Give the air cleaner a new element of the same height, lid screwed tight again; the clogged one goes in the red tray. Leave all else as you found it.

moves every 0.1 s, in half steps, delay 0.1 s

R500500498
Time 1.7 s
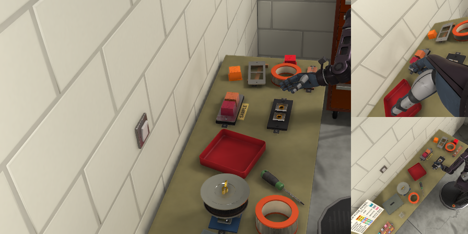C537 R572759633411531467476529593081t513490603i518589604m503590605r489590602l476588586e647720679

R500496498
R500488498e500488500
R500476498e500474500
R500464498e500462500
R500454498e500458502
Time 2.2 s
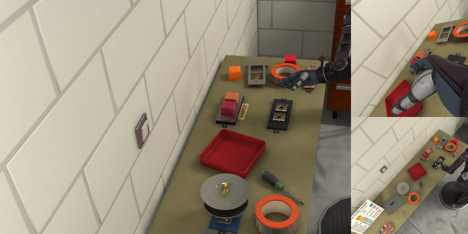C537 R572755633411530467476529593081t513490603i518589604m503590605r489590602l476588586e647718679

R500446498e503456503
R501452498e502458501
R501456498e500458500
R500460498e500458500
R500458500e500458500
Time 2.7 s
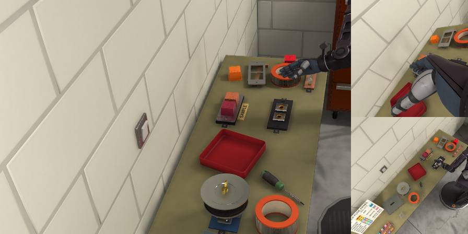C537 R572743632411531467476529593081t513490603i518589604m503590605r489590602l476588586e648707679

R500460500e500458500
R500458498e500458500
R500458498e500458500
R500458498e500458500
R500460498e500458500
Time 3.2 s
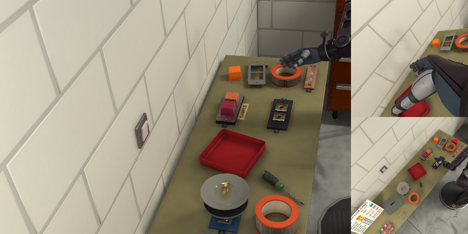C537 R572732633411531467476529593081t513490603i518589604m503590605r489590602l476588586e648696679

R500458498e500458500
R500458498e500458500
R500458498e500458500
R500460498e500458500
R500464498e498458499
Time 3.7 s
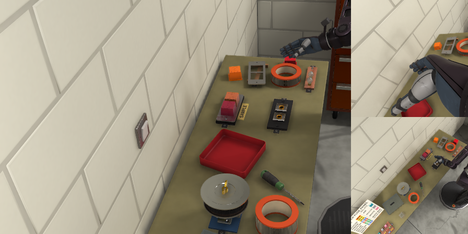C537 R572721633411531467476529593081t513490603i518589604m503590605r489590602l476588586e648685679

R500474498e497460497
R500488498e498476499
hold
hold
hold
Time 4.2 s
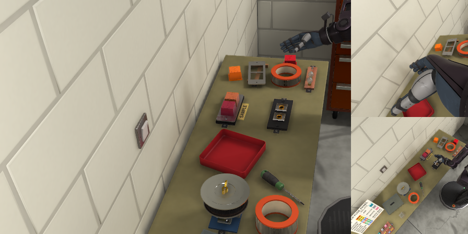C537 R572716633411531467476529593081t513490603i518589604m503590605r489590602l476588586e647677679

hold
B500501500
B499505500
B498513499
B498522498
B497531497
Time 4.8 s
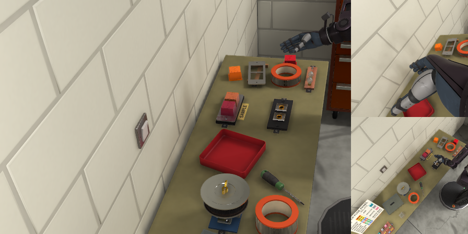C537 R572716631411530467476530592081t513490603i518589604m503590605r489590602l476588586e647677676

B496539497
B495545496
B494551496
B494557495
B494563495
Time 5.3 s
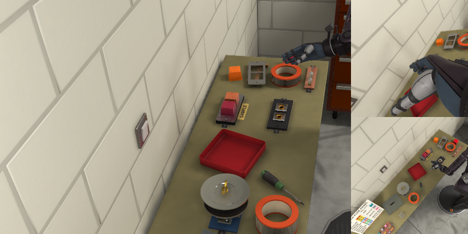C537 R570716610410531468477529593081t513490603i518589604m503590605r489590602l476588586e645677655

B493566494
B493568494
B493570494
B492571494
B492570494
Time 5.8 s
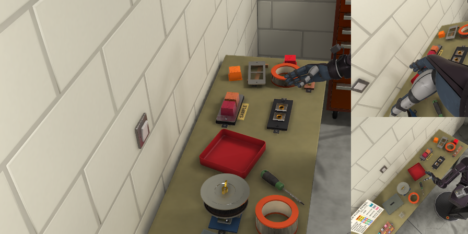C537 R566716577410530470479529593081t513490603i518589604m503590605r489590602l476588586e642677620

B493568495
B493566495
B493563495
B494559495
B494552495
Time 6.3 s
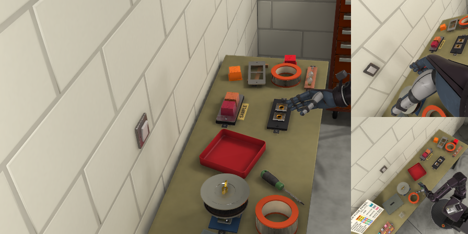C537 R561716542409531472481529594081t513490603i518589604m503590605r489590602l476588586e639677584

B495546496
B496539497
B497532497
B497524498
B498516499
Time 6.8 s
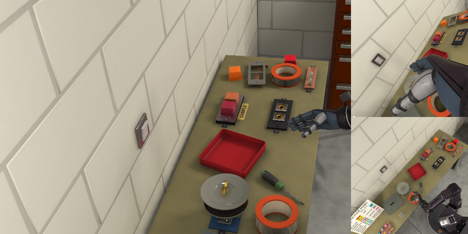C537 R557716520409531473482529594081t513490603i518589604m503590605r489590602l476588586e636677561

B499508500
hold
hold
R500500502
hold
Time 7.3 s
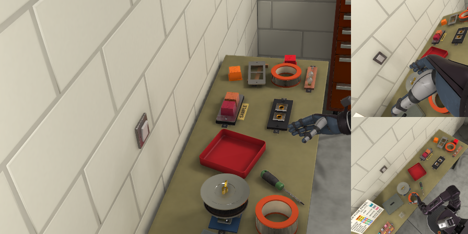C537 R557716516409531474483529594081t513490603i518589604m503590605r489590602l476588586e635677557

hold
Rt502501500i500501500
Rt523515502i501505498m500505499r500502500
Rt545540494i502519490m500516497r499509496l499503498
Rt548564477i504527482m500526491r498520490l496506496
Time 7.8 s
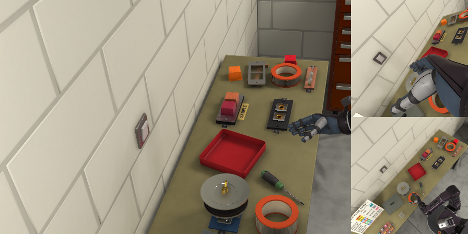C537 R557716516409531474483529594081t518492604i518590604m503590605r489590602l476588586e635677557

Rt523576462i504524482m500531483r497523487l492512490
Rt493564463m500523484r497522484l491513488
Rt482539475i501505495m500512490l494508492
Rt489515490i500499500r499506494l497505494
Rt495500501i495486512m500490508r499498502l499502498
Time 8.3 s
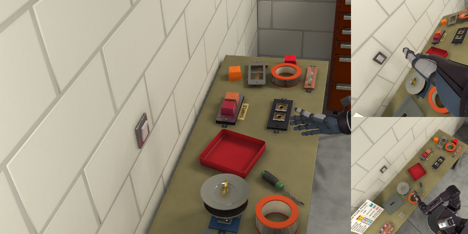C537 R557716516409531474483529594028t555581565i522618584m503626588r486619585l468600575e635677557

Rt496486509i492459522m500450518r501471516l501489508
Rt487473511i493436520m501418497r504430508l506455512
Rt477464505i497436509m502424469r506419475l513434491
Rt474465496m502457461r505444457l512445468
Rt480476495i501482497r502480462l511474464
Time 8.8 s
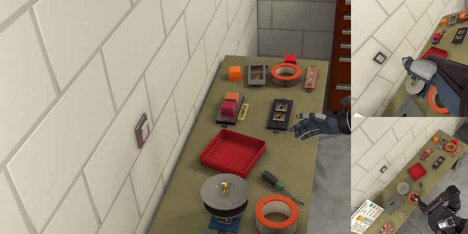C537 R557716516409531474483529594000t538562574i514560608m504549590r489554593l471558587e635677557

Rt490488496i500494498
Rt495495498i500496499m500500495l501499495
Rt498499499i500499500l500501498
R499506496497500497500t498498499i500499500m500500497l500501499
R497516488489498490500
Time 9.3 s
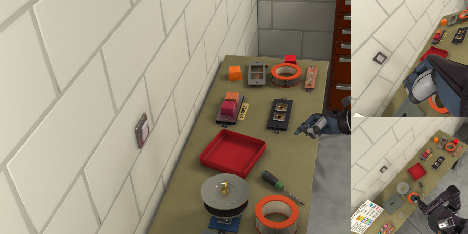C537 R557716516409531474483529594000t519538568i514541605m505537563r491534555l481532551e635677557

R497528480482496484500i500499500e485506506
R497540472474494475500e481506507
R501550459464492467500e473510508
R504554446454492462500e466516512
R507552435444492456500e460520515
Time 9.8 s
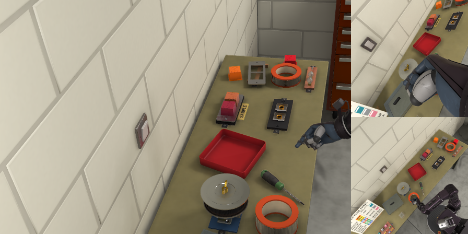C537 R557725510416540463486550586000t518537567i515539604m505537562r491534555l481533550e630679558

R512544419436490453500e455524519
R515530408425492450500e451528520
R515510400414494448500e448534523
R508484395405500446500e444540523
R495456400399506446500e442546524
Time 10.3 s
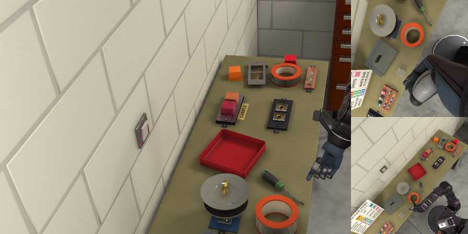C537 R561734488437539432513591540000t518537567i515539604m505537562r491534555l481533550e619685562

R477430413393514445500e440552524
R453412439391524446500e442556526
R423402469390536444500e442562526
R394406502394546441500e444566525
R369424537397552438500e448570523
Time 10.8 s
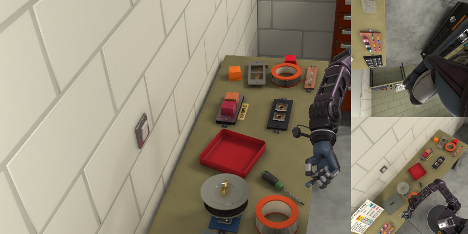C537 R551715468433498426554567449000t518537567i515539604m505537562r491534555l481533550e604698568

R352452572404560434500
R343490601413566428500
R347530620421568424500e462578521
R357572636425570419500e464582521
R376614646432572411500e470586521
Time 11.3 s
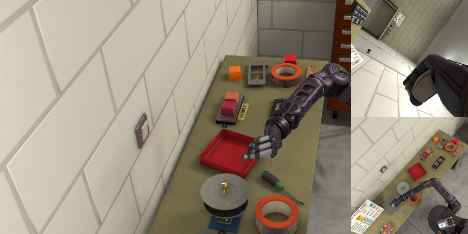C537 R513707490403508476521474406000t518537567i515539604m505537562r491534555l481533550e593716572

R405642646439568407500e475584518
R440656631448562410500e483578516
R473656611455554414500e489570515
R498642589463544422500e495560514
R515626571469536431500e496550509
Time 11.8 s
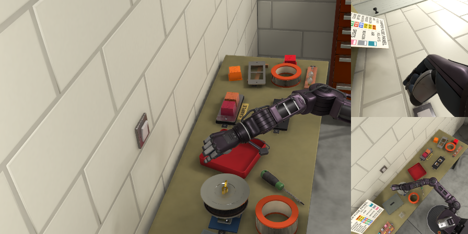C537 R492745526435576505437449442000t518537567i515539604m505537562r491534555l481533550e587736577

R523602552475528444500e498542509
R525580537481522455500e499532506
R522558524486516466500e499526502
R517538512493510477500e500518500
R509516504495504489500e500508500
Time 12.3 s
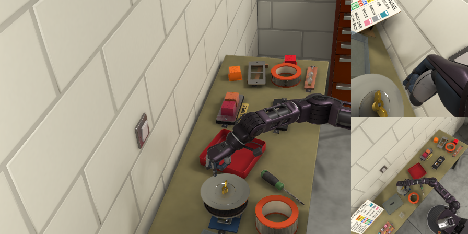C537 R498772539478598496407478469000t518537567i515539604m505537562r491534555l481533550e587747579

R504504501
hold
hold
R501498496
R501506496
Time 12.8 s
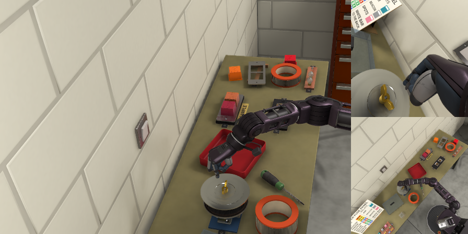C537 R499774540483598494406482472000t518537567i515539604m505537562r491534555l481533550e587748580

R501520494502500500500
R500534492
R500544492
R503542493
R503534495
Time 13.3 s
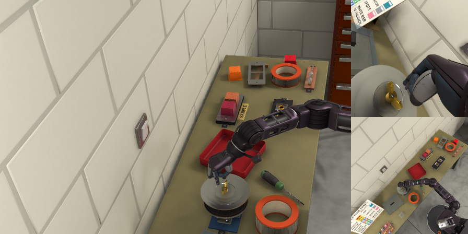C537 R499782539484599495406483471000t518537567i515539604m505537562r491534555l481533550e587751579

R503526495
R503518495
R504510493
R509504486
R514500482
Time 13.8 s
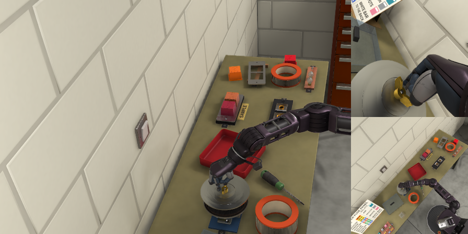C537 R500787538484599495406483471000t518537567i515539604m505537562r491534555l481533550e587755580

R516498482
R518498488
R521500491e505494511
R521500491
hold
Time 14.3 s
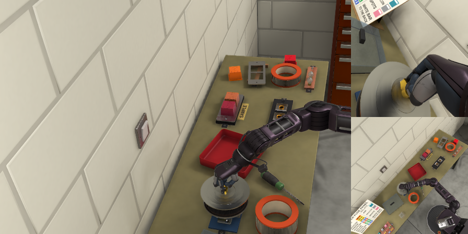C537 R504787535483599495406483472000t518537567i514542605m505537562r491534555l481533550e588755582

Ri500498499
Ri500498499
hold
R510498500
R523498501
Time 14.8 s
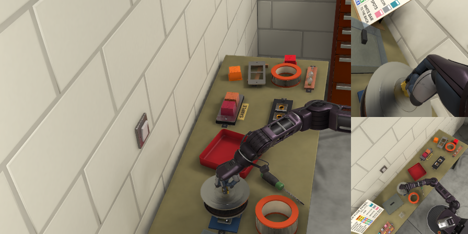C537 R504788535484599495406483471000t517537567i514540604m505537562r491534555l481533550e588755583

R531498509i500500501
R535498525
R522496542i500498499
R498498554i500496499
R471498550i500495498
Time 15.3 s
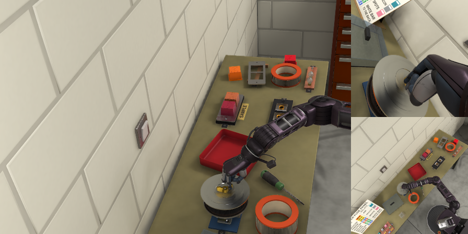C537 R510787540483598495406483471000t517537567i514544606m505537562r491534555l481533550e593755589

R447500529i501496499
R442500491i501496499
R455500459
R484498440
R516498437i499502501e493496487
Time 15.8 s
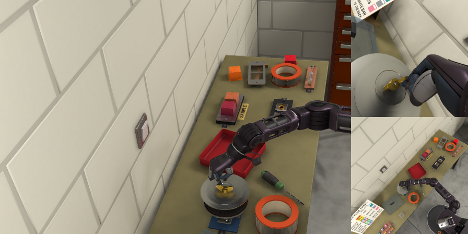C537 R499787542484599495406483472000t517537568i516534602m505537562r491534555l481533550e588755582

R545498455i499503501e508496519
R562498483i499503501e522496542
R556496520i499502501
R536498547i499502501
R505500556i500499500
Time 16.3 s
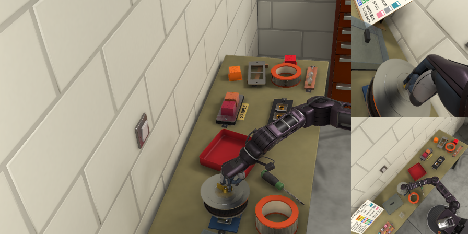C537 R509787538483598495406483471000t517537567i514543605m505537562r491534555l481533550e591754587

R471500552
R449498528i500498499
R442498491
R454498462i500501500
R482500441i499503501
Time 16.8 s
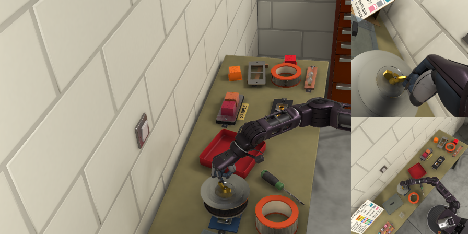C537 R501787544484599495406483472000t517537567i515535602m505537562r491534555l481533550e590754585

R512500440i499504502
R545498455
R559498482i499502501e522498540
R558498519i500499500e534496556
R537498545e532496550
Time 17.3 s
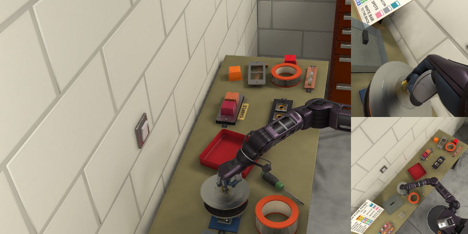C537 R507787535483598495406483472000t517537567i514544606m505537562r491534555l481533550e589754584

R505498558i500496499
R473498552
R447500529i500497499
R443500493
R454498462
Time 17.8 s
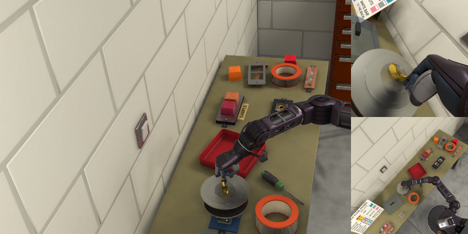C537 R503787546484599495406483471000t517537567i515537603m505537562r491534555l481533550e592754588

R480498443i499502501
R512498440
R541498455i499503501
R559498482i499502501
R559498515i499501500e531494552
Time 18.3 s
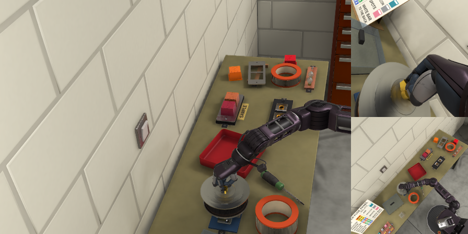C537 R504787535483599495406483471000t517537567i514541605m505537562r491534555l481533550e588754581

R539498544
R509498557
R474500555i501493498
R451500534i501493498
R441500493i499500500
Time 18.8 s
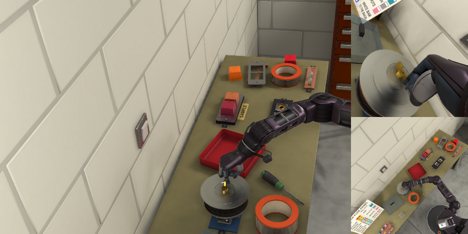C537 R507786546484599495406483471000t517537567i515539604m505537562r491534555l481533550e593753590

R454500462i499502501
R480498439
R509498440i499504501
R532498460i499504501
R536498479
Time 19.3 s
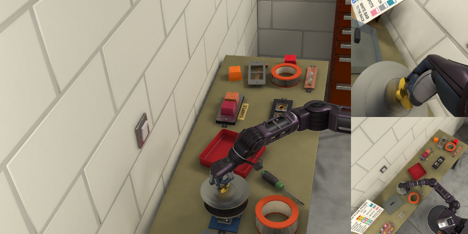C537 R501787536484599495406483471000t517537567i514540604m505537562r491534555l481533550e587753580

R523498493i499503501
Ri499503501
hold
Ri501496499
hold
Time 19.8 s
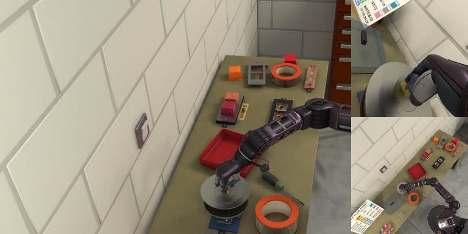C537 R504787535484599495406483471000t517537567i514545606m505537562r491534555l481533550e588753583

hold
R503496495
hold
Ri500498499
hold
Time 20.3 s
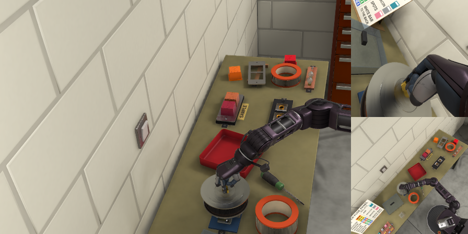C537 R504786535484599495406483472000t517537567i515541605m505537562r491534555l481533550e588753583

Ri500498499
Ri499500500
R501496498
R496486499
R492476500i500499500
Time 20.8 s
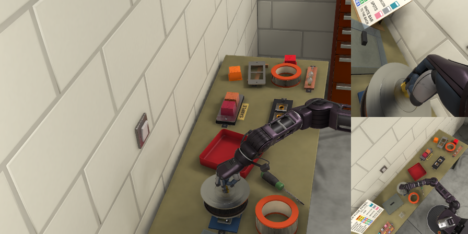C537 R504786535484599495406483471000t517537567i514541605m505537562r491534555l481533550e588753583

R496468501501496498500
R501468506503492495500
R504476509505484488500
R505486513508478484500
R505494513510474481500
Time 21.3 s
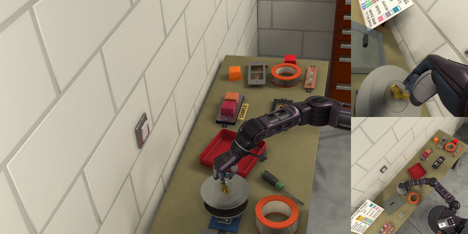C537 R504779537490599497408489463000t517537567i514540605m505537562r491534555l481533550e587749581

R505494511508476482500
R505494505504486489500
hold
R502500500
hold
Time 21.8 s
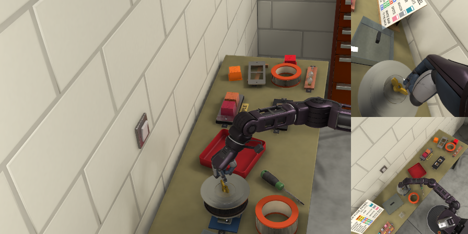C537 R505778539500600500413500451000t517537567i514540605m505537562r491534555l481533550e585747576

Ri500501500
Rt500500508i499508502m500500504r500499501
Rt498492526i499525504m499504520r500498513l501498506
Rt496471536i501538502m498523537r499510535l500502524
Rt496455528i503541498m498543538r498542545l497524539
Rm499549523r498556533l493551531
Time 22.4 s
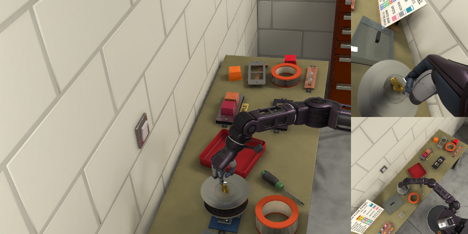C537 R505778539500600500413500451007t516530591i514560608m504540582r491532570l483531558e585747576

Rt499476500i503517496m500531507r499547513l494549514
Rt499491498m500516500r500520500l499530499
Rr500508498l501514494
hold
R501502498t500513501i500493500m500490500r500493499l502490503
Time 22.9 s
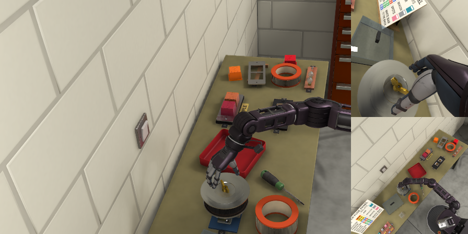C537 R505778539500600500413500451081t512490603i518585605m503588606r489587603l475583588e585747576

R501508498500498500500t500511501i500490500m500489500r500488500
R500516500500496500500t500514501m500489500r500488500l500488503
R500518500500494502500t500511500i500491500m500489500r500488500l499489500
R500520500t500511500i500489500m500488500r500488500
R502520500500498500500t500511500i500489500m500488500r500488500
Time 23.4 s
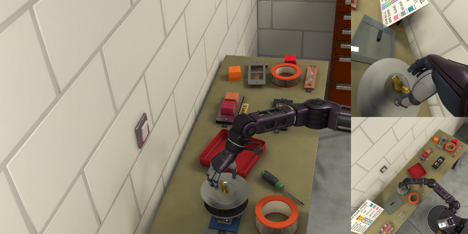C537 R505781539500600500414500449058t512505605i517575606m503576606r489575602l478569593e585749576

R502520500t500509500i500490500r500495500l500501499
R502518500t500503500m500494500r500495500l500500499e501504504
R501516498t500503500i500497500l500499500
R501508498t500504499i500497499m500497499l500499500
Rt500502500i500500499
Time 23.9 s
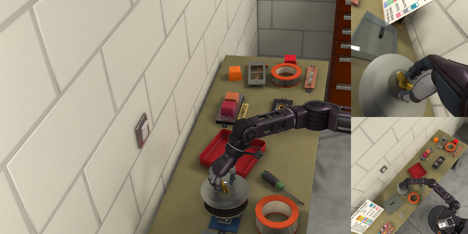C537 R505786540500600500415500448034t512515605i517561606m503563606r489563602l477564591e586751577

hold
Rt500499500
R501500498t500505500i500496501m500496501r500495500l500495500
R501504498i500496501
R501506498t500505500i500496500m500496500r500495500l500495500
Rt500505500i500493500m500494500r500495500l500495500
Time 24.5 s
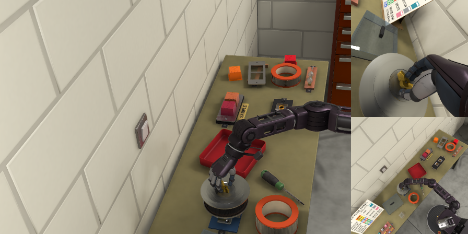C537 R505787540500600500415500448025t512521605i517559606m503558606r489559602l477560592e586751577

Rt500504500m500494500r500495500l500495500
Rt500504500i500494500m500495500r500495500l500495500
Rt500505500i500500499m500494500r500495500l500495500
Rt500505500i500500499m500494500r500495500l500495500
Rt500502499i500495499m500499499r500493500l500494500
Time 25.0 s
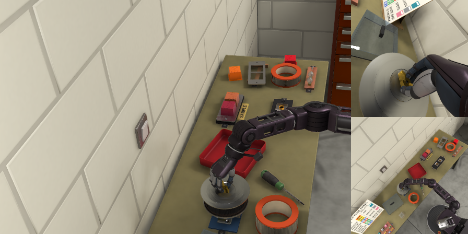C537 R505788540500600500415500448014t513526605i518554606m503552606r489552602l476553592e585752577

Rt501507497i500491498m500498498
Rt501511496i500489497m500497497
Rt501513496i499489497m500496498
hold
Rt502513496
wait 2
R501492498
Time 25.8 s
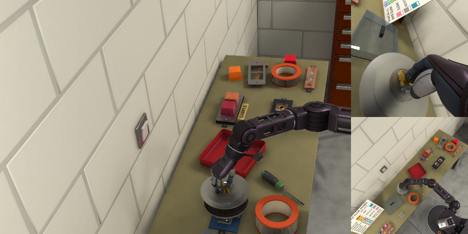C537 R505788540500600500415500448012t512528604i517554606m503551605r489545602l476547592e586752577

R501486498
R503478497
R504470499
R504464501t501514495i500488496m501496498
R509462504500502500500
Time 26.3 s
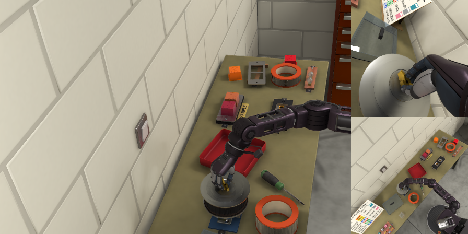C537 R505784540500600500415500448012t513528604i517554606m503551605r489545602l476547592e585750577

R523464517500508500500
R541472536500512500500t502515495i499488496
R558486554500514500500
R568500564500516500500e559498585
R576514570500518500500e570502588
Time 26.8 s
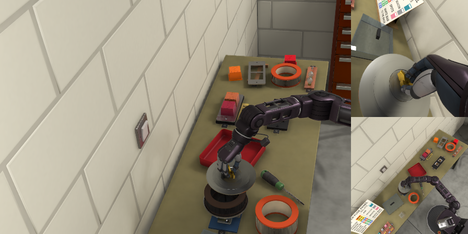C537 R512777547500600500411500455011t513528604i518553606m504550605r489545602l476547592e591747587

R580520571500520500500
R580526571500520500500
R579534574501520498500
R577536572500518498500
R579536572500518498500
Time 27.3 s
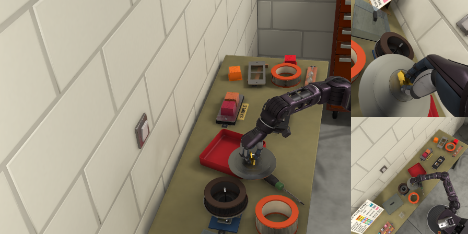C537 R532783567499600500404499471011t513528604i518553606m504550605r489545602l476547592e612750608

R578538570500520500500
R576542570502520500500
R573544567501520498500
R571546566500518498500
R566546561500518500500
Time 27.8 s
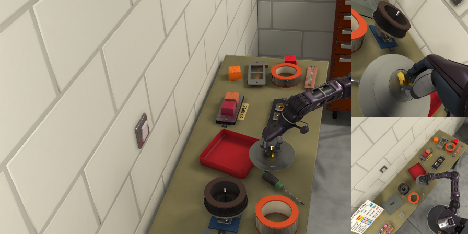C537 R552794586499600500401499489011t513528604i518553606m504550605r489545602l476547592e635754620

R556544553500516500500
R547540542500514500500
R539538534500512498500
R529534526501508498500
R521530520502506500500
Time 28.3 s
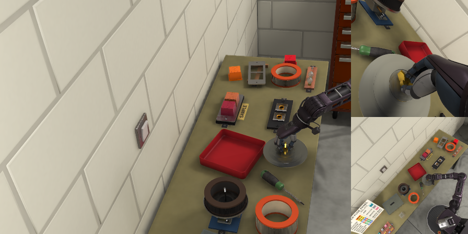C537 R566806600500600500400500503011t513528604i518553606m504550605r489545602l476547592e653756622

R513522511500506500500
R507516504
R502510500500502500500
hold
hold
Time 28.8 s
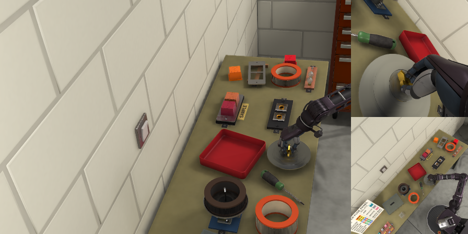C537 R570812603500600500400500507011t513528604i518553606m504550605r489545602l476547592e656756622

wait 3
R500498498
hold
hold
R500514500493500504500
R500530502487500507500
R502534501
R501528498497500503500
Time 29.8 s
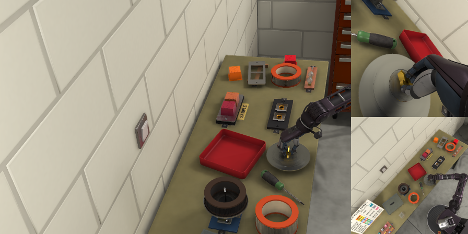C537 R569815603497600495400498507011t513528604i518553606m504550605r489545602l476547592e657757622

R499518496
R500510498m500497499
hold
R501502498
hold
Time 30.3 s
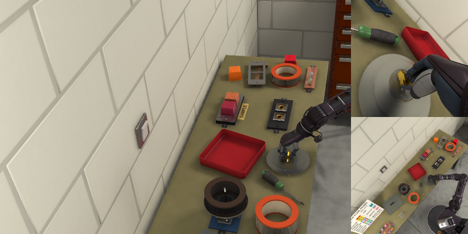C537 R569819603496600494400496507011t513528604i518553606m503551605r489545602l476547592e657758622

hold
Rt501512496i500491497m500498499
R500500498t500504499i500497499m500499500
R500498500t500499500i500501500m500501500r500501500l500501500
R500494498t500497500i500503500m500503500r500504500l500504500
R500484498t500495500i500505500m500505500r500506500l500506500
R499470496t500483500i499516499m500516500r500518500l500519500
R497456495498502500500t500483500i500515499m500517500r500522500l500521500
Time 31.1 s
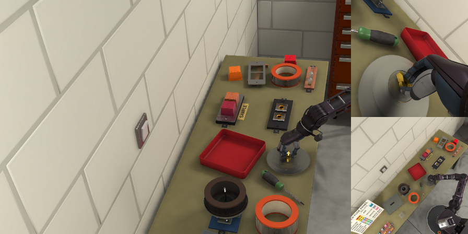C537 R569817603496600494400497507020t512524604i518558606m503555605r489550602l476551592e657758622

R489448490494504501500t500487500i500510499m500513500l501515500
R470446478490508502500t500495500i500503500l501507499
R451450464484512504500l501503500e459494501
R434452454483516506500l500503500
R424450448481516508500
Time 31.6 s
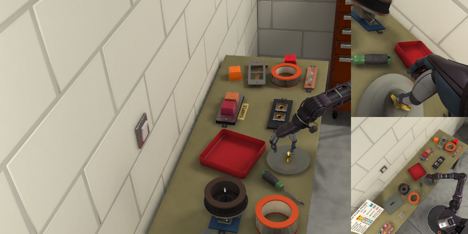C537 R562804598493599485401495514049t512509605i518570605m503570605r489570602l477571592e653756622

R419454445479516507500
R419458443479518507500
R418460441479518509500
R418460441479518509500
R416462442479518509500
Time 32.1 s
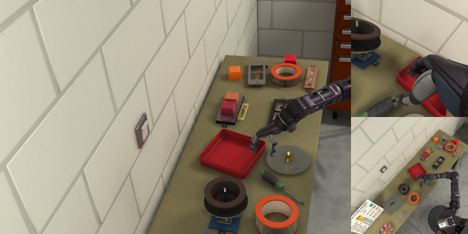C537 R540793583483594469405493531049t512509605i517570605m503570605r489570602l477572592e633757619

R418466441479518507500
R416468440479518509500
R418470439479516509500e426496456
R418472439479516509500
R420476441481516508500
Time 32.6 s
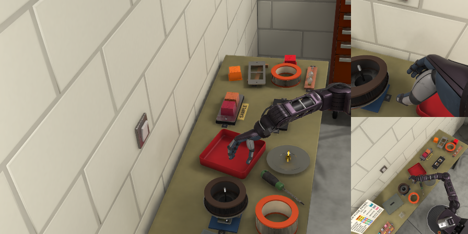C537 R518784567472585456411495546049t512509605i517570605m503570605r489570602l477572592e613758609

R426482446483516508500
R435486452483514506500
R445492459485512506500
R452496464489512505500
R462502470491510504500
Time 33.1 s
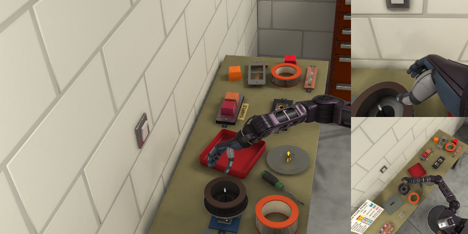C537 R499780555462576447418499558049t512509605i517570605m503570605r489570602l477572592e597759595

R470506476493506504500
R482512486495504503500
R492514492497504503500
R497508495
R499502496
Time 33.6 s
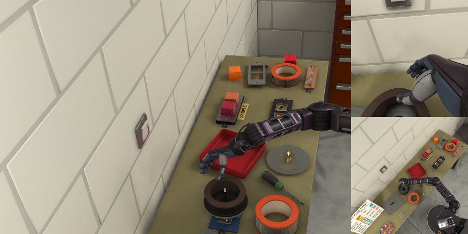C537 R493783550457572445421500562049t512509605i517570605m503570605r489570602l477572592e592761588

hold
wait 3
R504498499
hold
hold
hold
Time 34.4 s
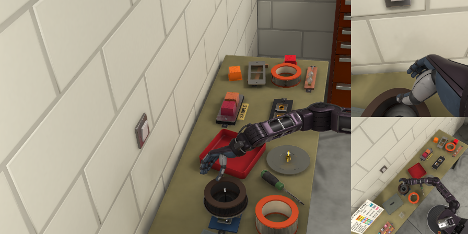C537 R493783550457572445421500562049t512509605i517570605m503570605r489570602l477572592e592761588

R503518493t500505500i500495500m500495500r500495500l500496500
R502536489
R502544491t500505500m500495500r500495500l500496500e501518498
R501540496t500504500i500495500m500495500r500495500l500496500
R502534500t500504500i500495500m500495500r500495500l500496500
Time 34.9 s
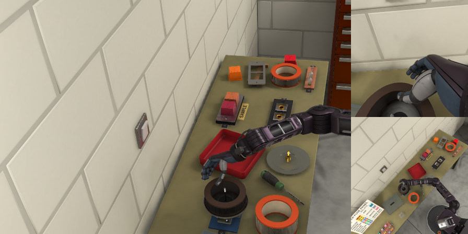C537 R493789549457572445421500562040t513513605i517566605m503565605r489566602l477568592e593764587

R503526497t500504500i500495500m500495500r500495500l500496500
R501516498t500504500i500494500m500495500r500495500l500496500
R501510498t500505500i500494500m500495500r500495500l500496500
Rt500505500i500494500m500495500r500495500l500496500
Rt500505500i500494500m500495500r500495500l500495500
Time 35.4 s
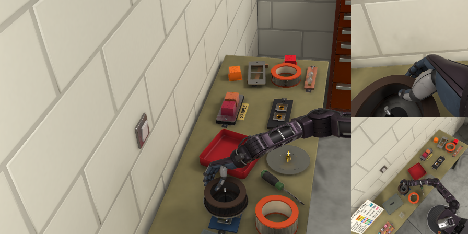C537 R494795549457572445421500562027t513519605i517558606m503558605r489558602l477562592e593768587

Rt500505500i500494500m500495500r500495500l500495500
Rt500505500i500499500m500495500r500495500l500495500
Rt500505500m500499500r500495500l500494500
Rt500508498i500493498m500498499r500494500l500492500
Rt501515495i500488497m500496498r500497499
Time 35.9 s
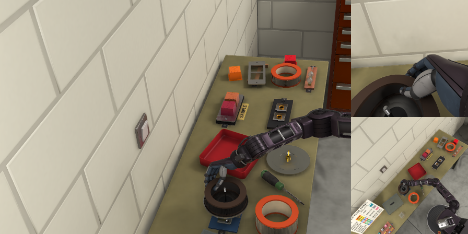C537 R494795550457572445421500562018t513524605i518555606m503553606r489551603l476555592e593768587

Rt502521492i499485495m501493497r501495498
Rr501495498
Rt502522492i499485495m501493497r501496498l501498500
R501496496
R501484496
R503468497
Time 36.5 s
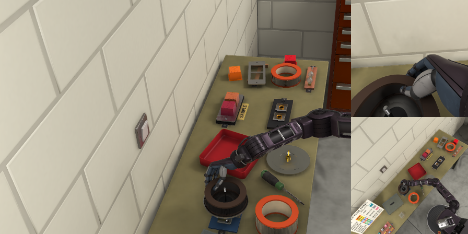C537 R493795550457572445421500562015t513525605i517553606m504552605r489551602l477547592e593768587

R504452499500502500500
R503438503500504500500i499487496r500497499
R505424513500506500500
R509420529500510500500e506456517
R516430558500512500500e518460531
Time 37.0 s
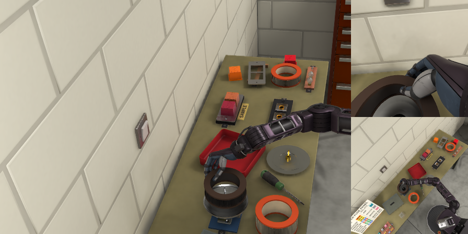C537 R494783551456572446423500564015t513524605i517552606m504552605r489551602l477547592e593762588

R520450584500514500500e528470541
R524478601500514500500
R525500607500514500500
R525518605500514500500
R524526601500514500500
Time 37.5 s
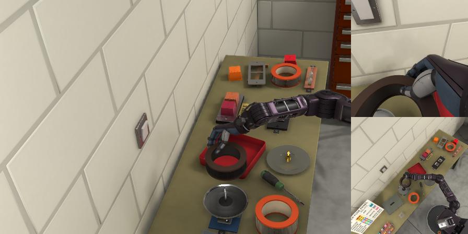C537 R498773573449572452431500573015t513524605i517552606m504552605r489551602l477547592e600756599

R524536601500516500500e536512533
R524540601500516500500
R523544597500514500500
R522546592500514498500
R519546582500514498500
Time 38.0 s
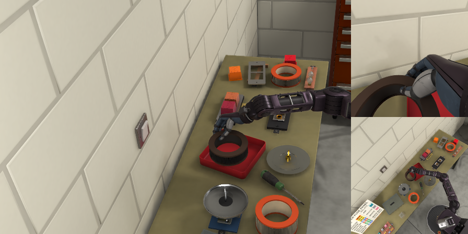C537 R504783601443572459441500581015t513524605i517552606m504552605r489551602l477547592e610760607

R517542574502512500500i500487495m499494498
R515538562502510501500
R512534553500510500500
R511528538500508500500e505502503
R509524529500506500500e502502501
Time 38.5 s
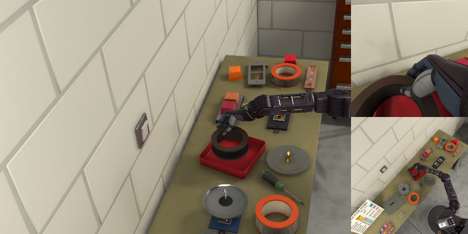C537 R508794620440572466450500587015t512524605i518552606m503552605r489551602l477547592e614765608

R507518519
R504514509500502500500
R503508503
hold
hold
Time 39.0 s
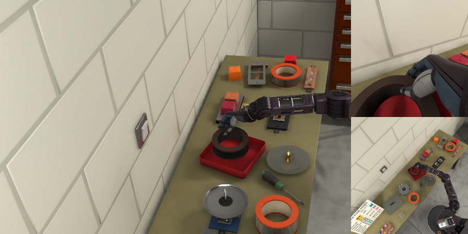C537 R509799626439572467453500588015t512524605i518552606m503552605r489551602l477547592e614766608

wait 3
R501496496
hold
R501496496
hold
hold
R500510500496500501500
R499524502492500502500
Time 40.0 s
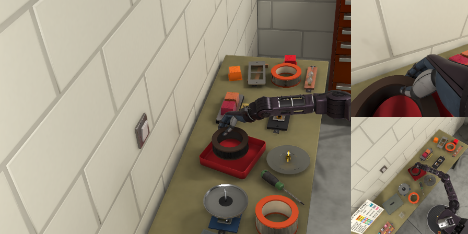C537 R509799625439572468453500588015t512524605i518552606m503552605r489551602l477547592e614766608

R500536502
R502542501
R502540500
R501536498
R501528498
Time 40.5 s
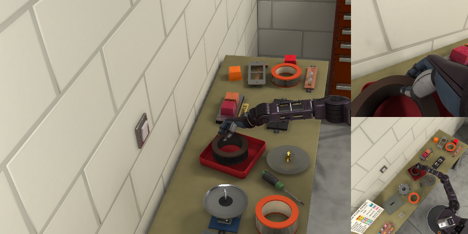C537 R508808626438570465453502588015t512524605i518552606m503552605r489551602l477547592e613770606

R501520498
R501510496
R501504496
R503502497
hold
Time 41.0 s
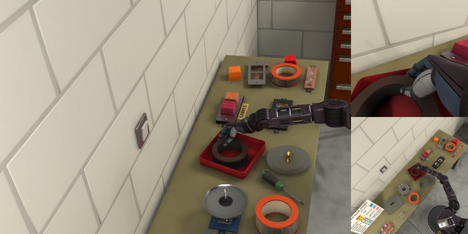C537 R508814626438570465453502588015t512524605i518552606m503552605r489551602l477547592e612773605

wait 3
R501496498t503518494i500490497m501496499r500498499
Rt501506498i500497499m500499499r500499500
R501494498t500499500i500501500m500501500r500501500l500501500
R501490498t500497500i499503500m499503500r500503500l500504500
R501480498t500496500i500505500m500505500r500505500l500506500
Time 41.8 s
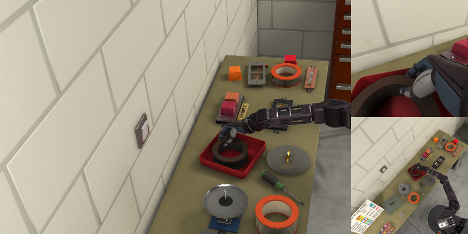C537 R508814626438570465453502588018t512522605i518553606m503553605r489551602l477547592e612773605

R501468498t500485499i500517499m500516500r500514500l500521500
R504452499500502502500t500485499i500517499m501517500r500518500l499519501
R511444504500504500500t500489500m501513500l500515500
R532446523500512500500i500505500l501508499
R553456543500520500500t500499500l501505499e549478536
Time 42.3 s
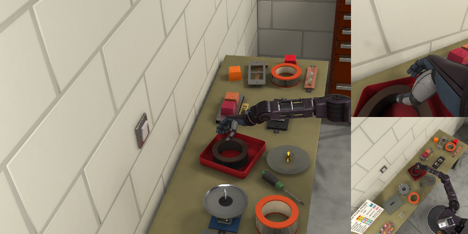C537 R510803627437570466455502589051t512507604i517571605m503571606r489570602l477569593e614769607

R571466559500526502500l500504499e561482539
R578472568500530502500e568482535
R582478569500530500500e565488530
R582480571502530500500e561492525
R582482571502530500500e560488521
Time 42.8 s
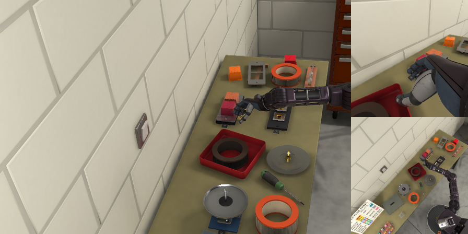C537 R528796645430570484479502598052t512507604i518572606m503571606r489571602l477573592e629765616

R582486571500530502500
R582488571500530502500
R582488571500530500500
R580490571500530500500
R580492571502530500500
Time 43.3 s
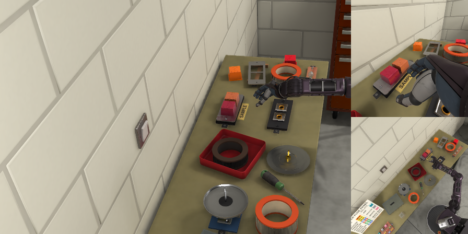C537 R550792665428569504506501600052t512507604i518572606m503571606r489571602l477574592e644762621

R581494573502530500500
R581494573500530502500
R580496571500530502500
R578500570502528500500
R570504564502526500500
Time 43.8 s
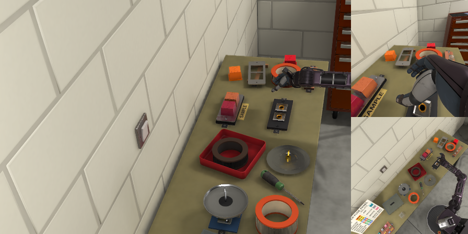C537 R571791686431569523533501595052t512507604i518572606m503571606r489571602l477574592e654759622

R565506557500526500500
R557508548500522500500
R546510540500518500500
R536512531502514500500
R526514523502512500500
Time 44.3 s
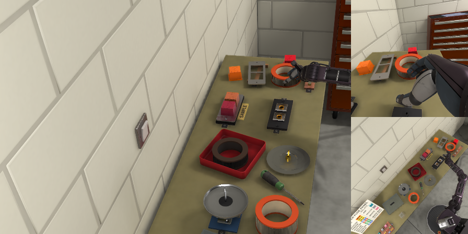C537 R587794701437568536551501586052t512507604i518572606m503571606r489571602l477574592e656759622

R515516513500508500500e492500500
R508514506500506500500
R505506503
R501502498
hold
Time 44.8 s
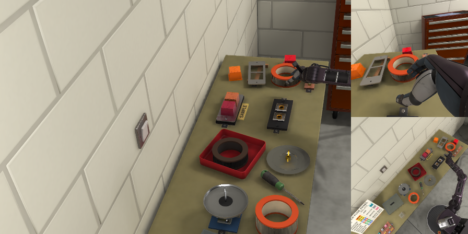C537 R590797704439568540555500583052t512507604i518572606m503571606r489571602l477574592e654760622

hold
B500499500
B500494500
B501484500
B502473500
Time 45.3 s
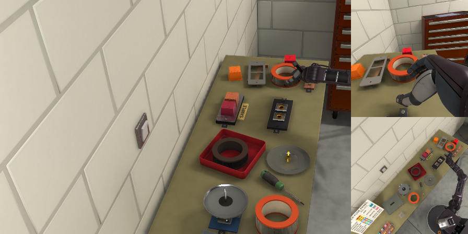C537 R590797705439568541555500583052t512507604i518572606m503571606r489571602l477574592e655760623

B503463501
R501504504 B503456501
B503450501
B503447501
B503448501
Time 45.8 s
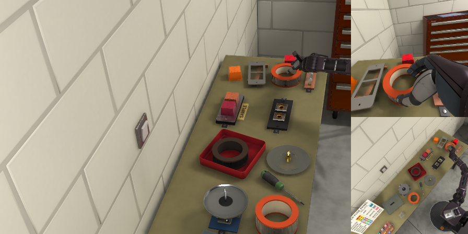C537 R594797727439568540555500583052t512507604i518572606m503571606r489571602l477574592e658760643

B503451500
B503456500
B503464501
B502474501
B501485500
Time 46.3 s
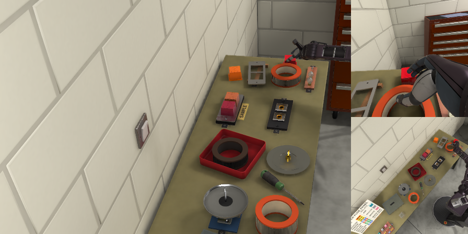C537 R599798751439568540555500584052t512507604i518572606m503571606r489571602l477574592e664760667

hold
hold
hold
hold
hold
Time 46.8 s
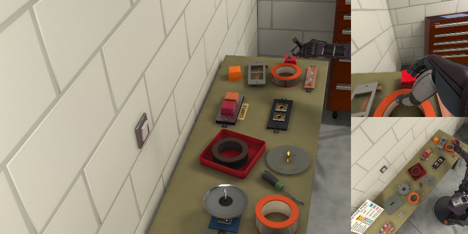C537 R599797752439568540555500584052t512507604i518572606m503571606r489571602l477574592e664760671

hold
hold
hold
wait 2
R509516504t500506500i500496500m500495500r501495500l500494500
R516534508
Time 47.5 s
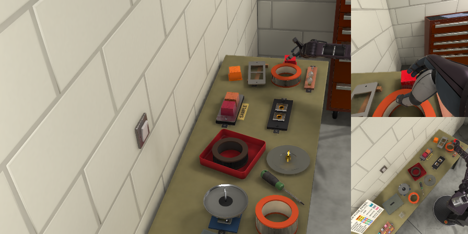C537 R599797752439568540555500584052t512507604i518572606m503571606r489571602l477574592e664760671

R514546507i500496500m500495500r500495500l500495500
R506548501t500504500i500495500m500494500r500495500l500495500
R501546498t500504500i500495500m500494500r500495500l500495500
R499540496t500504500i500495500m500494500r500495500l500495500
R499532496t500504500i500494500m500494500r500495500l500495500
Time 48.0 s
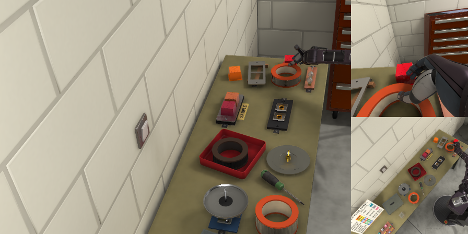C537 R602809754439568540555500584037t513514604i518565606m503563606r490564602l477565592e663764670

R501526496t500504500i500494500m500494500r500495500l500495500
R501516498t500504500i500494500m500494500r500495500l500495500
R501508498t500504500i500494500m500494500r500495500l500495500
R500502498t500504500i500494500m500494500r500495500l500495500
Rt500504500i500494500m500494500r500495500l500495500
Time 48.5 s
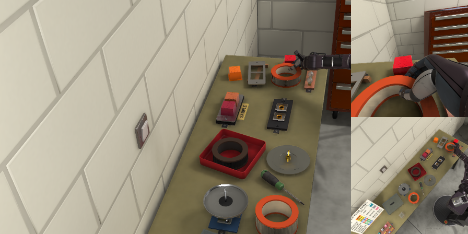C537 R602815754439568540555500584023t513520604i518556606m503554606r490556602l477557592e661767670

Rt500505500i500494500m500494500r500495500l500495500
Rt500500499i500494500m500499499r500495500l500495500
Rt500505499i500497499m500497498r500492500l500493500
Rt501513497i500494498m500496498
Rt502522494i499492496m500494498
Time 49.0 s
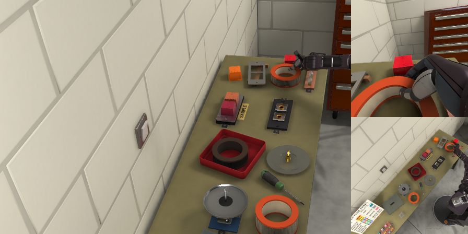C537 R601815754439568540555500584017t513520605i518550606m503550606r490548602l476549592e660767670

Rt502524492i499490496m500494498r500496498
Rt502524492i499489496m500493498r501495498l501499500
hold
Rt501522492m501493497
R501484498
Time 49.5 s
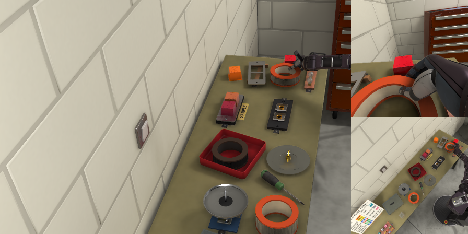C537 R601815754439568540555500584014t514523605i517550606m503549606r489546603l477545592e660767670

R499468496
R497450495500494500500
R494438491500488500500
R481426482500480502500
R468422469500474502500t499522492i500488495
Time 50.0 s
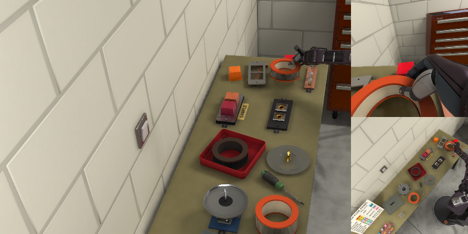C537 R601806753438569538552500586014t514523604i517550606m503549606r490546603l477545592e664763670

R450426454500470500500
R437432443500468500500
R427442433500466500500
R424450430500466500500
R422460424500466500500
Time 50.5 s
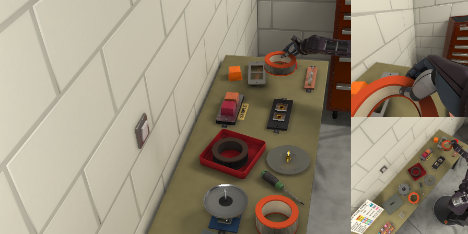C537 R587788741430568520527500596014t513522604i518550605m504549606r490546603l477545592e668757671

R422466422499468502500e480494501
R425470419499468502500
R427472418500470500500
R427478417500470500500
R426480413500470500500
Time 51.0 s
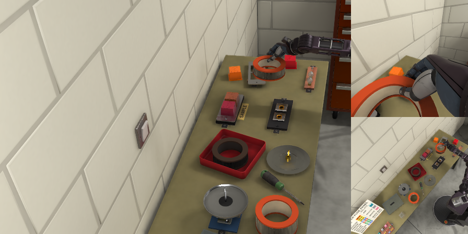C537 R567780720427568499499500600014t513522604i518550605m504549606r490546603l477545592e662757671

R429482410500472500500i500489497m500494498r501494497
R431484409500472500500
R433486407498472500500e459498493
R435488406498474500500
R436488404500476500500
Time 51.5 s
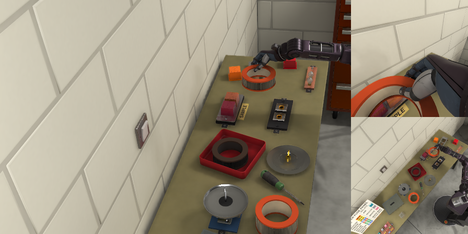C537 R548776696430569480473500596014t513522604i519550606m503549606r490546603l477545592e651758670

R438490402500476500500
R442490401500476502500
R444492402500478502500
R446494400500478500500
R447494397498478500500e449498477
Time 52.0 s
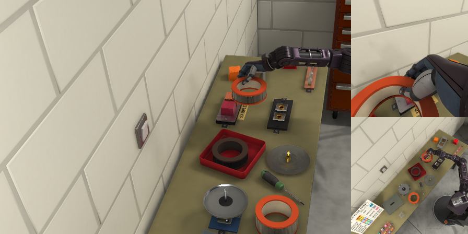C537 R532773671435568466453500588014t513522604i519550606m503549606r490546603l477545592e638759666

R451494396498480500500
R453494396500482500500
R454496394500482500500
R456496393500482500500
R458496393500482500500e446494461
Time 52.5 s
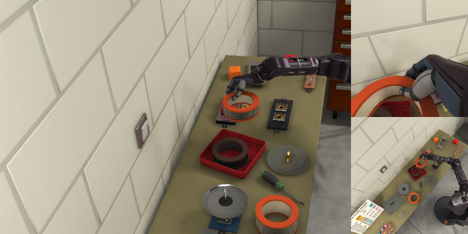C537 R519773643443568454438500578014t513522604i519550606m503549606r490546603l477545592e624759658

R460496392500482500500
R466498397500484500500
R469498403500486500500
R474498414500488500500
R480498425500490500500
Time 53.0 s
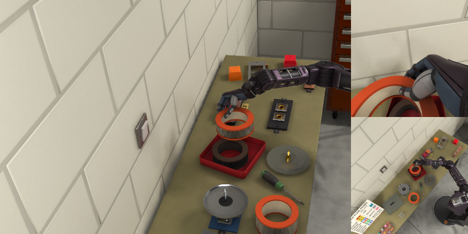C537 R509772616450568447427500568014t513522604i519550606m503549606r490546603l477545592e610759647

R485498438498492500500
R488498449498492500500
R491500461500494500500e485494481
R493498471
R498496482500498500500
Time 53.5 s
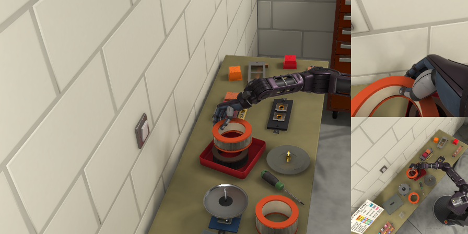C537 R504773601455568443422501562014t513522604i519550606m503549606r490546603l477545592e603759639

hold
hold
Rt499522493i498489495
hold
hold
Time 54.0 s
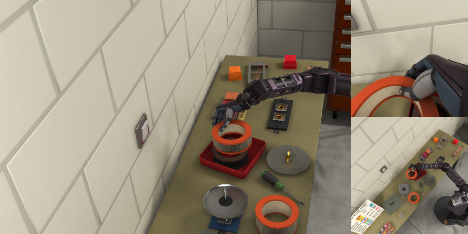C537 R504772599455568442421500561014t513522604i518550606m503549606r490546603l477545592e603758638

R501500496
hold
R501500498
hold
hold
hold
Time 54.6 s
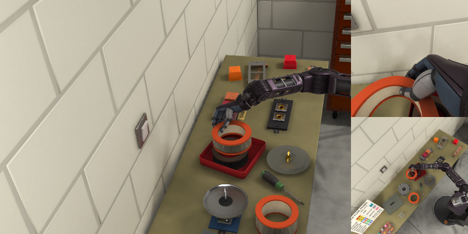C537 R504773599455568442421501561015t512522605i517549605m503549606r490546603l477545592e603758637

B500503500
B499513499
B498528499
B497542498
B496552498
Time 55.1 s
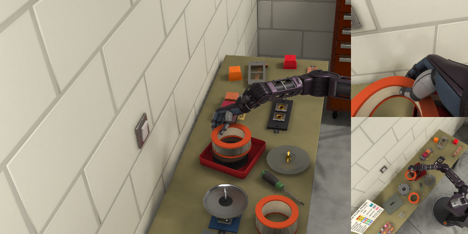C537 R503773593455568442421501562015t512522605i517549605m503549606r490546603l477545592e602758632

B496557498
B496559498
B496558497
B496554497
B497544498
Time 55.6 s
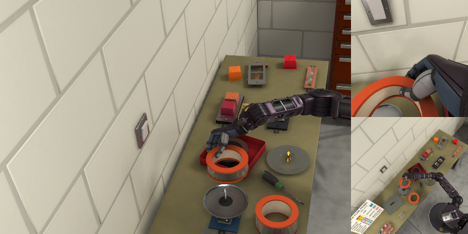C537 R496773563455568443422501562015t512522605i517549605m503549606r490546603l477545592e596758603

B498531499
B498518499
hold
hold
hold
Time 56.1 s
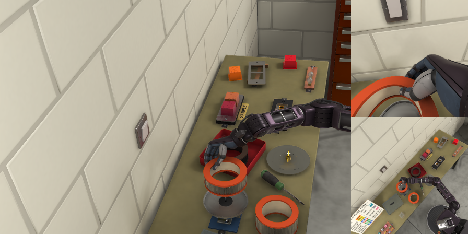C537 R494773552454568443422500563015t512522605i517549605m503549606r490546603l477545592e594758589

hold
hold
hold
Ri500490497r500494497
hold
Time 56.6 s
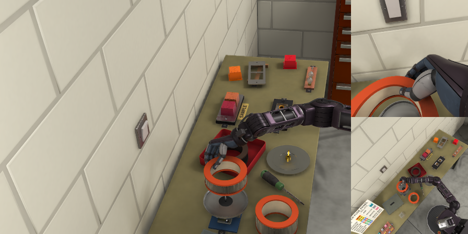C537 R494773552454568443422500563015t512522605i517549605m503549606r490546603l477545592e594758589

hold
hold
R501514494
R498530492502500501500
R498546490
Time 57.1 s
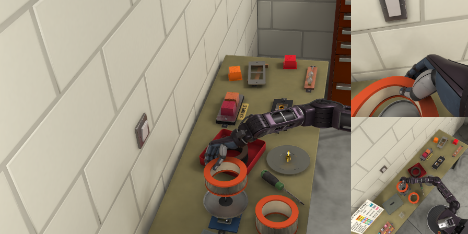C537 R494775552454568443422500563015t512522605i517550606m503549606r489546602l477545592e594759589

R498554490505500503500
R498556492
R499556494
R499548496
R501538496
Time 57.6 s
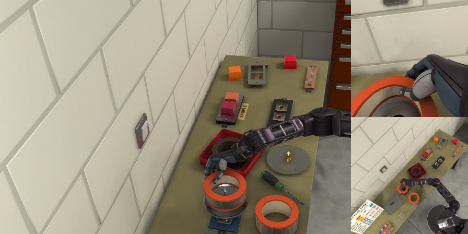C537 R493789551453569445422497563015t512522605i517550606m503549606r489546602l477545592e594767587

R501528498
R501520498
R501512498
R501506498e500500500
R501502498e500494502
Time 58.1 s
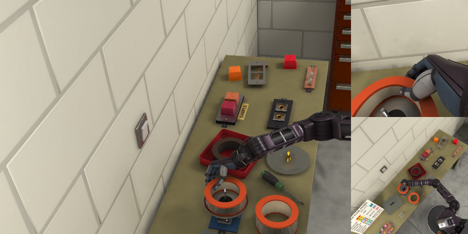C537 R493795550453569445422497563015t512522605i517550606m503549606r489546602l477545592e595771586

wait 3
Rt499512497i500495498m500497499r501497499
R501498498t499500500i500500501m500499500r500500501
R501496498t500498500i500502500m500502500r500502500l500502500
R501494498t500496500i500504500m500504500r500504500l500505500
R501482496t500492499i500512499m500513499r499516499l500516500
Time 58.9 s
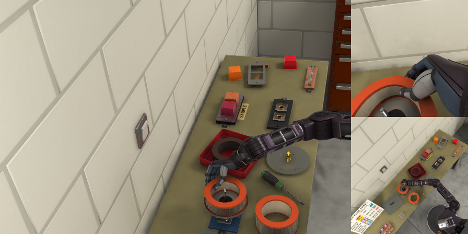C537 R493795551453569445422498563018t513520605i517551607m503550606r489547603l477545592e595770587

R501468498t500485499i500519499m500519499r500521499l499520501
R503454497502500501500t500491499i500515499m500515499
R509448502504498499500t500496500i500508500l500512499
R531456517509492496500t500501500r501503500
R556472536515488492500
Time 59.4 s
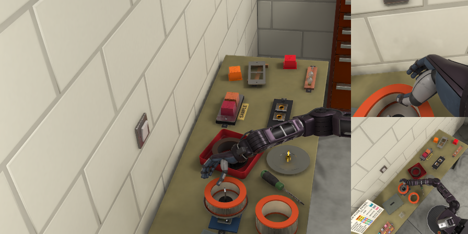C537 R494787551453570445422497562048t513508604i517569605m503568605r489568602l476567593e594766588

R575488550521486491500t500501500
R585500554524482490500e561480568
R587508556524480490500e567476566
R587512557524482488500
R589516557524482488500
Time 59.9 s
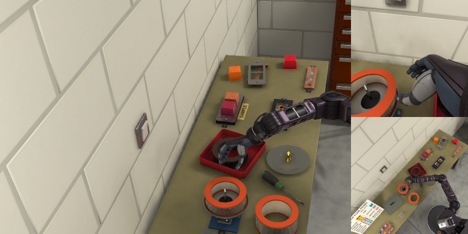C537 R512784564466582453414493550047t513510604i517569606m503569605r489569602l477570591e608761604

R589518557524480488500
R587522556524480488500
R587524556526482488500
R587524556526482488500
R587526554524482488500
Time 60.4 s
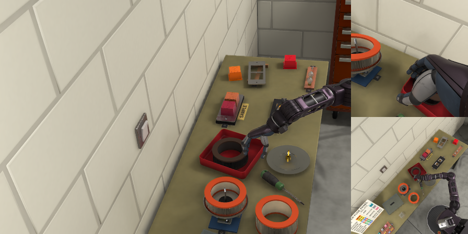C537 R536790580481593469406492534047t513510604i517569606m503569605r489569602l477570591e627758616

R584528552524482488500
R580530551522484491500
R573532547521484491500
R563530541519486492500
R551530533517488492500
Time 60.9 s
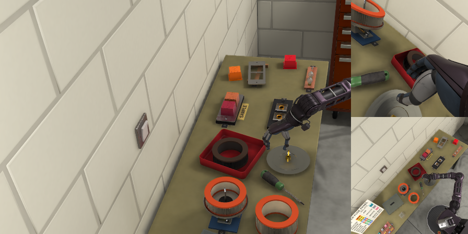C537 R558798595492599487402495518047t513510604i517569606m503569605r489569602l477570591e647757621

R543530527515490492500
R533526519511492493500
R524524513509494496500
R514522507507496496500
R507518503505496497500
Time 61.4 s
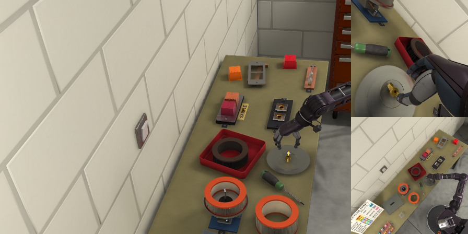C537 R568805602499600498400499509047t513510604i517569606m503569605r489569602l477570591e656756622

R502510501
hold
hold
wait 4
R498498499
hold
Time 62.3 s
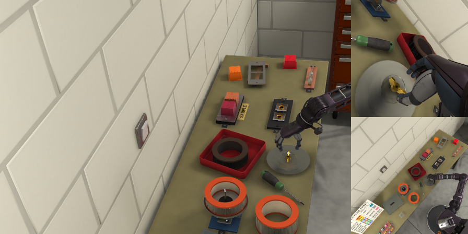C537 R569808603500600500400500507047t513510604i517569606m503569605r489569602l477570591e657757622

hold
hold
R503516495t500506500i500495499m500495500r500495500l500494500
R503532495
R501538496i500495500r500495500l500494500
R500536498t500504500i500495500m500495500r500495500l500494500
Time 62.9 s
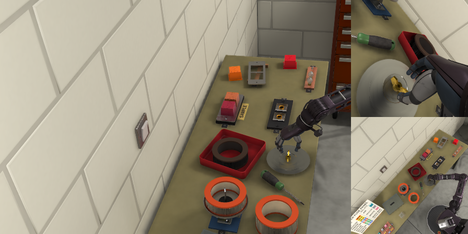C537 R570811603500600500400500507039t513513604i517565605m503565605r489565602l477566591e656758622

R501530498t500503500m500495500r500495500l500494500
R501524498t500503500i500495500m500495500r500495500l500494500e498498500
R500514498t500503500i500496500m500495500r500495500l500495500
R500508498t500504500i500496500m500495500r500495500l500495500
Rt500504500i500495500m500495500r500495500l500495500
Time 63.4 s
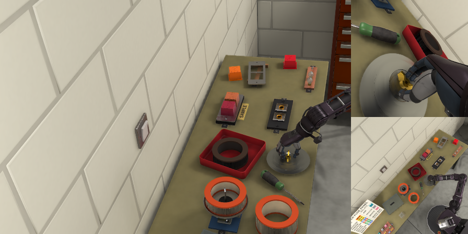C537 R570818603500600500400500507028t513518604i517559605m503559605r490558602l476558592e655759622

Rt500504500i500496500m500495500r500495500l500495500
Rt500504500i500496500m500495500r500495500l501495500
Rt500504500i500495500m500495500r500495500l501495500
Rt500504500i500495500m500495500r500495500l500495500
Rt500504500i500497500m500495500r500495500l500495500
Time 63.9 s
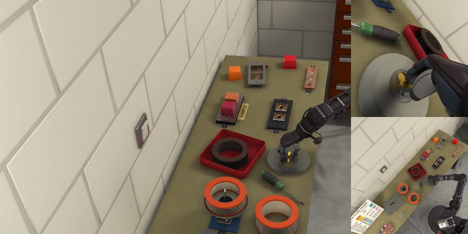C537 R570819603500600500400500507016t513523604i517553605m503551605r490551602l477550592e655759622

Rt500501500m500499500r500495500
Rt500507498i500496499m501499499r500497500l500499500
R500500498t501514496i500493497m501498498
Rt502518494i500491497m501496498
Rt502516495
Rt501516495i499490497m500495498r500499500
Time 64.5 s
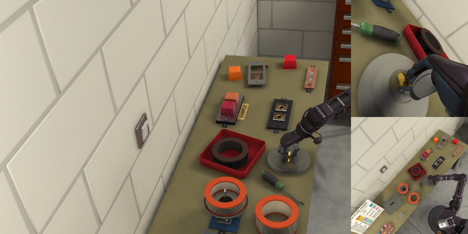C537 R570819603500600500400500507012t513526604i518552605m504549605r489545602l477546592e655759622

R500496498i499489496m500494498
R500486498
R499472496
R491458488
R483448479
R469442466
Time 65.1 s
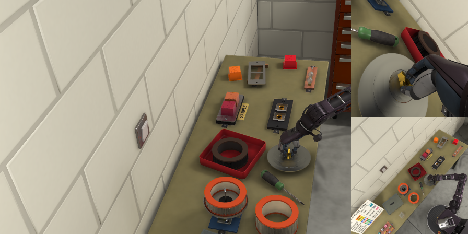C537 R569814602500600500400500507012t513526604i518551605m503549606r490544602l477546592e655758622

R456440455
R444442443
R436442437
R431444432t503516495
R432448430
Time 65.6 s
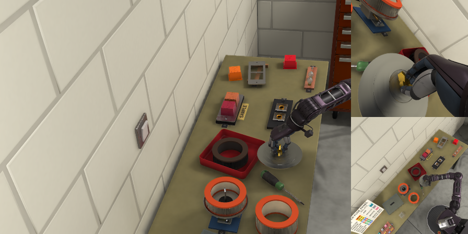C537 R557799591500600500400500507012t513526604i518551605m503549606r490544602l477546592e640756620

R429450426e408482466
R429454426e411472461
R427458427
R427460427499500502500
R427462425e427444443
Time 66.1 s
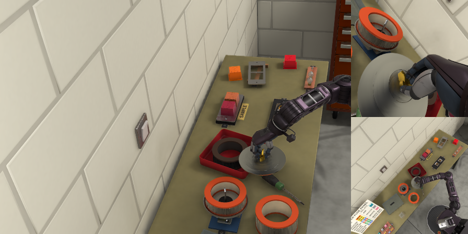C537 R538787572501600501400501507012t514526604i518551605m503549605r490544602l477546592e616751610

R427464425
R430466428
R432474430
R437478435
R445484441
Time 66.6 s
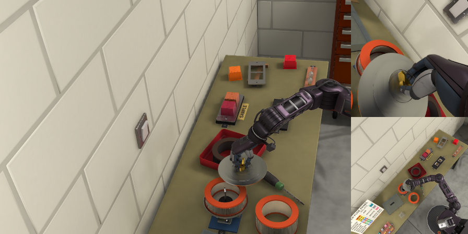C537 R519779553500600500400500507011t514526604i518551605m503549605r490544602l477546592e596742592

R454490451
R462496460
R470504468
R478510476
R488510484t500516495
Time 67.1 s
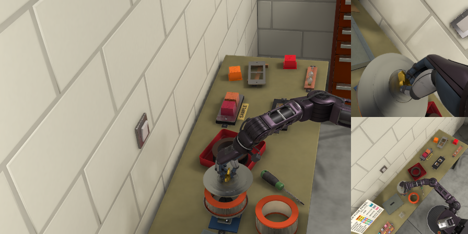C537 R506777541500600500400500507011t514526604i518551605m503548605r490544602l477546592e587742577

R496510491
hold
hold
hold
hold
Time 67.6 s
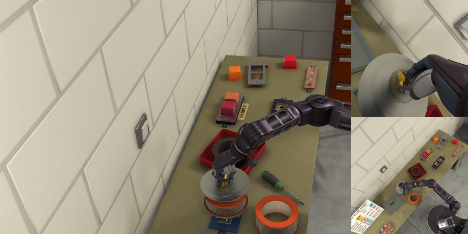C537 R505779539500600500400500507012t513526604i518551605m503549605r490544602l477546592e586743574

hold
hold
R504498499
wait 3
R500506498502500500500e499496496
R500514498502500501500
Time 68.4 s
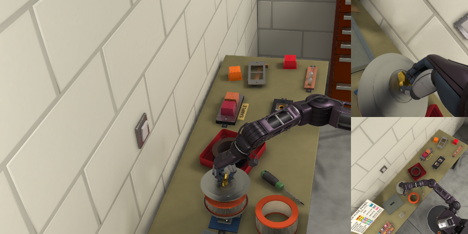C537 R505779540499600500400499507012t513526604i518551605m503549605r490544602l477546592e586743574

R499516496503500503500
R500516498
R500518498502500501500
R501518498
hold
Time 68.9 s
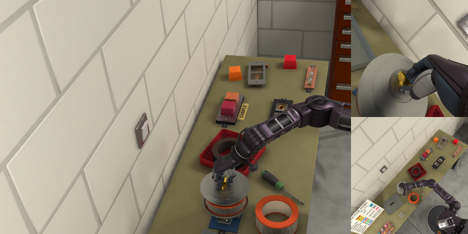C537 R504784540498600502400498507012t513526604i518551605m503549605r489544602l477546592e586745574

hold
hold
R502504500
R502512500
R501514498
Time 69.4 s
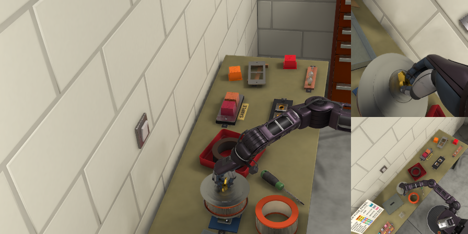C537 R504786540498600502400498507012t513526604i518551605m503549605r490544602l477546592e586746575

R501508498
R501502498
hold
hold
R501502498
R501504498t502515495i499490497m500495497
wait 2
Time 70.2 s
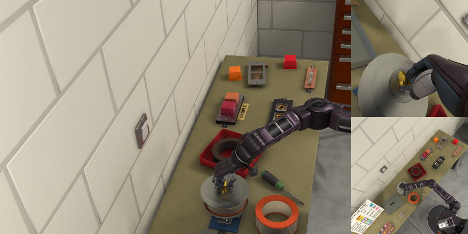C537 R504788540498600502400498507011t513526604i518552606m503549605r490544602l477546592e586747575

Rt501508498i500495498m500497499
R502500500t500499500i500499500m500500501
Rt500498500i500502500m500502500r500502500l500502500
R500496498t500496500i500504500m500504500r500505500l500505500
R501486498t500490500i500510499m500512499r500517500l499514500
R501472498t499490500r500515500l500514500
R499464504499498504500t499495500i500505500
R495464512498496511500r500505500l501506500
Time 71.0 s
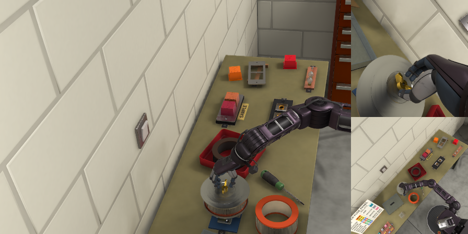C537 R504784540498600502400497507032t513516604i518562605m503560605r489559602l476559592e586746574

R491472523498492519500t500502500
R488480526499488523500
R490488519500492516500t500501500
R497496505
R501500498500500502500
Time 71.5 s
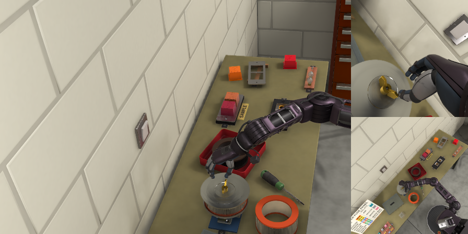C537 R501779545483599500401483500032t513517604i518561606m503562605r489562602l477563592e589745581

hold
hold
Ri500501500
Rt513505500i500509500m500504502r500501500
Rt534522494i501528496m500521503r499510501l499504500
Rt543540481i503544488m500542498r498525500l495515497
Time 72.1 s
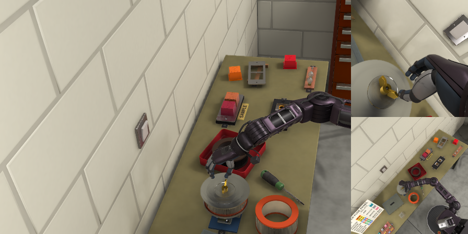C537 R501779545483599500401483500032t515518605i518563606m503562605r489562602l477563592e589746581

Rt532552467i504547478m501553487r497549488l492529489
Rt503554461i503533480m501542483r497548481l492530485
Rt491536473i502515487m501527482r498533481l495522486
Rt491515488i500503497m500508493r499508494l498510492
Rt496500501i497491508m500495503r500499500l499506495
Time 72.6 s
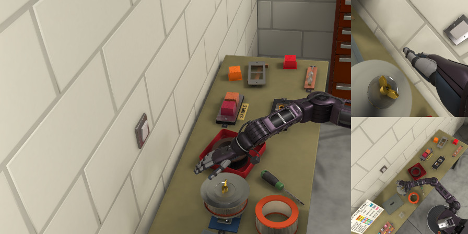C537 R501779545483599500401483500025t555582564i522618584m504622592r486617588l468596579e589746581

Rt497487509i492466521m499462517r501482511l500496503
Rt490476512i493440522m500426502r503442510l504469513
Rt479466507i496434512m502422471r505421482l511438499
Rt472463496i499455502m502449459r505437461l513440473
Rt479473495i500478497m502483470r503471459l505463464
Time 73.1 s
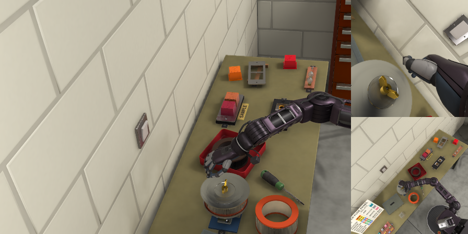C537 R501779545483599500401483500000t540565574i514565608m503554595r489562598l476570587e589746581

Rt488487495i500494499m500498488r501495479l504490476
Rt495495499i500498499m500500495r500500493l503500493
R501500498t497497498i500496499r500500497l501500496
R501512496
R501526496500498502500e500506502
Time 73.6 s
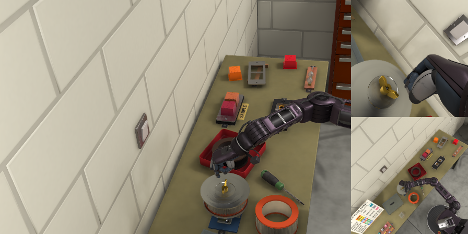C537 R501779545483599500401483500000t519539568i514543605m505537563r491534556l481532552e589746581

R501530498e501508504
R504524499e501510504
R503518497e500510502
R504514499500500500500e503510505
R511506502
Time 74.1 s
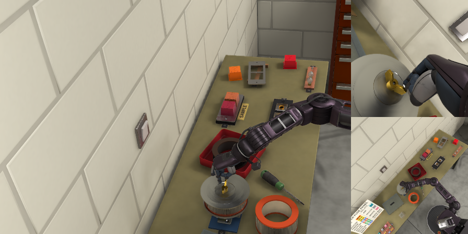C537 R501786545482598500402482499000t517537567i514540605m505537562r491533555l481532550e589748582

R519502504
R523500503
R524496498
R523498493
R520498489
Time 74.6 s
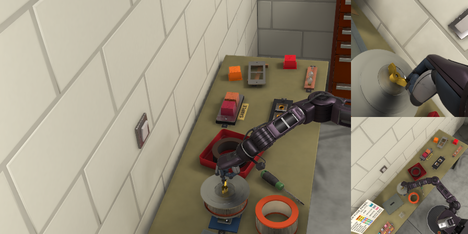C537 R505787546482598500402482500000t517537567i514543605m505537562r491533555l481532550e591749586

R514498490i501496499
Ri501496499
Ri501496499
Ri501496499
R505498495i500496499
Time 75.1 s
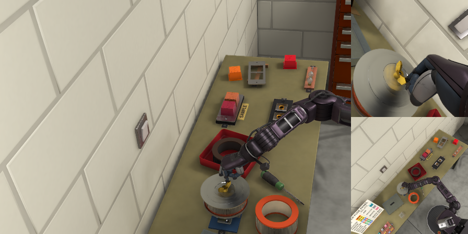C537 R508787545482598500402482500000t517537567i515542605m505537562r491533555l481532550e592749587

R514498489
R519498477500498500500i500495498
R516498461500494500500
R503498450500492500500
R476500452500492500500i500498499
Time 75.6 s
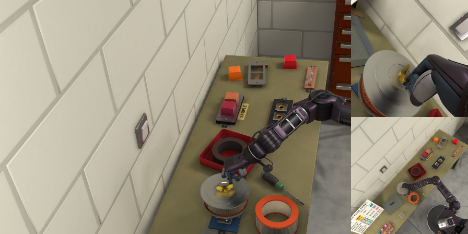C537 R510786541482598500402482498000t517537567i515538604m505537562r491533555l481532550e592749587

R452500464500494500500i500498499
R445500494500494500500i499500500
R451500526500492500500i500502501
R475500551500492502500
R504502561500494502500i499504502
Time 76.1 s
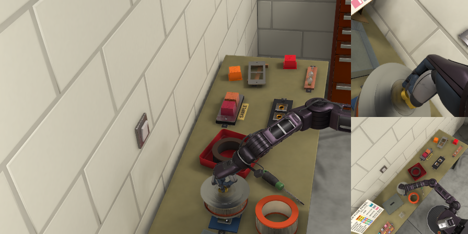C537 R500786537483599498402483491000t517536568i516533602m505537562r491533555l481532550e587750578

R536502549500494500500i499504501
R557500526500494500500i499503501
R559498488500492500500i499503501
R546498458500492500500i499503501
R512498440500492500500
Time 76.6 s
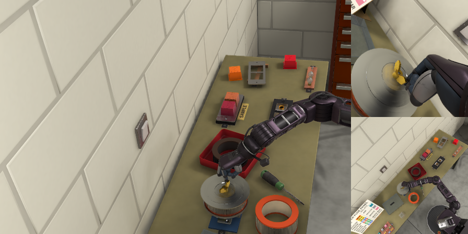C537 R508787545483598497403482485000t517537568i514541605m505537562r491533555l481532550e593751589

R481500439500492500500i500499500
R455500457500492500500
R441500487502492500500
R450500524500494500500i499502500
R471500550500494500500i499503501e500494502
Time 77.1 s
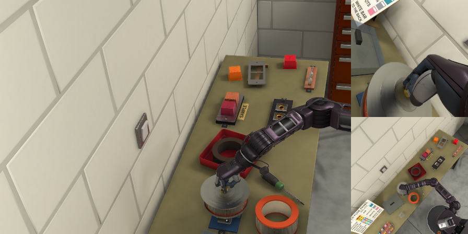C537 R503787535483599496404483478000t517537567i515538604m505537562r491533555l481532550e588751580

R504500559500494502500i499504501e516494535
R533498554500494502500i499505502e529498555
R553498525500492500500e536500557
R560498492500492500500i499502501e531498546
R544500459502492500500e512496516
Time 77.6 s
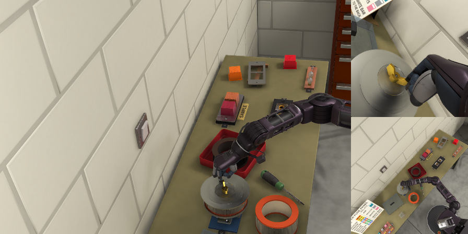C537 R504787546483598495405482473000t517537567i513546606m505537562r491533555l481532550e593751588

R521500440500492500500i500496499
R487500437500492498500i500495499
R459500450500492498500i501495498
R445500484500492500500i501496499
R447500519500492502500i500497499
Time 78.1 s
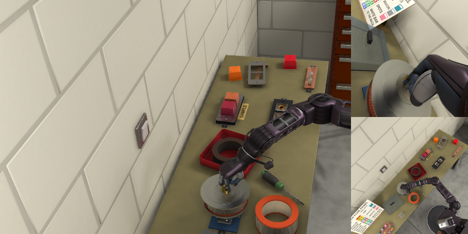C537 R506787535484599494407483466000t517537567i515539604m505537562r491533555l481532550e590751584

R468500549500494502500
R496500561500494502500i499502501
R529500555500494500500i499505502
R553500533500492500500i499502501
R559498496502492500500i499502501e532494548
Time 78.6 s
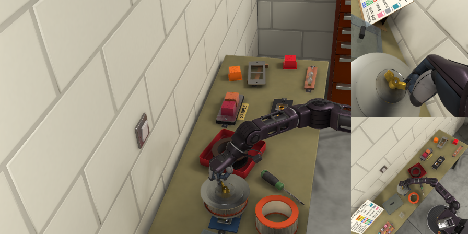C537 R501787545484598492410482460000t517537568i515539604m505537562r491533555l481532550e590753584

R551498463502494500500
R523500441500494500500i500497499
R491500436500492500500i500496499
R460500454500492498500
R444500480500492500500
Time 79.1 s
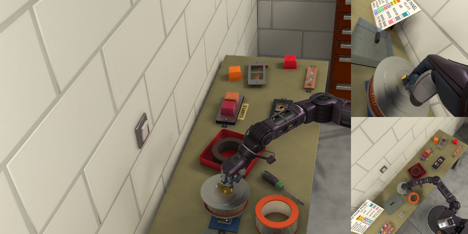C537 R509787538484598492413482455000t517537567i515539604m505537562r491533555l481532550e592752587

R448500514500492500500
R463500542500492500500i499504501
R489500550500494502500i499504502
R511500547500496502500
R517500527
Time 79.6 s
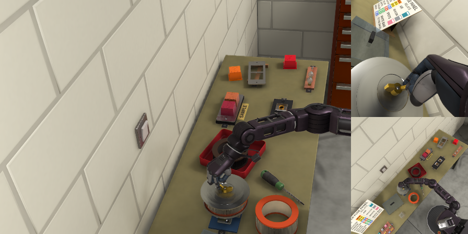C537 R499787541485598491416483449000t517537567i515538604m505537562r491533555l481532550e587754578

R510498508i500501500
hold
hold
R511498502
R520498508
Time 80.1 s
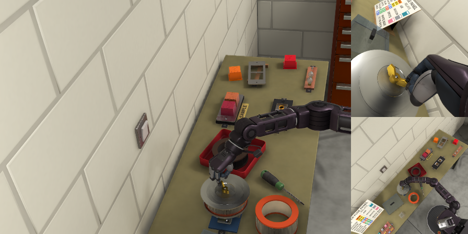C537 R501788545485598490417482448000t517537567i514542605m505537562r491533555l481532550e589755582

R526498506
R528498504i500496499
R527500500i500495499e514492523
R523500495
R519498492i501494498
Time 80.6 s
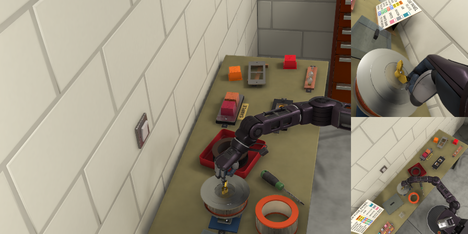C537 R506788546485598491416482448000t517537567i513546606m505537562r491533555l481532550e593755588

R516500488
R513498487i501491497
R511498485i501490497
R508498484i502489497
R508498484i502488496
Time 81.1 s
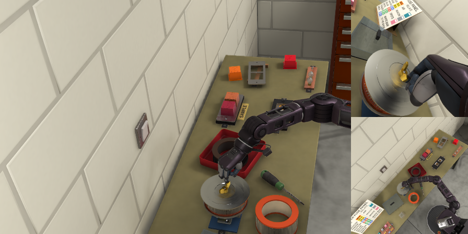C537 R508788546485598491416482449000t517537567i513548606m505537562r491533555l481532550e594754590

hold
Ri502488496
Ri502488496
Ri502487495
hold
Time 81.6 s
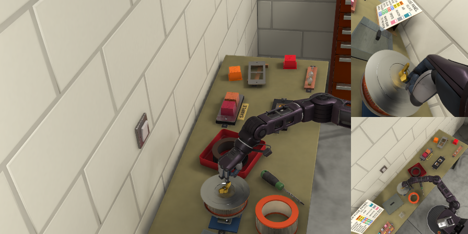C537 R508787545485598491416482449000t517537567i514545606m505537562r491533555l481532550e594754590

R508500484
R509498477i502488495
R508498473i502488495
Ri502487495
hold
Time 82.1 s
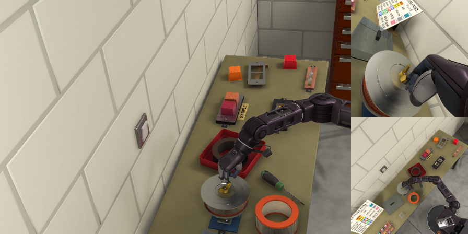C537 R508788545485598491416482449000t517537567i514542605m505537562r491533555l481532550e594753590

R511498477i502487494
hold
Ri499489494
R513498485i501490495
R507498494i501490495
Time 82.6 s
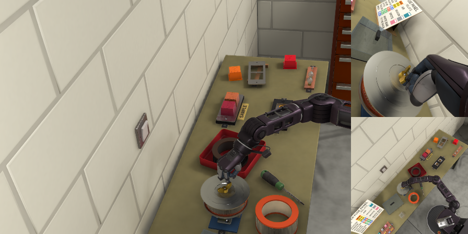C537 R508788544485598491416482449000t517537567i516538603m505537562r491533555l481532550e594753590

R501492504
R494480508
R493464506
R497452503i499503502
R507448496494504501500i498507504
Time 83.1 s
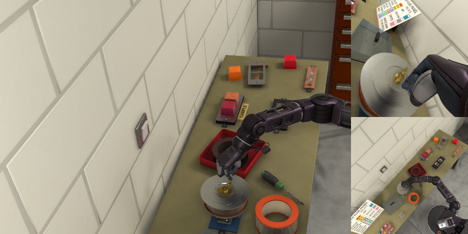C537 R507784545485598490417482448000t517537568i517529599m505537562r491533555l481532550e593752588

R519450492482512502500i499507503
R529454491474518502500
R533454490469520501500i500501501
R532454488469520501500
R532456488470520503500e531490534
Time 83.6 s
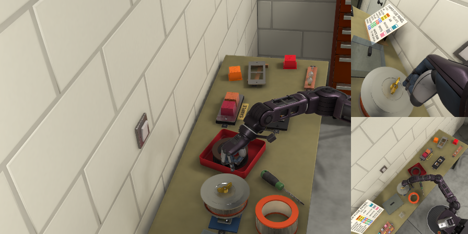C537 R512771544482595476412474461000t517536568i515537603m505537562r491533555l481532550e598749594

R530458489474518502500i499503501
R526466490478514501500
R521474491482512500500
R517478492486508501500
R511484493490506500500
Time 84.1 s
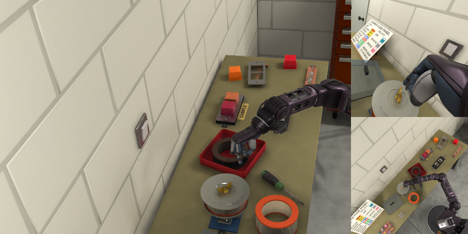C537 R518761541476588459408466482000t517537567i515540604m505537562r491533555l481532550e604747601

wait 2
R501500498
hold
Rt500501502i500503501m500500501
Rt500499515i499515504m500500510r500499504l500500501
Rt498484532i500531503m499511529r499502522l501498512
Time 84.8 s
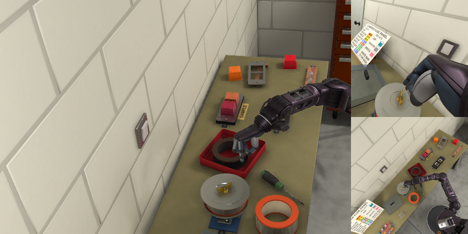C537 R520759541475586455407465486000t517537568i514540605m505537562r491533555l481532550e605747602

Rt496464534i501539500m498537540r498524543l499509533
Rt496456522i504536497m499549532r498548542l495536540
Rt497466507m499542515r499550525l494553525
Rt499482498m500521501r500532507l496547505
Rt500493498m500509499r500515499l500522496
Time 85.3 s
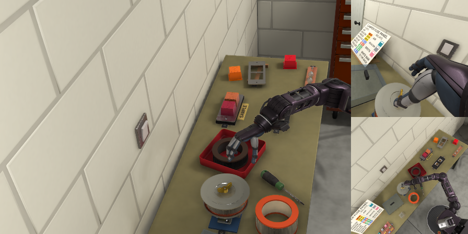C537 R520759541475586455407465486074t513496605i517586605m503581606r490572604l477561592e605747602

Rr500509499l501508497
Rl500504498
hold
hold
Rl500501499
hold
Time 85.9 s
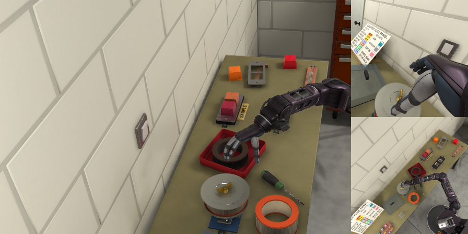C537 R520759541475586455407465486081t513490603i518589604m503589605r490590603l476587586e605747602

hold
hold
hold
hold
hold
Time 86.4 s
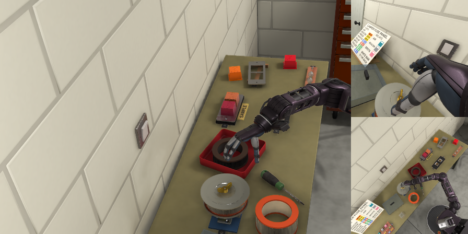C537 R520759541475586455407465486081t513490603i518589604m503589605r490590603l477585587e605747602

hold
hold
hold
hold
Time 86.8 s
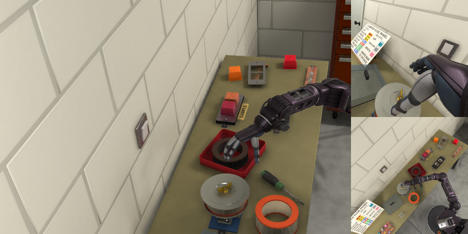C537 R520759541475586455407465486081t513490603i518589604m503589605r490590603l477585587e605747602

hold
hold
hold
hold
hold
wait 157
done
